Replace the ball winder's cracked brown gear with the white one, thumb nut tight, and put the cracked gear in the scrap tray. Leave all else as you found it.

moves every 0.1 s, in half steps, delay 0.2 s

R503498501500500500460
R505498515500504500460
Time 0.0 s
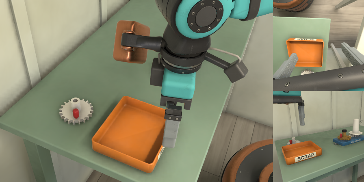C543 R524608347500600500483500402110

R508498542500508500460
R514498578500516500460
R520500609500522500500
R524502631500526500500
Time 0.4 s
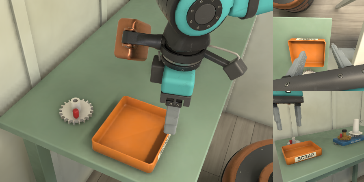C543 R525608350500600500480500402053

R525504642500528500500
R524502646501530502500
R527504647503530501500
R527504647503530501500
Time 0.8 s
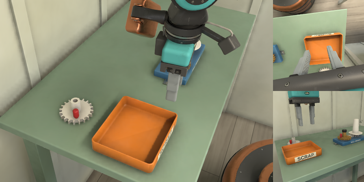C543 R528608370500600499467499406042

R527506647502530499500
R525506648502530499500
R525508648502530499500
R525510648504530499500
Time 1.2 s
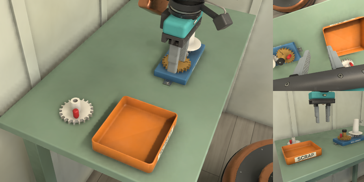C543 R532609397500600499449499414042

R527512647504530499500
R526514645504530499500
R527516641502528499500
R523522623502526499500
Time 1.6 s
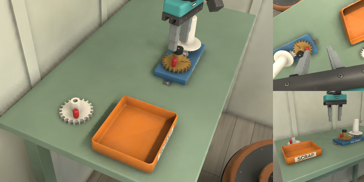C543 R536611420500600499436499423042

R518526597502520499500
R511522564502514499500
R507514533
hold
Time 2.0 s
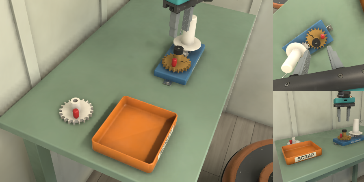C543 R538615436500600499427499431042

hold
hold
R502498499
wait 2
R504496499
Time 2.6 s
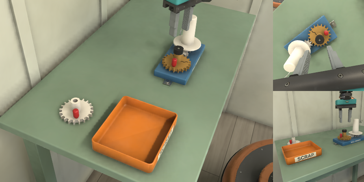C543 R539616439500600499426500433042

hold
hold
R501496497
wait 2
R501500497
R503514490
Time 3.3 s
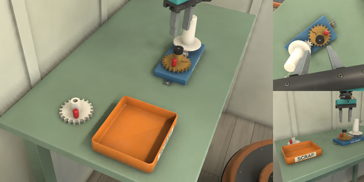C543 R539616439500600500426500433042

R506530481
R507548478
R506556481
R504554488
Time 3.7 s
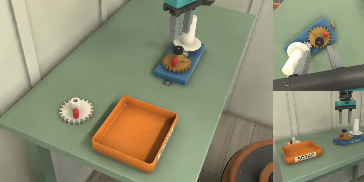C543 R539619437500600500426500433042

R502544493
R503534495
R501524497
R502516499
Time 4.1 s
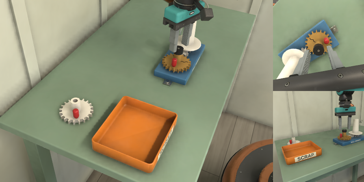C543 R540627435500600500426500433042

hold
R502500499
hold
hold
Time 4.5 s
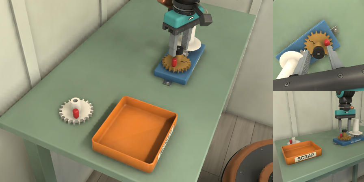C543 R540630435500600499426500433042

hold
R502498499500498500474
hold
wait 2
R502498499500492500500
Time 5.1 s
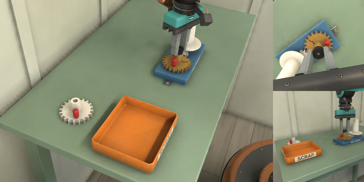C543 R540630435500600499426500433026

R502498499500454500500
R502498499501408502500
R502498499501370502500
R500498500501354502500
R500498500500350500500
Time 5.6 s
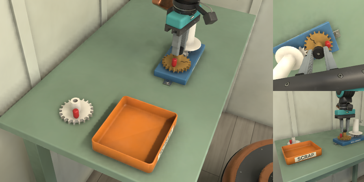C543 R540630435500600500448500415026

R500498500500350500500
R502498499500350500500
R502498499498352501500
R502498499498352501500
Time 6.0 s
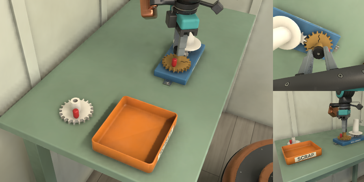C543 R540630435500600500538500407026

R502498499498352501500
R502498499500350500500
R502498499500350500500
R502498499500352500500
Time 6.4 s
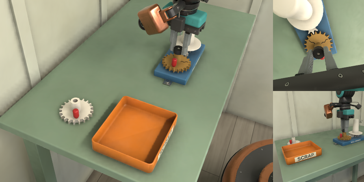C543 R540630435500600500594500466026

R502498499499354498500
R502498499499360498500
R502498499499370498500
R502498499500408500500
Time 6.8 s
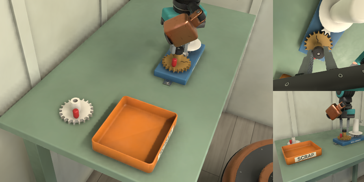C543 R540630436500600500593500536026

R502498499500448500500
hold
hold
hold
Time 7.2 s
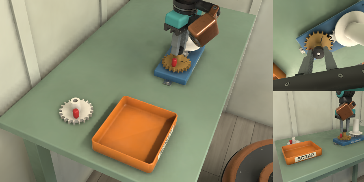C543 R540630435500600500564500577026

hold
R502498499500500500514
R502498499500500500509
hold
hold
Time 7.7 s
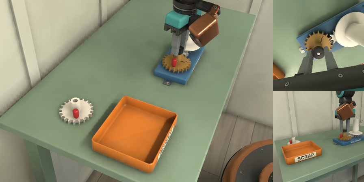C543 R540630435500600500564500577038

R502498499500526500500
R502498499500570500500
R502498499500612500500
R501498497500638500500
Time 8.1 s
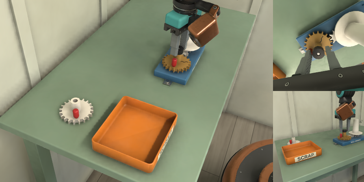C543 R540630436500600500568500573035

R501498497500646500500
R502498499500650500500
R502498499500650500500
R502498499501650502500
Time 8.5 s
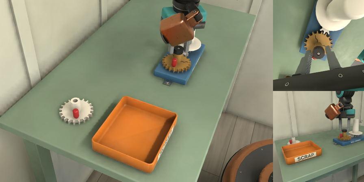C543 R540630435501600500600499508035

R502498499501650502500
R502498499501648502500
R502498499500648500500
R501498497500648500500
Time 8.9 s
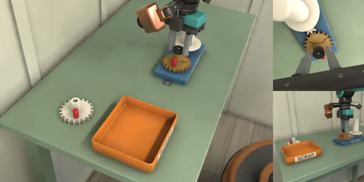C543 R540630435500600500573500431035

R501498497500648500500
R501498497502644499500
R502498499502632499500
R502498499502616499500
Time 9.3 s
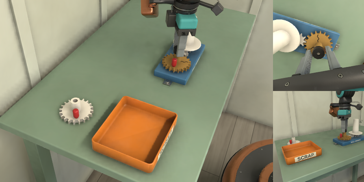C543 R540630435500600499498499400035

R502498499502586499500
R502498499500552500500
hold
hold
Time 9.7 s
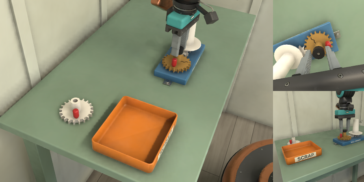C543 R540630435500600500440500420035

R502498499500500500481
hold
hold
hold
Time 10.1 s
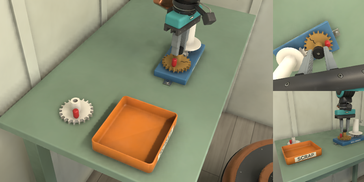C543 R540630435500600499436500423026

R502496499501474502500
R502496499501430502500
R502496499500388500500
R502496499500362500500
R502496499500354500500
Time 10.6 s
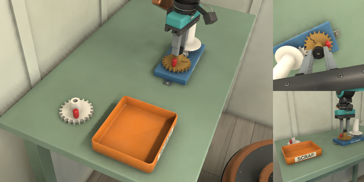C543 R540630435500600500445500416026

R502496499501352502500
R502496499500350500500
R502496499498350501500
R502496499498350501500
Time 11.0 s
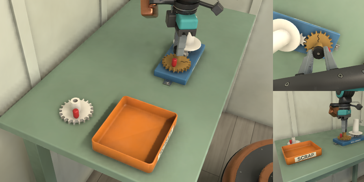C543 R540630435500600500521500402026

R502496499498350501500
R502496499500350500500
R502496499500350500500
R502496499500354500500
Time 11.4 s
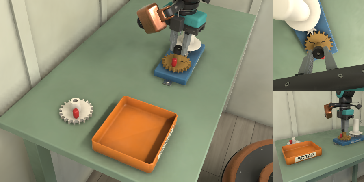C543 R540630435500600500587500450026

R502496499499358498500
R502496499499370498500
R502496499499384498500
R502496499500412500500
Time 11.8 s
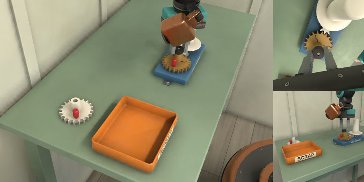C543 R540630435500600500592500539026

R502496499500448500500
hold
hold
hold
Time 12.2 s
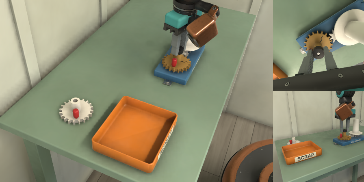C543 R540630435500600500565500576026

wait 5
R502496499500500500514
R502496499500500500509
hold
hold
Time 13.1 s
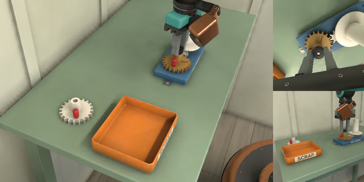C543 R540630435500600500564500577038

R502498499500524500500
R502498499500568500500
R502498499500612500500
R502498499500638500500
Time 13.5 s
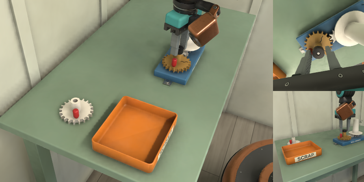C543 R540630435500600500568500573035

R502498499500648500500
R502498499500650500500
R502498499500650500500
R502498499501648502500
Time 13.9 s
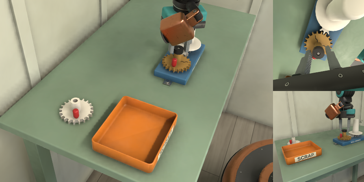C543 R540630435501600500600499497035

R502498499501648502500
R501498497501648502500
R501498497500650500500
R499498498500650500500
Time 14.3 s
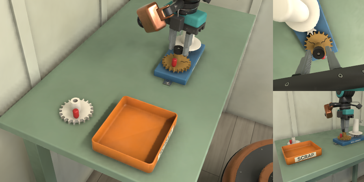C543 R540630436500600500573500432035

R500498500500648500500
R502496499502642499500
R502496499502630499500
R502498499502616499500
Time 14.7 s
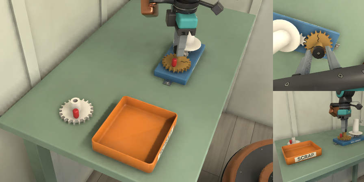C543 R540630436500600499488499401035

R502498499500588500500
R502498499500552500500
hold
hold
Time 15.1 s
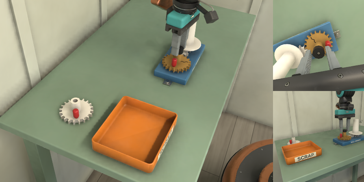C543 R540630436500600499440500420035

R501498497502500499481
hold
hold
R502498499
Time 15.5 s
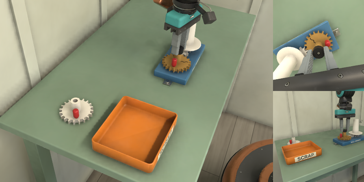C543 R540630435500600500436500423026

R502498499500476500500
R502498499500430500500
R502498499500388500500
R502498499500362500500
R502498499500354500500
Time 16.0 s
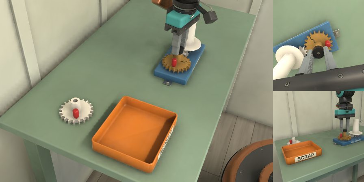C543 R540630435500600500452500412026

R502498499500352500500
R502498499498350501500
R502498499498350501500
R502498499498350501500
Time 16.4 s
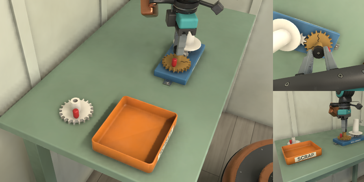C543 R540629435500600500521500402026

R502498499500350500500
R502498499500350500500
R502498499500350500500
R502498499500354500500
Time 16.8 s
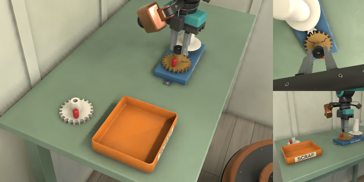C543 R540629435500600500587500450026

R502498499499358498500
R502498499499370498500
R502498499499384498500
R502498499500412500500
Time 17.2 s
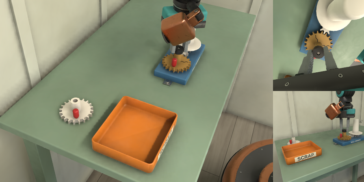C543 R540629435500600500596500529026

R502498499500448500500
hold
hold
hold
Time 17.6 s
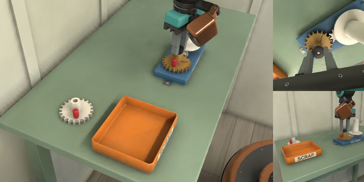C543 R540629435500600500566500575026

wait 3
R500500500
hold
hold
R502500499500500500514
R502500499500500500509
R502500499
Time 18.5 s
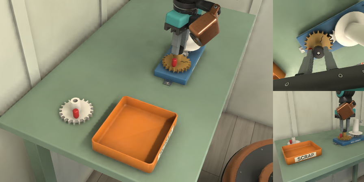C543 R540629435500600500564500577039

hold
R502498499500524500500
R502498499500568500500
R502498499500612500500
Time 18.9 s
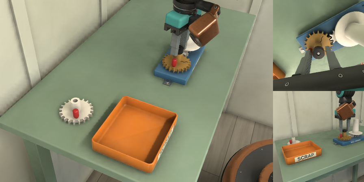C543 R540630435500600500564500577035

R502498499500638500500
R502498499500646500500
R502498499500648500500
R502498499500650500500
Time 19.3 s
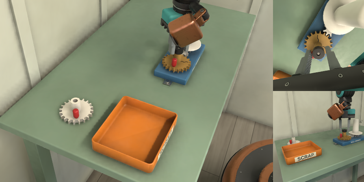C543 R540630435500600500596500529035

R502498499501650502500
R502498499501650502500
R501498497501650502500
R501498497500650500500
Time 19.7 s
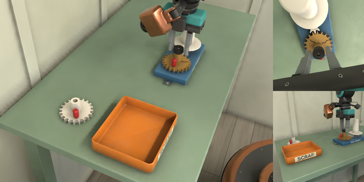C543 R540630436501600500585499448035

R499498498500650500500
R502496499502646499500
R502496499502642499500
R502498499502630499500
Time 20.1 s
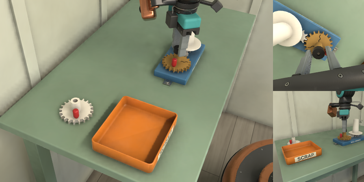C543 R540630435500600499518499402035

R502498499500616500500
R502498499500586500500
R502498499500552500500
hold
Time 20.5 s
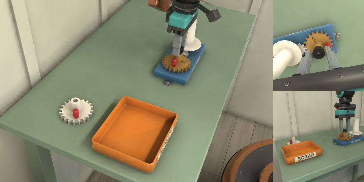C543 R540630436500600499449500414035

hold
R502498499502500499481
hold
hold
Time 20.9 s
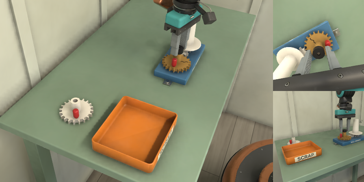C543 R540630436500600499436500423035

R502498499
R502498499500476500500
R502498499500432500500
R502498499500388500500
R502498499500362500500
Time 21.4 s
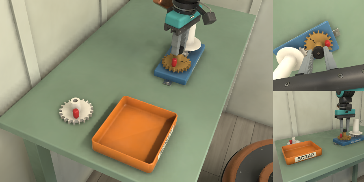C543 R540630435500600500440500420026

R502498499500352500500
R502498499500350500500
R502498499498350501500
R502498499498352501500
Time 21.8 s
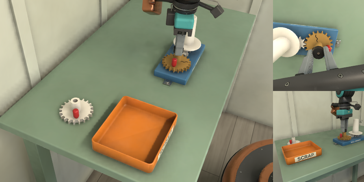C543 R540630435500600500500500400026

R502498499498352501500
R502498499500350500500
R502498499500350500500
R502498499500350500500
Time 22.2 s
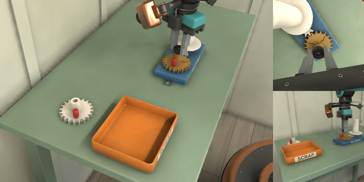C543 R540630435500600500574500433026

R502498499500354500500
R502498499499358498500
R502498499499368498500
R502498499499384498500
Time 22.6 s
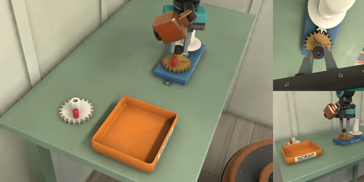C543 R540630435500600500600500510026

R502498499500412500500
R502498499500448500500
hold
hold
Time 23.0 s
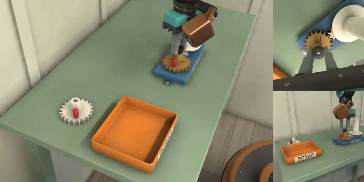C543 R540630435500600500568500573026

hold
hold
R502498499500500500515
R502498499500500500509
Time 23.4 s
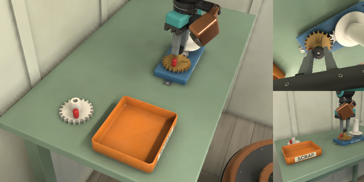C543 R540630435500600500564500577026

hold
hold
R500498500500524500500
R500498500500570500500
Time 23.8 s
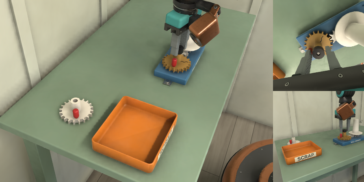C543 R540630435500600500564500577035

R502498499500612500500
R502498499500638500500
R502498499500646500500
R502498499500650500500
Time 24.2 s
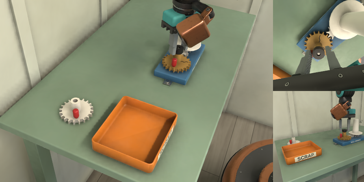C543 R540630435500600500588500547035

R502498499500650500500
R502496499501650502500
R502496499501650502500
R501498497501650502500
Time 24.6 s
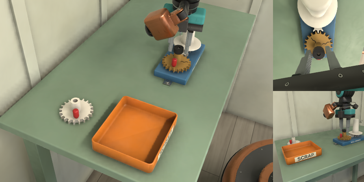C543 R540630436501600500594499467035

R501498497500648500500
R501498497500648500500
R502498499502646499500
R502498499502642499500
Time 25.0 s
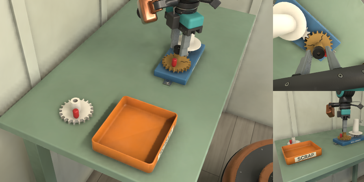C543 R540630435500600499539499408035

R502498499502632499500
R502498499500616500500
R502498499500588500500
R502498499500552500500
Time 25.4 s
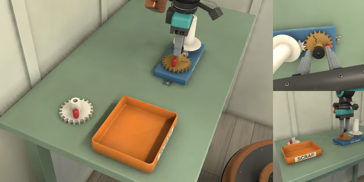C543 R540630435500600500462500407035

hold
hold
R502498499502500499481
hold
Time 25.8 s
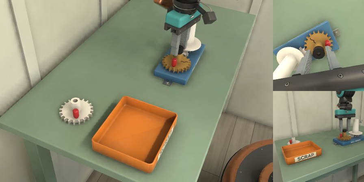C543 R540630436500600499436500423035

hold
R502498499
R502498499500476500500
R502498499500430500500
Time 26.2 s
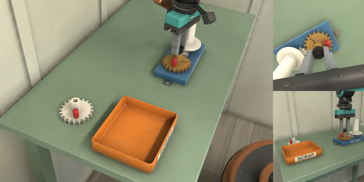C543 R540630435500600500436500423026

R502498499500388500500
R502498499500362500500
R502498499500354500500
R502498499500350500500
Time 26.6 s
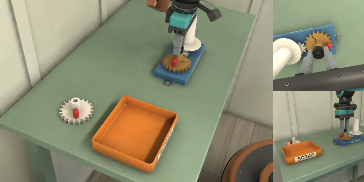C543 R540630435500600500470500405026

R502498499498350501500
R502498499498350501500
R502498499498352501500
R502498499500350500500
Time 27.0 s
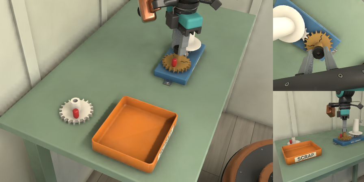C543 R540630435500600500559500419026

R502498499500350500500
R502498499500350500500
R502498499500354500500
R502498499499358498500
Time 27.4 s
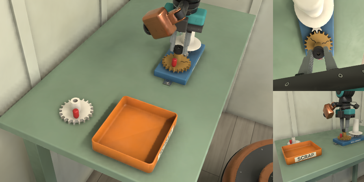C543 R540630435500600500598500479026

R502498499499370498500
R502498499499384498500
R502498499500412500500
R502498499500448500500
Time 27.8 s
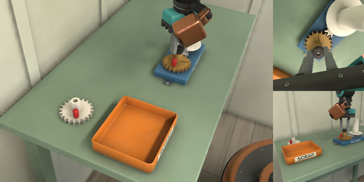C543 R540629435500600500584500554026

hold
hold
R502498499500498500500
hold
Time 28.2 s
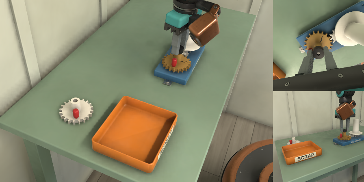C543 R540629435500600500564500577026

hold
R502498499500500500515
R502498499500500500509
hold
hold
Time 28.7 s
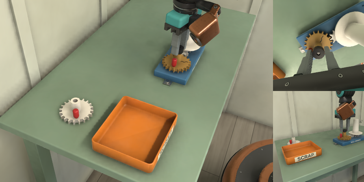C543 R540629435500600500564500577040

R500498500500508500500
R500498500500546500500
R502498499500592500500
R502498499500628500500
R502498499500644500500
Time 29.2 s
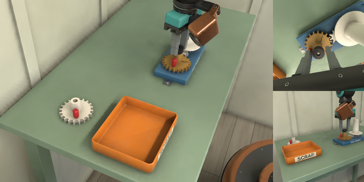C543 R540630435500600500568500573035

R502498499500648500500
R502498499500650500500
R502498499500650500500
R502496499501650502500
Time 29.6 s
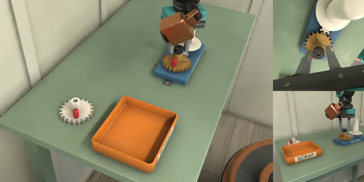C543 R540630436501600500600499508035

R501498497501648502500
R501498497501648502500
R501498497500648500500
R502498499500650500500
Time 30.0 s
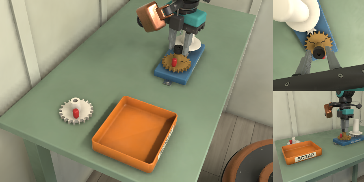C543 R540629436500600500573499431035

R502498499502646499500
R502498499502638499500
R502498499502622499500
R502498499500604500500
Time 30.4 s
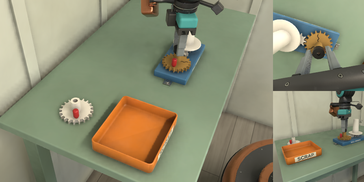C543 R540630435500600499498499400035

R502498499500570500500
hold
hold
R502496499502502499481
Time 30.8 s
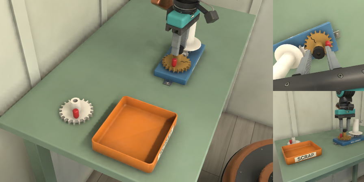C543 R540630436500600499438499422035

hold
hold
R502498499
R502498499500492500500
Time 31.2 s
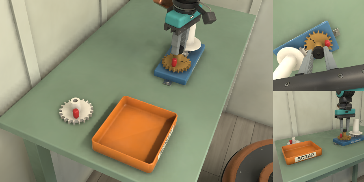C543 R540630435500600500436500423026

R502496499500454500500
R502496499500408500500
R502496499500372500500
R502496499500356500500
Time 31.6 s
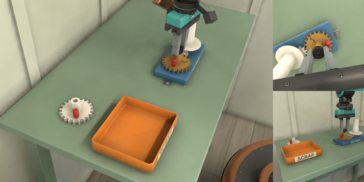C543 R540630435500600500445500416026

R502496499500352500500
R502496499500350500500
R502496499498350501500
R502496499498350501500
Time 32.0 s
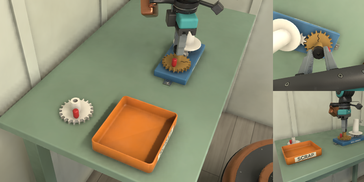C543 R540629435500600500531500405026

R502496499498350501500
R502496499500352500500
R502496499500352500500
R502496499500352500500
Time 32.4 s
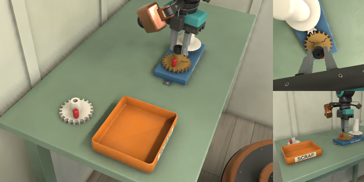C543 R540629435500600500587500450026

R502496499500354500500
R502496499500362500500
R502496499499376498500
R502496499499396498500
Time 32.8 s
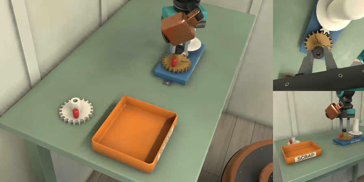C543 R540629435500600500592500538026

R502496499500430500500
hold
hold
hold
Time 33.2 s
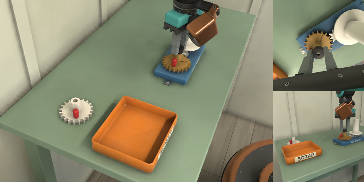C543 R540629435500600500566500575026

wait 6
R502496499500500500514
R502496499500500500509
hold
hold
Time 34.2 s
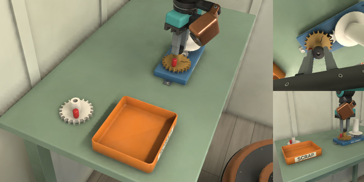C543 R540629435500600500564500577034

R500498500500524500500
R502498499500568500500
R502498499500612500500
R502498499500638500500
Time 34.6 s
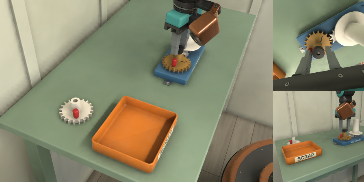C543 R540629435500600500565500576035

R502498499500648500500
R502498499500650500500
R502498499500650500500
R502498499500648500500
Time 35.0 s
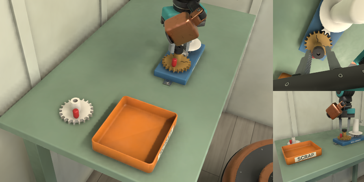C543 R540629436500600500600500508035

R502498499501648502500
R501498497501648502500
R501498497501650502500
R501496497500650500500
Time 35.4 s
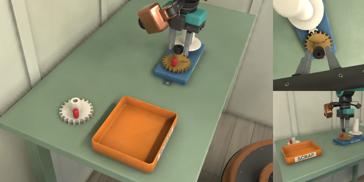C543 R540629436501600499580499440035

R502498499502648499500
R502498499502642499500
R502498499502630499500
R502498499500616500500
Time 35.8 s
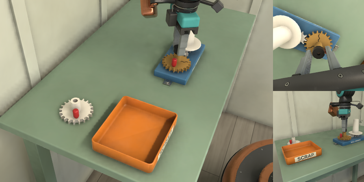C543 R540629435500600499508499400035

R502498499500588500500
R500498500500552500500
hold
hold
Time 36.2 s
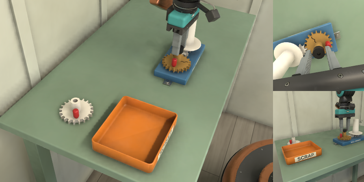C543 R540629436500600499444499417035

R502498499500500500481
hold
hold
hold
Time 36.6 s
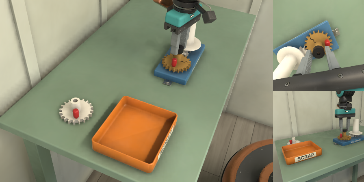C543 R540629436500600499436500423026

R502498499500476500500
R502498499500430500500
R502498499500388500500
R504498499500362500500
R504498499501354502500
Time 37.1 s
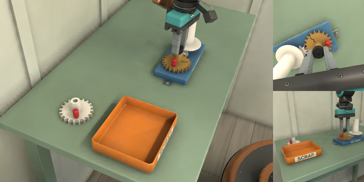C543 R540629436500600500445500416026

R504498499500350500500
R504498499500350500500
R502498499500350500500
R503498501500350500500
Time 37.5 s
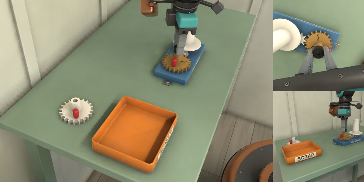C543 R540629435500600500520500402026

R503498501500350500500
R503498501500350500500
R503498501500350500500
R503498501500352500500
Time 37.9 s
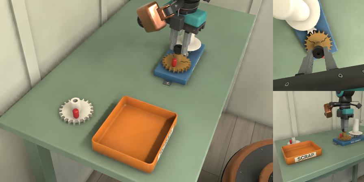C543 R540629435500600500591500459026

R503498501500356500500
R501498502500368500500
R501498502500384500500
R501498502500412500500
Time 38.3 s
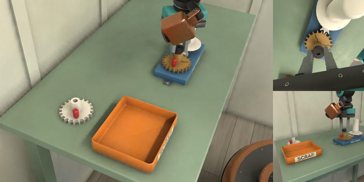C543 R540629435500600500592500538026

R501498502500448500500
hold
hold
R500498500500498500500
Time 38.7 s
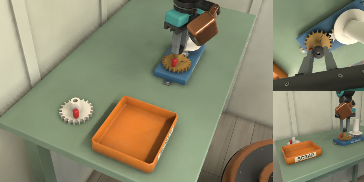C543 R540629435500600500566500575026

hold
hold
R502498499
hold
hold
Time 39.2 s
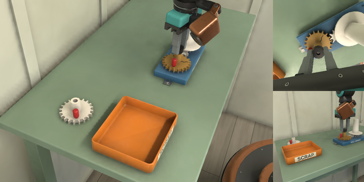C543 R540629435500600500564500577026

hold
R502498499500500500514
R502498499500500500509
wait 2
R502498499500504500500
R500498500500536500500
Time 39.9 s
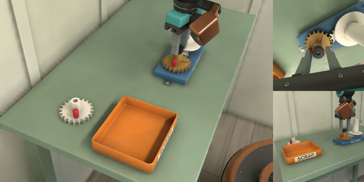C543 R540629435500600500564500577035

R500498500500580500500
R500498500500618500500
R500498500500640500500
R502496499500646500500
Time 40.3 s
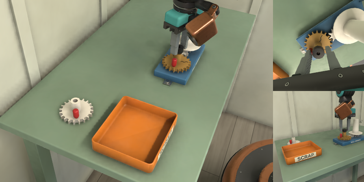C543 R540629435500600500580500560035

R502498499500650500500
R502498499501650502500
R502498499501650502500
R502498499501648502500
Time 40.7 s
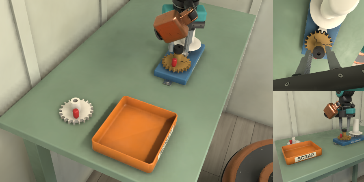C543 R540629435501600500600499493035

R502498499500648500500
R502498499500648500500
R501498497500650500500
R501496497502646499500
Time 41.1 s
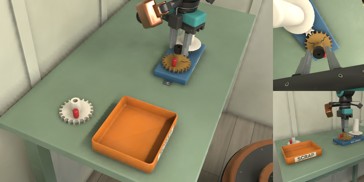C543 R540629436500600500562500422035

R501498497502642499500
R502498499502628499500
R502498499500612500500
R502498499500580500500
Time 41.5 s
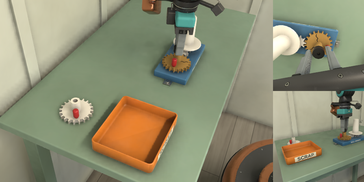C543 R540629435500600500475500403035

hold
R502498499502518499500
R502498499502504499481
hold
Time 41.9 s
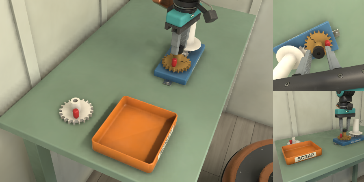C543 R540629435500600499438499422035

hold
hold
R502498499500498500500
R502498499500466500500
R502498499500422500500
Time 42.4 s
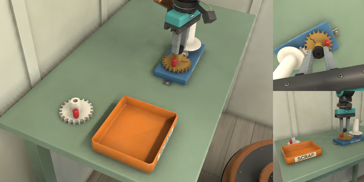C543 R540629435500600500436500423026

R502498499500380500500
R502498499500360500500
R502498499498352501500
R502498499498352501500
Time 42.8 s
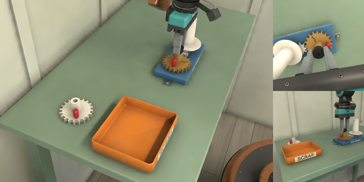C543 R540629435500600500464500407026

R502498499498350501500
R502498499500350500500
R502498499500350500500
R502498499500350500500
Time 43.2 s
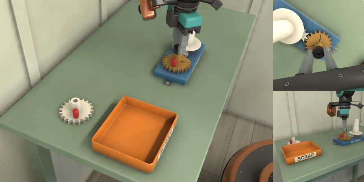C543 R540629435500600500544500410026

R502498499500352500500
R502498499499352498500
R502498499499354498500
R502498499499360498500
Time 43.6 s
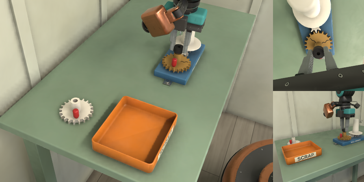C543 R540629435500600500596500473026

R502498499500374500500
R502498499500394500500
R502494499500426500500
R502492499
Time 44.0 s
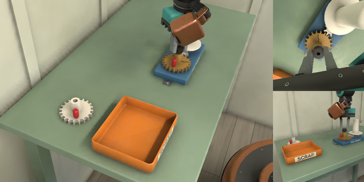C543 R540629435500600500583500556026

R502490499499484498500
hold
hold
hold
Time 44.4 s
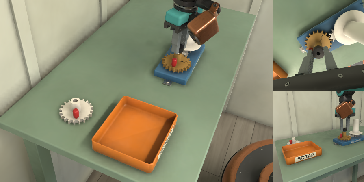C543 R540628435500600500567500574026

hold
hold
R502500499
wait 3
R502482499
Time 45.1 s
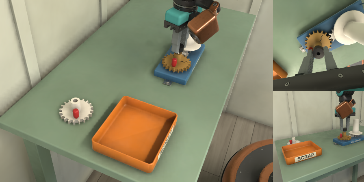C543 R540628435501600500566500575026

R501468496501502502500
R502462480501516502500
R502470457500534500500
R505494427500560500500
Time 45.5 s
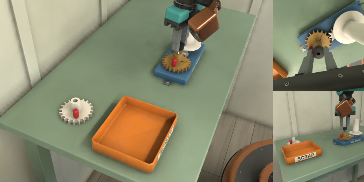C543 R540626435500600500567500574026

R505518401500580500500
R506546386500592500500
R506568386500592500500
R506582401499580503500
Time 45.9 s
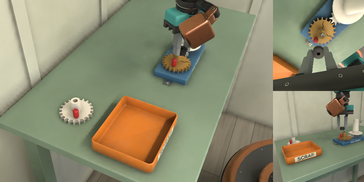C543 R540625424501600500587499548026

R505588422499564503500
R504582450499542503500
R504570473
R502552489498510501500
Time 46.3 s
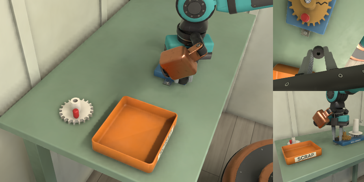C543 R541638409500600501600500507026

R503536495
hold
R502508499
hold
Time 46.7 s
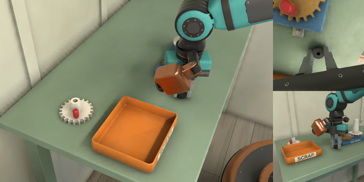C543 R541647406500600500600500500026

hold
R502500499500500500516
hold
hold
hold
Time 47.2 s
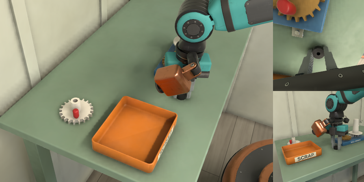C543 R541647406500600500600500500040

R501484502
R501460502
R501430516500512500500
R500406538500532500500
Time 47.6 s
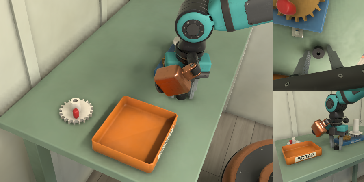C543 R541647406500600500600500500042

R500398570500558500500
R497404596500580500500
R496424613500592500500
R497446621502598499500
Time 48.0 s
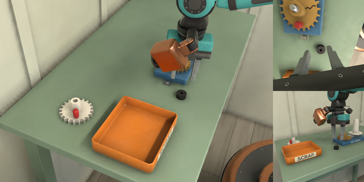C543 R541633413500600499598500481042

R498476606502586499500
R500506580502566499500
R502534548502540499500
R501550523
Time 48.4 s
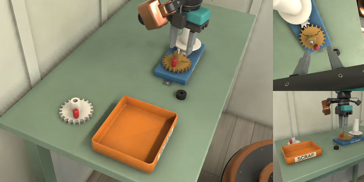C543 R540625432500600499574499432042

R503552508
R503544501
R502530499
hold
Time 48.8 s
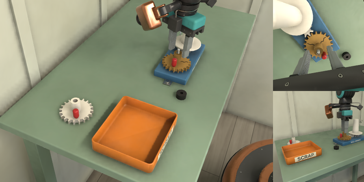C543 R540632435500600500567500426042

hold
hold
hold
R501498497500500500469
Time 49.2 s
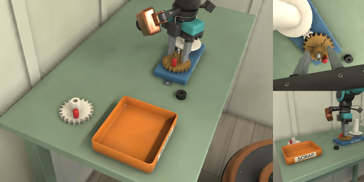C543 R540635435500600500568500426042

hold
hold
R502498499
hold
hold
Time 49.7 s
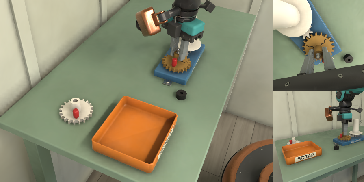C543 R540635435500600500568500426021

R502486499
R502464499
R502438499
R502420499
R499416496500502500500
R497420492500506500500
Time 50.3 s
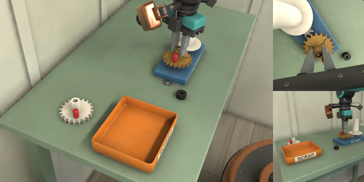C543 R540628435500600500568500426021

R488432472500518500500
R477450444500538500500
R462470412500558500500
R448488389500576500500
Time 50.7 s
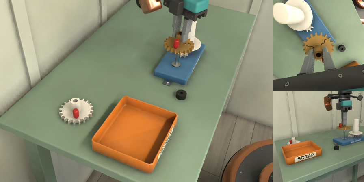C543 R539617433500600500564500423021

R441500376500584500500
R439508371498588501500
R440516368499590503500
R440520368499590503500
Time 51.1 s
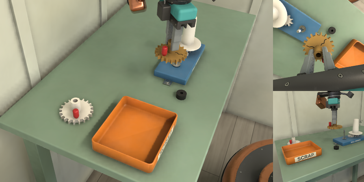C543 R529615414501600501522500402021

R440526368499590503500
R440530368498590501500
R442534372498588501500
R443538376498584501500
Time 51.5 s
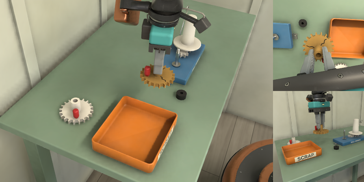C543 R521619396500600501478500402021

R451540392498574501500
R461542416498558501500
R475534445498538501500
R488522472
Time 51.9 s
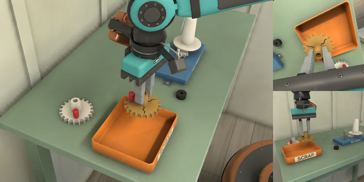C543 R512625376500600500437500422021

R496508489500508500500
hold
hold
hold
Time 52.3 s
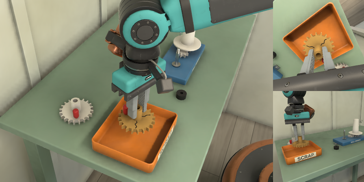C543 R509629371500600500428500430021

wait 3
R501498502
hold
hold
R503518501
R503540501
R503556501
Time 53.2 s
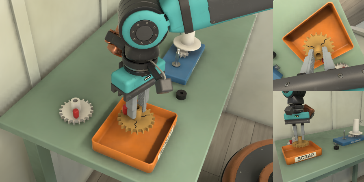C543 R509629371500600500428500431021

R503556501
R503544501
R503532501
R502520499
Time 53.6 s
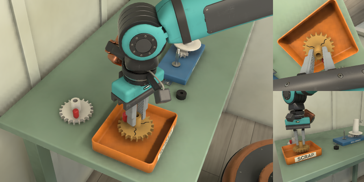C543 R509636371500600500428500431021

R502508499
hold
hold
R502498499
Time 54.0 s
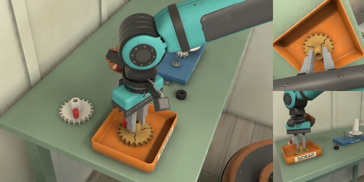C543 R509640371500600500428500431021

hold
hold
hold
R503498501500500500522
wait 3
R500496500
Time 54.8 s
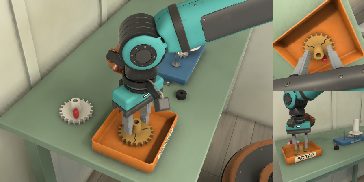C543 R509641371500600500428500431043

R500480500
R500458500
R489440506500510500500
R474434511500522500500
R443444524500546500500
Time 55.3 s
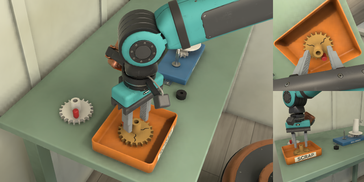C543 R509636372500600500428500431043

R410456535500570500500
R386472545500590500500
R375488549500598500500
R375504549500600500500
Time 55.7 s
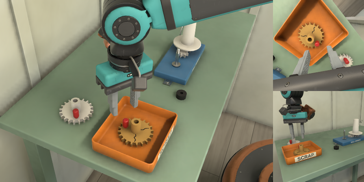C543 R497628376500600500409500458043

R381516547500594500500
R403526537501578502500
R427532529501558502500
R459526516501534502500
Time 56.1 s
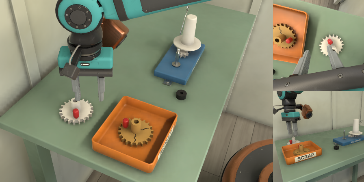C543 R477630384501600500400501510043

hold
hold
hold
R503498501500500500500
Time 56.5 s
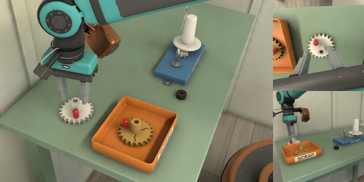C543 R472634386500600500403500525043

hold
R502502506
R499510517
R498522524
R499532522
R499536511
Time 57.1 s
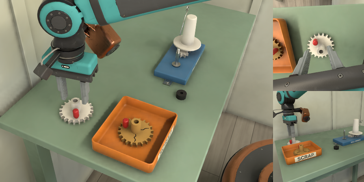C543 R472634386500600500403500525043

R501532504
R502524499
hold
R502504499
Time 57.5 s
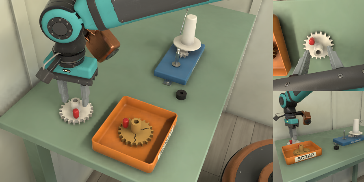C543 R471640389500600500403500525043

hold
hold
R503498501500500500469
hold
hold
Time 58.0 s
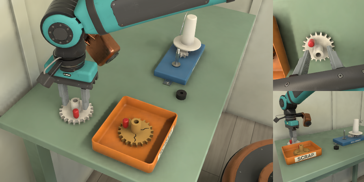C543 R471642389500600500403500525043

hold
R503488501
R505464503500502500500
R518438511500510500500
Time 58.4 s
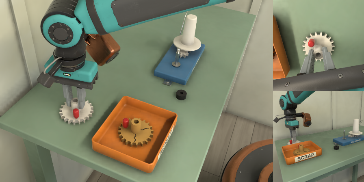C543 R472642389500600500403500525021

R543416528500528500500
R571410548500544500500
R595416563500558500500
R607430573500566500500
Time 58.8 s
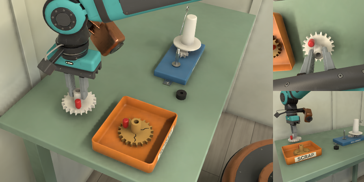C543 R475633391500600500405500532021

R615444577500572500500
R618454580500576500500
R621462582502578499500
R623468583501578497500
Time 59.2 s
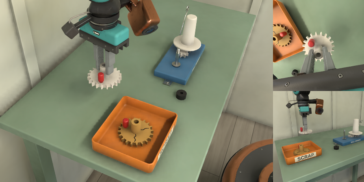C543 R494621404499600500427500568021

R623472583501578497500
R623476583499578498500
R626482584500578500500
R623488583502576499500
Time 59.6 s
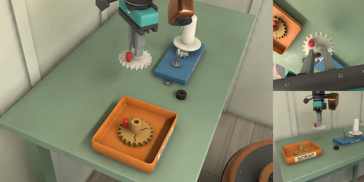C543 R511617416500600500458500591021

R617494578502574499500
R606502570501566497500
R584508556501554497500
R560516541502538499500
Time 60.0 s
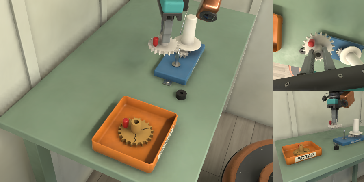C543 R532615430500600500503500600021

R536522524502522499500
R516522509
R507514502
hold
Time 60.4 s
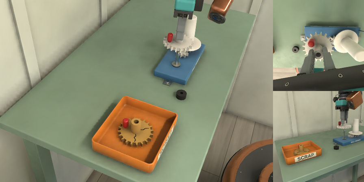C543 R539618435500600500519500598021

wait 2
R502498499
R502500499
R502502499
R504506499
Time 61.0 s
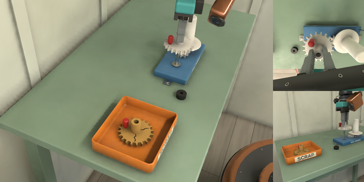C543 R540619436500600500520499598021

R502508499
R502512499
R502512499
R502512499
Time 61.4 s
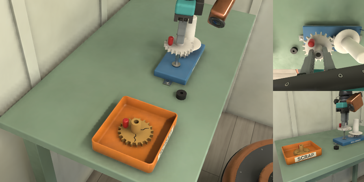C543 R540620436500600500520500598021

R502512499
R502512499
R502512499
R502512499
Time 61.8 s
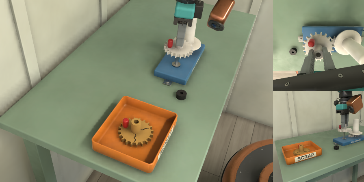C543 R540623436500600500520499598021

R501512497
R501512497
R502512499
R502514499
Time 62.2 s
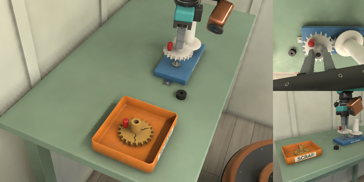C543 R540625436500600500520500598021

R502512499
R502514499
R502514499
R502514499
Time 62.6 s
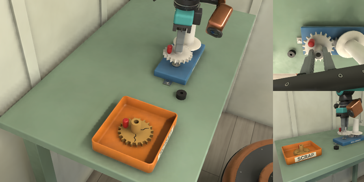C543 R540627435500600500520500598021

R502512499
R502512499
R502512499
R500512500
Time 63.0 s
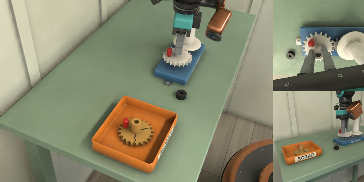C543 R540630435500600500520500598021

R500512500
R502512499
R502512499
R502512499
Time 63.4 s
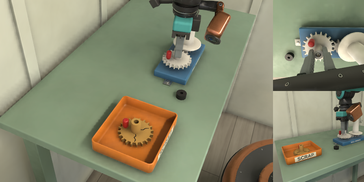C543 R540632435500600500520500598021

R502512499
hold
R502504499
hold
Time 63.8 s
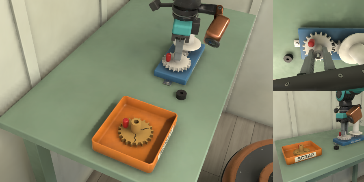C543 R540635435500600500520500598021

hold
R502498499
hold
hold
hold
R502498499500500500522
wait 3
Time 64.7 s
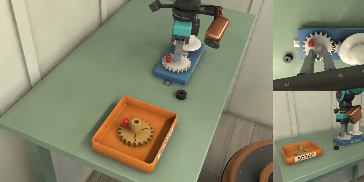C543 R540635435500600500520500598029

R502492499
R502472499
R502448499500496500500
R501420496500488500500
R501410491500470500500
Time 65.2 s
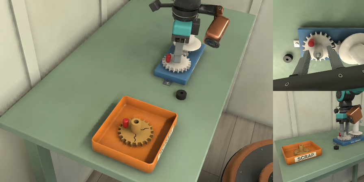C543 R540634436500600500520500598043

R502418480500440500500
R503442472500410500500
R503468465500388500500
R502486461500380500500
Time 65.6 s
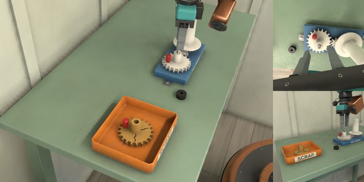C543 R540620434500600500500500600043

R502498461500376500500
R504506461500376500500
R504510461500376500500
R504514461500376500500
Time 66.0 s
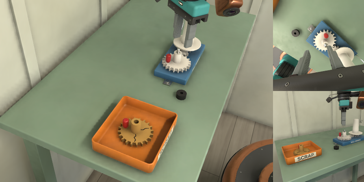C543 R540618429500600500446500584043

R504518463500376500500
R502522461500376500500
R502524463500376500500
R502526461498376501500
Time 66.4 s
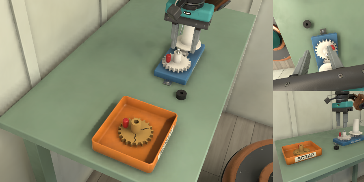C543 R540620423500600500404500529043

R504530461498376501500
R504532461498378501500
R504534461501378502500
R502538463501378502500
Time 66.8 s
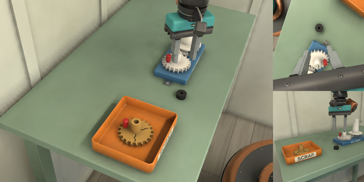C543 R541625416501600500412500453043

R502540463501380502500
R503544465498386501500
R503544472498406501500
R503540478498428501500
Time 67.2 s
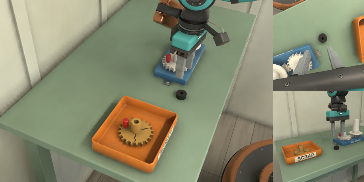C543 R541631411500600500453501412043

R502526487500458500500
R502512493
hold
hold
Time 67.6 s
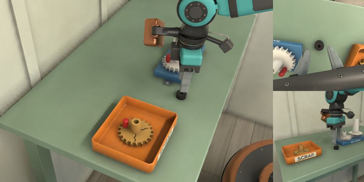C543 R541638406500600500499500400043

hold
R503514501
R503530501
R503542501
R502540499
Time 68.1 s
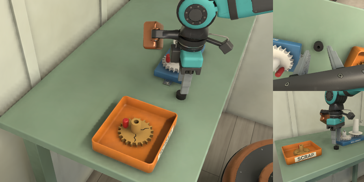C543 R541639406500600500500500400043

R502532499
R502524499
R502514499
hold
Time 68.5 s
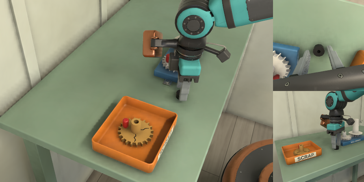C543 R541646406501600500500500400043

hold
hold
R502498499498500501473
hold
hold
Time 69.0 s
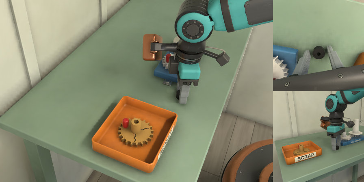C543 R541647406500600500500500400043

hold
R500494500501498502500
R501472504501490502500
R501444510500478500500
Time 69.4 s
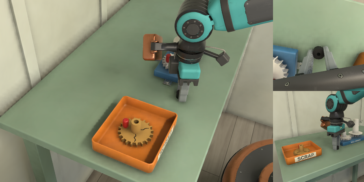C543 R541647406500600499500499400026

R501422523500446500500
R500414536500412500500
R499422547500386500500
R498432551502374499500
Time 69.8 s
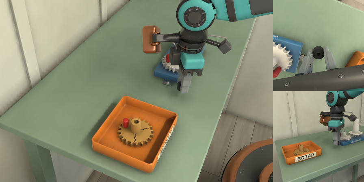C543 R541639408500600499517500401026

R500444555502370499500
R500452555500370500500
R500458555500370500500
R499462553500370500500
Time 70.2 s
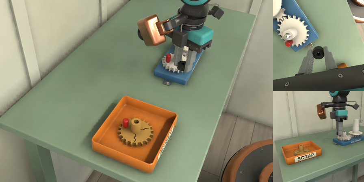C543 R540628417500600500576500435026

R499468553502368499500
R499474553502370499500
R501482552501370497500
R500490551499376498500
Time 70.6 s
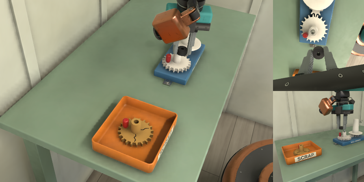C543 R540622426500600500599500512026

R500502544499392498500
R500514536500414500500
R501522523502444499500
R501524510
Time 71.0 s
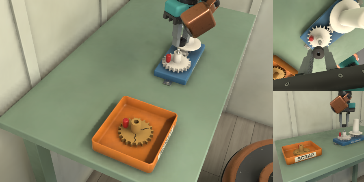C543 R540622434500600499573500568026

R503518503
hold
hold
hold
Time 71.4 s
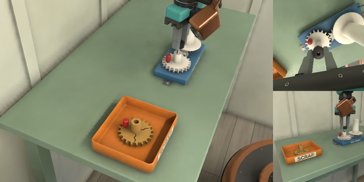C543 R540625436501600500564499577026

hold
R499500498
R500502500
R500506500
R502508499
R502510499
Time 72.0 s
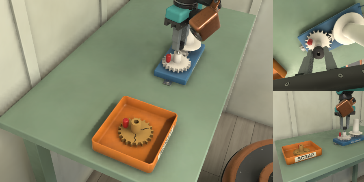C543 R540626436501600500564499577026

R501510497
R502510499
R502514499
hold
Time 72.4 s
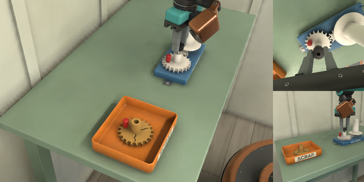C543 R540628436501600500564499577026

hold
hold
R502500499500546500500
R502502499500592500500
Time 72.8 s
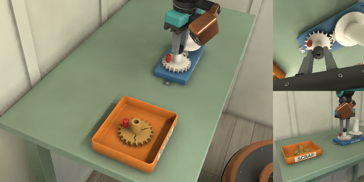C543 R540629435500600500564500577026

R502502499500632500500
R502502499500646500500
R502502499500650500500
R502502499501650502500
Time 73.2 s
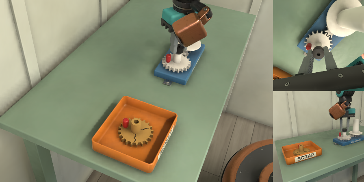C543 R540629435501600500596499529026

R502502499501650502500
R502502499501650502500
R502502499500650500500
R502502499500650500500
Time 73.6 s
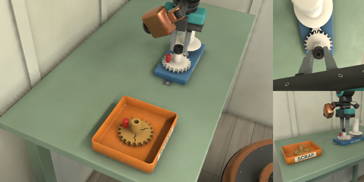C543 R540629435500600500586500449026

R502502499500650500500
R500502500502652499500
R500502500502652499500
R500502500502652499500
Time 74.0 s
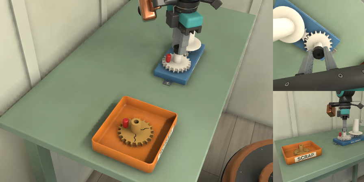C543 R540629435500600499520499402026

R500502500500648500500
R500502500500644500500
R500500500502638499500
R500498500502626499500
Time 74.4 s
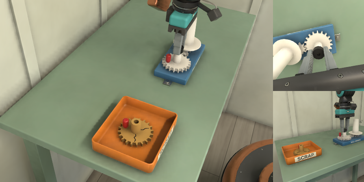C543 R540629435500600499449499414026

R501498502502588499500
R501498502500550500500
hold
hold
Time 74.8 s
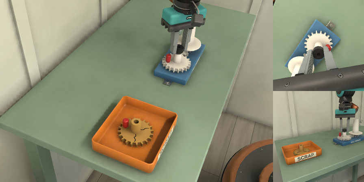C543 R540629435500600500408500461026

hold
hold
R502498499
hold
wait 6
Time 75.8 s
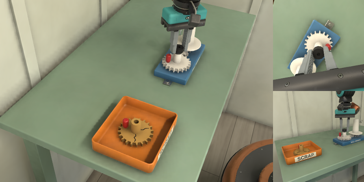C543 R540629435500600500406500466026

R502498499500500500515
R502498499500500500509
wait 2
R502498499500490500500
R502498499500448500500
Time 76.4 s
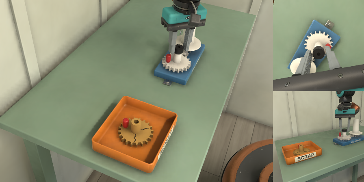C543 R540629435500600500406500466035

R500498500500404500500
R500496500500368500500
R500496500500356500500
R502498499501352502500
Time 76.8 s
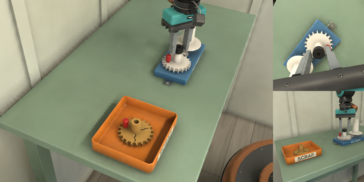C543 R540629435500600499416500446035

R502498499501350502500
R502498499501350502500
R502498499500350500500
R502498499500352500500
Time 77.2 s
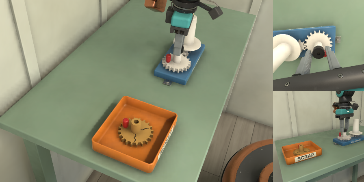C543 R540629435500600500492500400035

R502498499500352500500
R502498499498350501500
R502498499498352501500
R502498499500356500500
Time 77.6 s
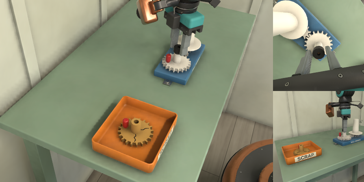C543 R540629435500600500560500420035

R502498499500364500500
R502498499500378500500
R502498499499398498500
R502498499499434498500
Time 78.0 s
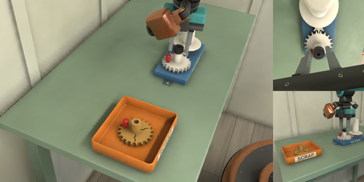C543 R540629436500600500600500498035

hold
hold
R502498499500498500481
hold
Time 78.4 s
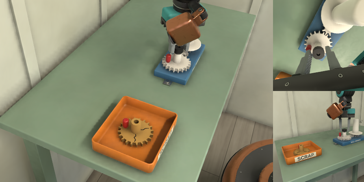C543 R540629436500600500594500534035

hold
hold
R502498499500510500500
R502498499500552500500
R502498499500596500500
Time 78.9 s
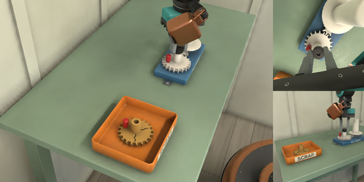C543 R540629436500600500594500535026

R502498499500632500500
R502498499501644502500
R502498499501648502500
R502498499503648501500
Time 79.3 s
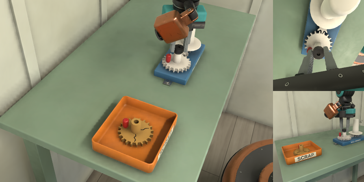C543 R540629436501600500600499495026

R502498499502650499500
R502498499502650499500
R500498500500650500500
R500498500502648499500
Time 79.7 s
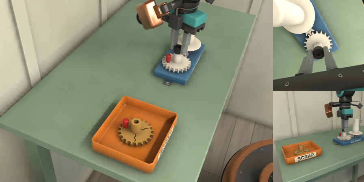C543 R540629435500600500564499423026

R500498500502648499500
R500498500502648499500
R500498500500646500500
R500498500500638500500
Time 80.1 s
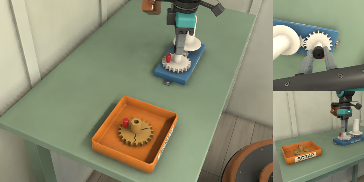C543 R540629435500600499486499401026

R500498500500622500500
R501498502500600500500
R501498502500566500500
hold
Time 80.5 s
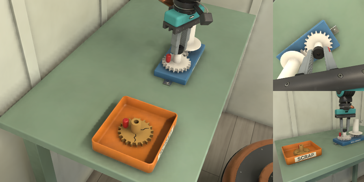C543 R540629435500600500416499446026

hold
hold
hold
R502498499500500500500
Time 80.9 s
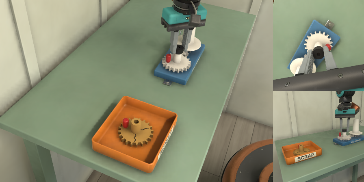C543 R540629435500600500406500466026

hold
hold
hold
R502498499500500500500
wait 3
R502498499500500500515
R502498499500500500509
hold
hold
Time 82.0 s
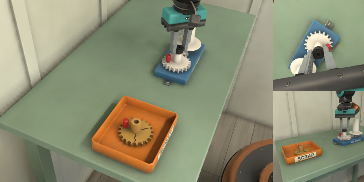C543 R540629435500600500406500466028

R502498499500498500500
R502498499500468500500
R500498500500428500500
R500498500500388500500
R500498500500366500500
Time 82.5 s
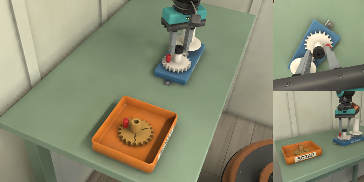C543 R540629435500600500407500463035

R502498499500354500500
R502498499500352500500
R502498499501350502500
R502498499501350502500
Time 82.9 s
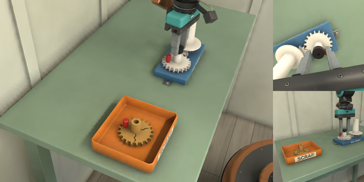C543 R540629435500600500450500413035

R502496499500350500500
R502496499500350500500
R502498499498352501500
R502498499498352501500
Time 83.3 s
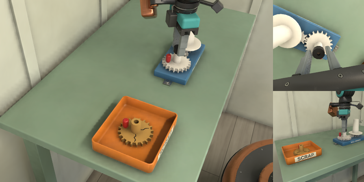C543 R540629435500600500531500405035

R502498499498354501500
R502498499500358500500
R502498499500368500500
R502498499500384500500
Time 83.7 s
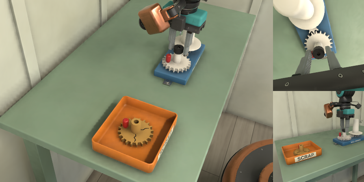C543 R540629435500600500591500459035

R502498499500412500500
R502498499499448498500
hold
hold
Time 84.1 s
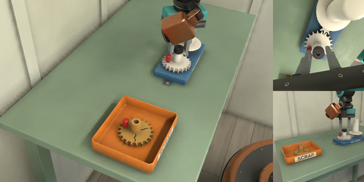C543 R540629436500600500597500525035

R502498499500500500481
hold
hold
R502498499
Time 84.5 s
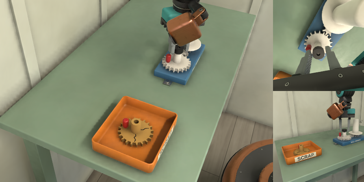C543 R540629436501600500594500535035

R502498499500524500500
R502498499500570500500
R502498499500612500500
R502498499500638500500
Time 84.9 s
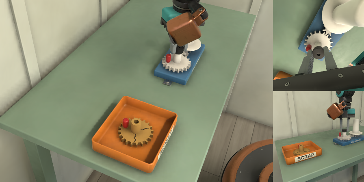C543 R540629436500600500595500530026

R502498499503646501500
R502498499502650499500
R502498499502650499500
R502498499500650500500
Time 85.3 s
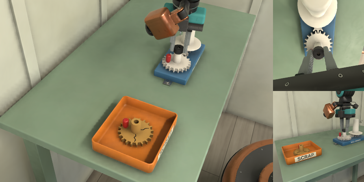C543 R540629436500600499594499467026

R502498499502648499500
R500498500502648499500
R500498500502650499500
R500498500500650500500
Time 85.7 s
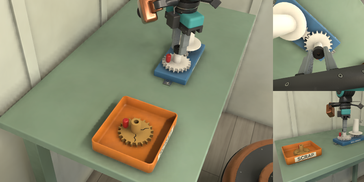C543 R540629435500600499539499408026

R500498500500648500500
R500498500500642500500
R500498500500630500500
R500498500500616500500
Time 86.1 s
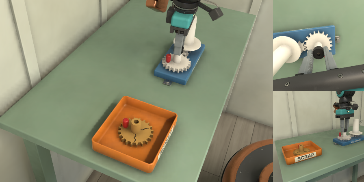C543 R540629435500600500449499414026

R500498500500588500500
R501498502500552500500
hold
R501498502500506500500
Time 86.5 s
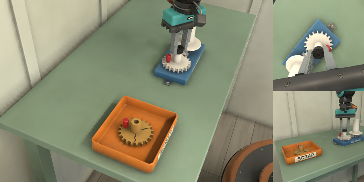C543 R540629435500600500410500456026

hold
hold
R502498499
hold
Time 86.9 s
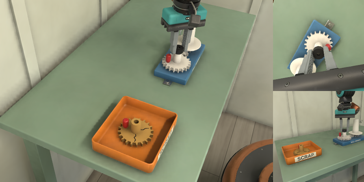C543 R540629435500600500406500466026

hold
hold
R502498499500500500514
R502498499500500500509
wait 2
R502498499500496500500
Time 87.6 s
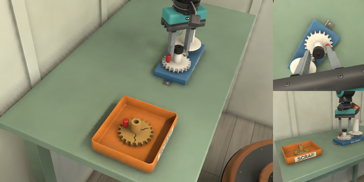C543 R540629435500600500406500466035

R502498499500462500500
R501498502500416500500
R500498500500378500500
R500498500500358500500
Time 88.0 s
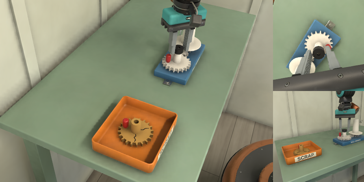C543 R540630435500600500410500457035

R502498499500352500500
R502498499500350500500
R502498499500350500500
R502498499500350500500
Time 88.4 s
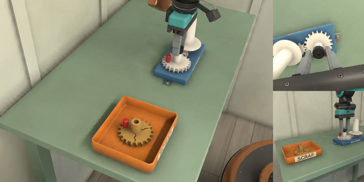C543 R540630436500600500465500406035

R502498499498352501500
R502496499498352501500
R502496499498352501500
R502498499498350501500
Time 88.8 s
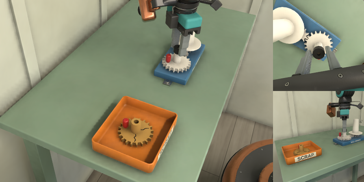C543 R540630436501600500546500411035

R502498499500354500500
R502498499500360500500
R502498499500374500500
R502498499500390500500
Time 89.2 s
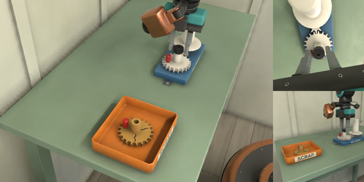C543 R540629436500600500599500483035

R502498499500424500500
R502498499500458500500
hold
R502498499500496500481
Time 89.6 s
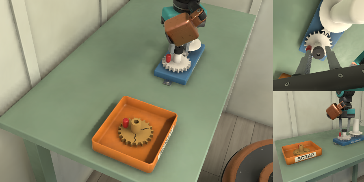C543 R540629436500600500595500531035

hold
hold
hold
R502498499500504500500
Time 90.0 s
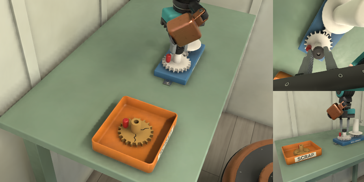C543 R540629436500600500594500535026

R502498499500538500500
R502498499500584500500
R502498499500622500500
R502498499500642500500
R502498499500646500500
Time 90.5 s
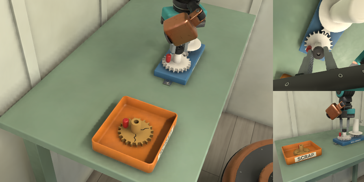C543 R540629436500600500598500519026

R502498499500650500500
R502498499500650500500
R502498499501650502500
R500498500501648502500
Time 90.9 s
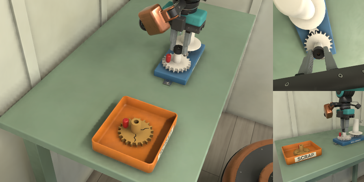C543 R540629436501600500582499443026

R500498500500648500500
R500498500502650499500
R500498500502650499500
R500498500502646499500
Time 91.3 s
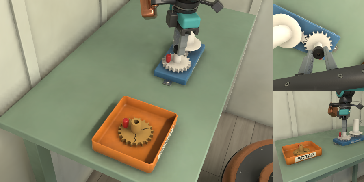C543 R540630435500600499502499400026

R500498500502640499500
R501498502502626499500
R501498502502610499500
R501498502500576500500
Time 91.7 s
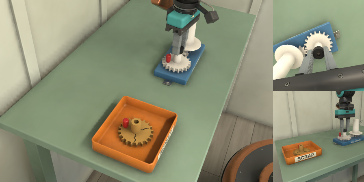C543 R540630435500600499436500423026

R501498502500542500500
hold
R501498502502504499500
hold
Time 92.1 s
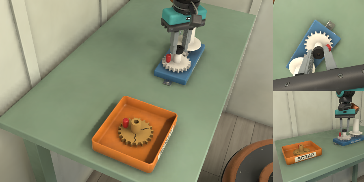C543 R540630435500600499407500464026

hold
hold
R502498499500500500500
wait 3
R502498499500500500500
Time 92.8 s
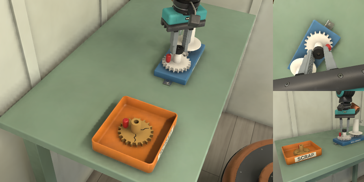C543 R540630435500600500406500466026

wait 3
R502498499500500500514
R502498499500500500509
hold
hold
R502498499500494500500
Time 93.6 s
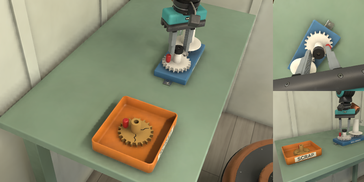C543 R540630435500600500406500466035

R502498499500460500500
R501498502500418500500
R501498502500382500500
R500498500501362502500
R502498499501356502500
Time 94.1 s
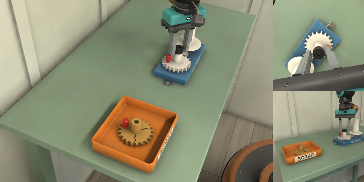C543 R540630435500600499413500451035

R502498499501352502500
R502496499500352500500
R502498499500350500500
R502498499500350500500
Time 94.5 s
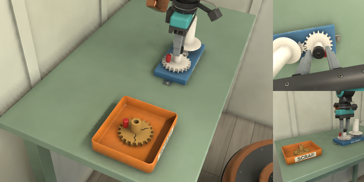C543 R540630436500600500473500404035

R502498499498350501500
R502498499498350501500
R502498499498352501500
R502498499500354500500
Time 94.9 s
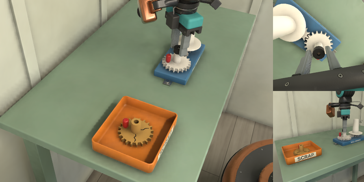C543 R540630436500600500554500416035

R502498499500360500500
R501498497500372500500
R502498499500388500500
R502498499500420500500
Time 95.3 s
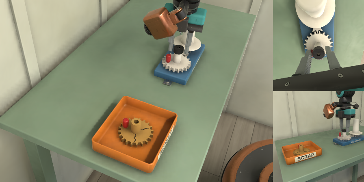C543 R540630436500600500598500482035

R502496499500454500500
hold
R501498497500496500481
hold
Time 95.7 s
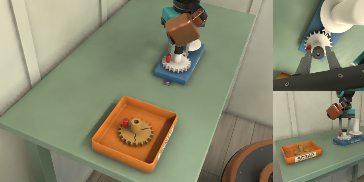C543 R540630436500600500594500533035

hold
R502498499
hold
R502498499500534500500
R502498499500578500500
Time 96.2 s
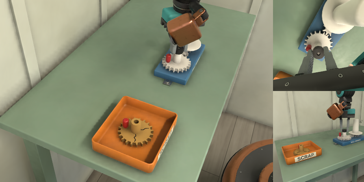C543 R540629435500600500594500535026

R502498499500620500500
R502498499500640500500
R502498499500648500500
R502498499500650500500
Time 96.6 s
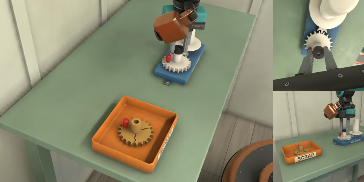C543 R540629435500600500600500493026

R502498499500650500500
R502498499500650500500
R502498499500648500500
R502498499500648500500
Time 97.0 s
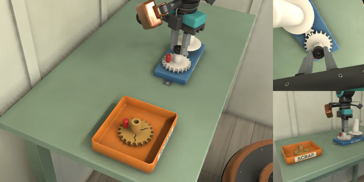C543 R540630435500600500562500421026

R502498499500648500500
R502498499500650500500
R500498500502646499500
R500498500502642499500
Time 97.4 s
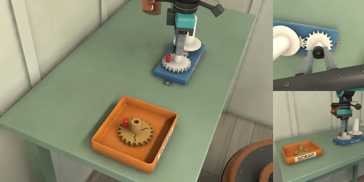C543 R540630435500600499484499401026

R500498500500628500500
R502498499500612500500
R502498499500580500500
R502498499500546500500
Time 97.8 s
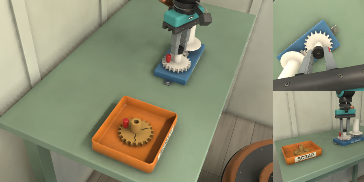C543 R540630435500600500419500441026

hold
hold
hold
hold
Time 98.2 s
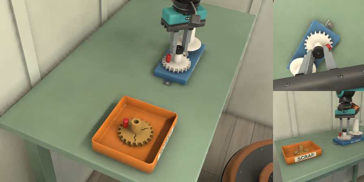C543 R540630435500600500406500465026

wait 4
R502498499500500500515
R502498499500500500509
hold
hold
R501498497500486500500
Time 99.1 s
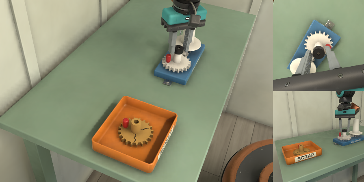C543 R540630435500600500406500465035

R501498497500444500500
R501498497500400500500
R502498499500368500500
R502498499501356502500
R502498499501352502500
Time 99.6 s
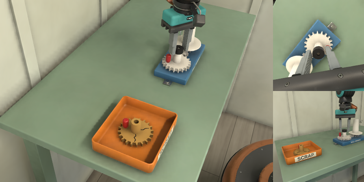C543 R540630435500600500422500437035

R502498499501350502500
R502498499500350500500
R502498499500350500500
R502498499500350500500
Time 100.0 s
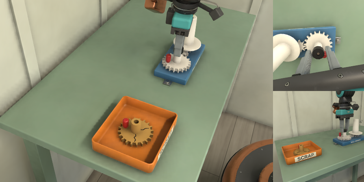C543 R540630435500600500494500400035

R502498499500350500500
R502498499498352501500
R500498500498352501500
R500498500498356501500
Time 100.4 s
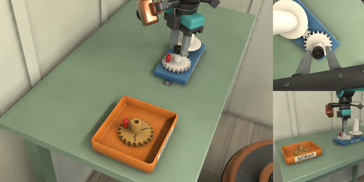C543 R540630435500600500570500429035

R502498499500364500500
R502498499500380500500
R502498499500404500500
R502498499500438500500
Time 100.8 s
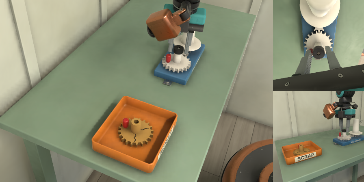C543 R540630435500600500600500491035

hold
hold
R502498499500498500481
hold
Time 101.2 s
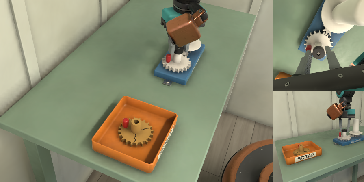C543 R540630435500600500594500535035

hold
hold
R502498499500514500500
R502498499500556500500
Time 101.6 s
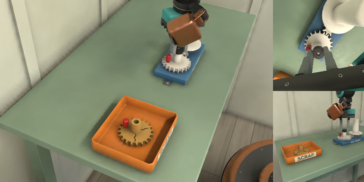C543 R540630435500600500594500535026

R502498499500600500500
R502498499500634500500
R502498499500646500500
R502498499500648500500
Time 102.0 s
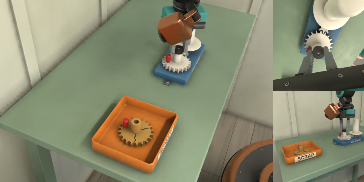C543 R540630435500600500600500503026

R502498499500648500500
R502498499500648500500
R502498499500650500500
R502498499500650500500
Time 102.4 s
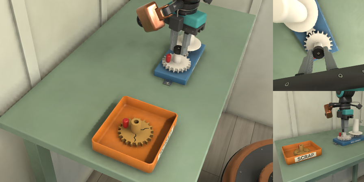C543 R540630435500600500570500429026

R502498499500650500500
R502498499500650500500
R502498499500648500500
R502498499500644500500
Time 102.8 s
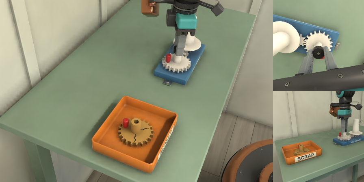C543 R540630435500600500494500400026

R502498499500636500500
R501498497500620500500
R501498497500598500500
R501498497500562500500
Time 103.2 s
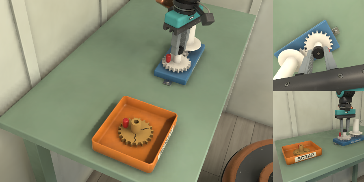C543 R540630435500600500424499435026

hold
hold
hold
R501498497500500500500
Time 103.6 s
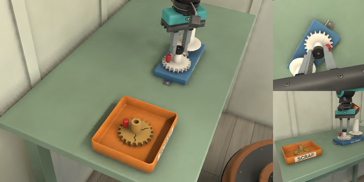C543 R540630435500600500406500465026

hold
hold
R501498497500500500514
R501498497500500500509
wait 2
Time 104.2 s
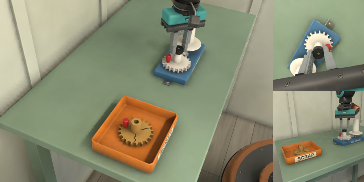C543 R540630435500600500406500466028

R502498499500498500500
R502498499500466500500
R502498499500420500500
R502498499500380500500
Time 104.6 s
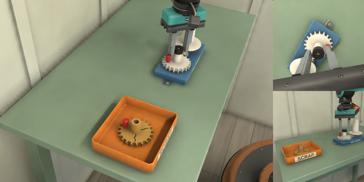C543 R540630435500600500406500465035

R502498499500358500500
R502498499500352500500
R502496499500350500500
R502496499500350500500
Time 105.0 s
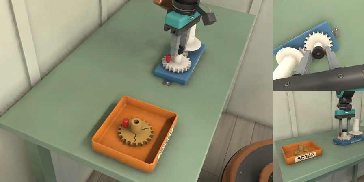C543 R540630435500600500454500411035

R502498499498350501500
R502498499498352501500
R502498499498352501500
R502498499500352500500
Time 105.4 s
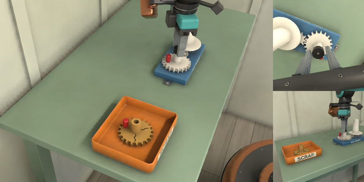C543 R540630435500600500525500403035

R502498499500350500500
R502498499500354500500
R502498499498358501500
R502498499498372501500
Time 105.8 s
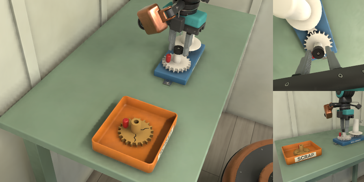C543 R540630435500600500593500463035

R502498499500388500500
R502498499500420500500
hold
hold
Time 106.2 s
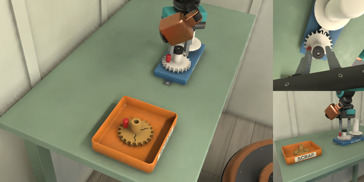C543 R540630435500600500598500522035

R500498500500496500481
hold
hold
hold
hold
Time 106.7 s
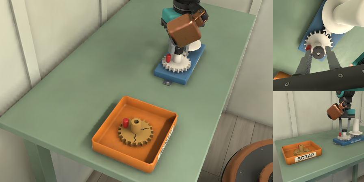C543 R540630435500600500594500535035

hold
hold
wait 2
R501498497500532500500
R501498497500578500500
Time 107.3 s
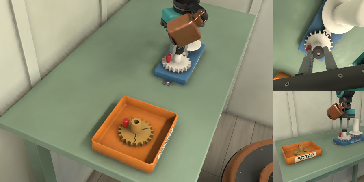C543 R540630435500600500594500535026

R501498497500620500500
R501498497500642500500
R501498497500648500500
R501498497500650500500
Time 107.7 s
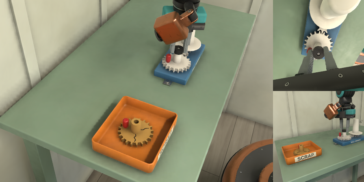C543 R540630435500600500600500494026

R501498497500650500500
R501498497500652500500
R501498497500650500500
R501498497500650500500
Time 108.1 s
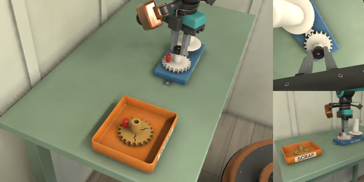C543 R540630435500600500563500422026

R501498497500650500500
R501498497500650500500
R501498497500648500500
R501498497500644500500
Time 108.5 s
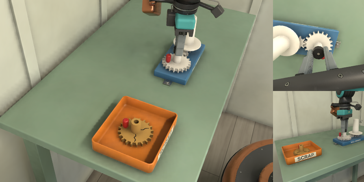C543 R540630435500600500474500403026

R502498499500630500500
R502498499500614500500
R502498499500580500500
R502498499500546500500
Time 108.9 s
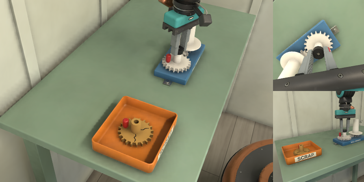C543 R540630435500600500419500441026

hold
hold
hold
hold
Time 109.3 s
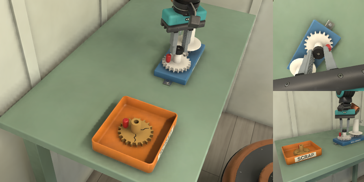C543 R540630435500600500406500465026

R502498499500500500514
R502498499500500500509
hold
hold
R501498497500486500500
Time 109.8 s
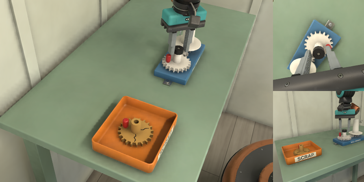C543 R540630435500600500406500465035

R501498497500444500500
R502498499500400500500
R500498500500368500500
R500498500500354500500
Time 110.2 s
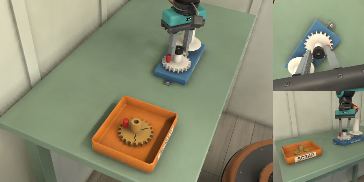C543 R540630435500600500417500445035

R502498499501352502500
R502498499501350502500
R504496499498350501500
R502496499500350500500
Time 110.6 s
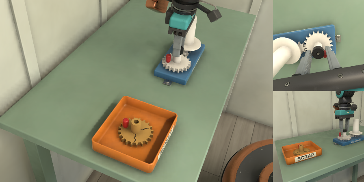C543 R540630435500600500473500404035

R502498499500350500500
R502498499500352500500
R502498499498352501500
R502498499498352501500
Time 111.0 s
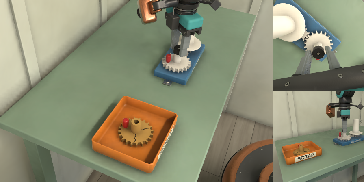C543 R540630435500600501562500422035

R502498499498356501500
R502498499500364500500
R502498499500380500500
R500498500500402500500
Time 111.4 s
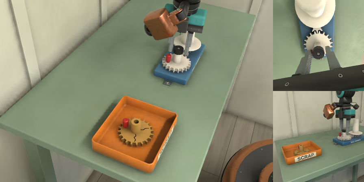C543 R540630435500600500598500482035

R502498499499438498500
hold
R501498497
R501498497500498500481
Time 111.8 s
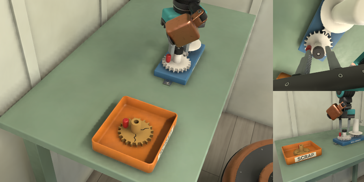C543 R540630435500600500594500533035

hold
hold
hold
R502498499500514500500
R502498499500556500500
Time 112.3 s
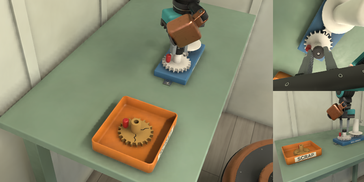C543 R540630435500600500594500535026

R502498499500600500500
R502498499500630500500
R502498499501642502500
R502498499503646501500
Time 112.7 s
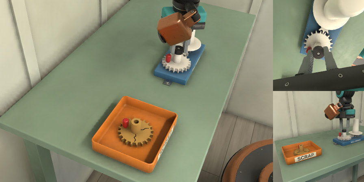C543 R540630435501600500600499503026

R502498499502648499500
R502498499500648500500
R502498499500646500500
R502498499502646499500
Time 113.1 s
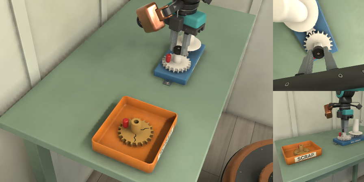C543 R540630435500600499563499422026

R502498499502642499500
R502498499502626499500
R502498499500604500500
R502498499500582500500
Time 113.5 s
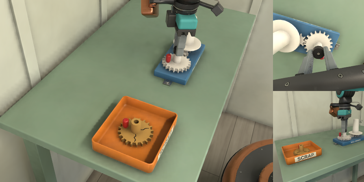C543 R540630435500600500498500400026

R502498499500566500500
R502498499502554499500
R501498497500544500500
R501498497499538498500
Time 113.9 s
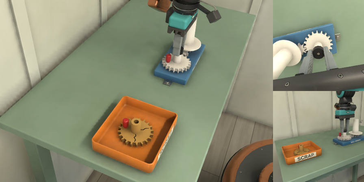C543 R540630435499600500453499412026

R501498497499532498500
R501498497499526498500
R501498497500520500500
R501498497500514500500
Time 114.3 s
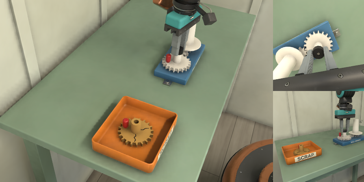C543 R540630435500600500436500423026

R502498499500498500500
hold
hold
hold
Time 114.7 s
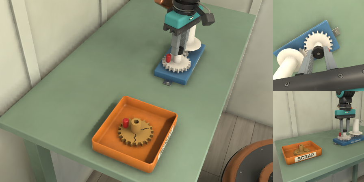C543 R540630435500600500433500426026

hold
R501498497500498500516
hold
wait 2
R502492499
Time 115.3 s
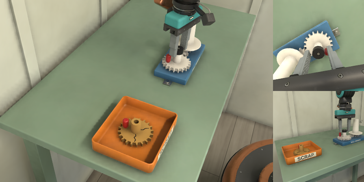C543 R540630435500600500434500425042

R502468499
R502438499500500500528
R502404499
R502384499
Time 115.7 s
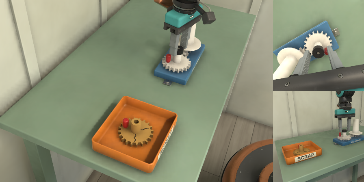C543 R540628435500600500434500425044

R502388499
R502410499
R502444499
hold
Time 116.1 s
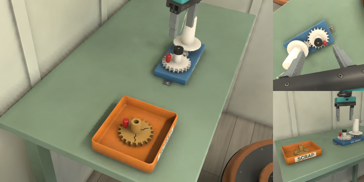C543 R540610435500600500434500425070

hold
hold
hold
hold
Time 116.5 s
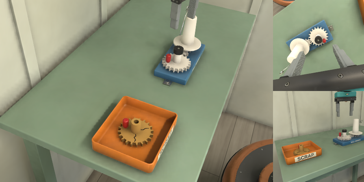C543 R540606435500600500434500425070

hold
hold
hold
hold
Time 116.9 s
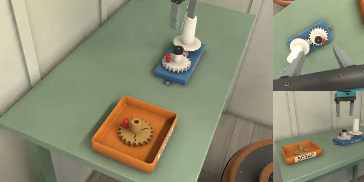C543 R540606435500600500434500425070

hold
hold
hold
hold
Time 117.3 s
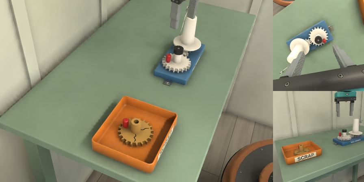C543 R540606435500600500434500425070

done
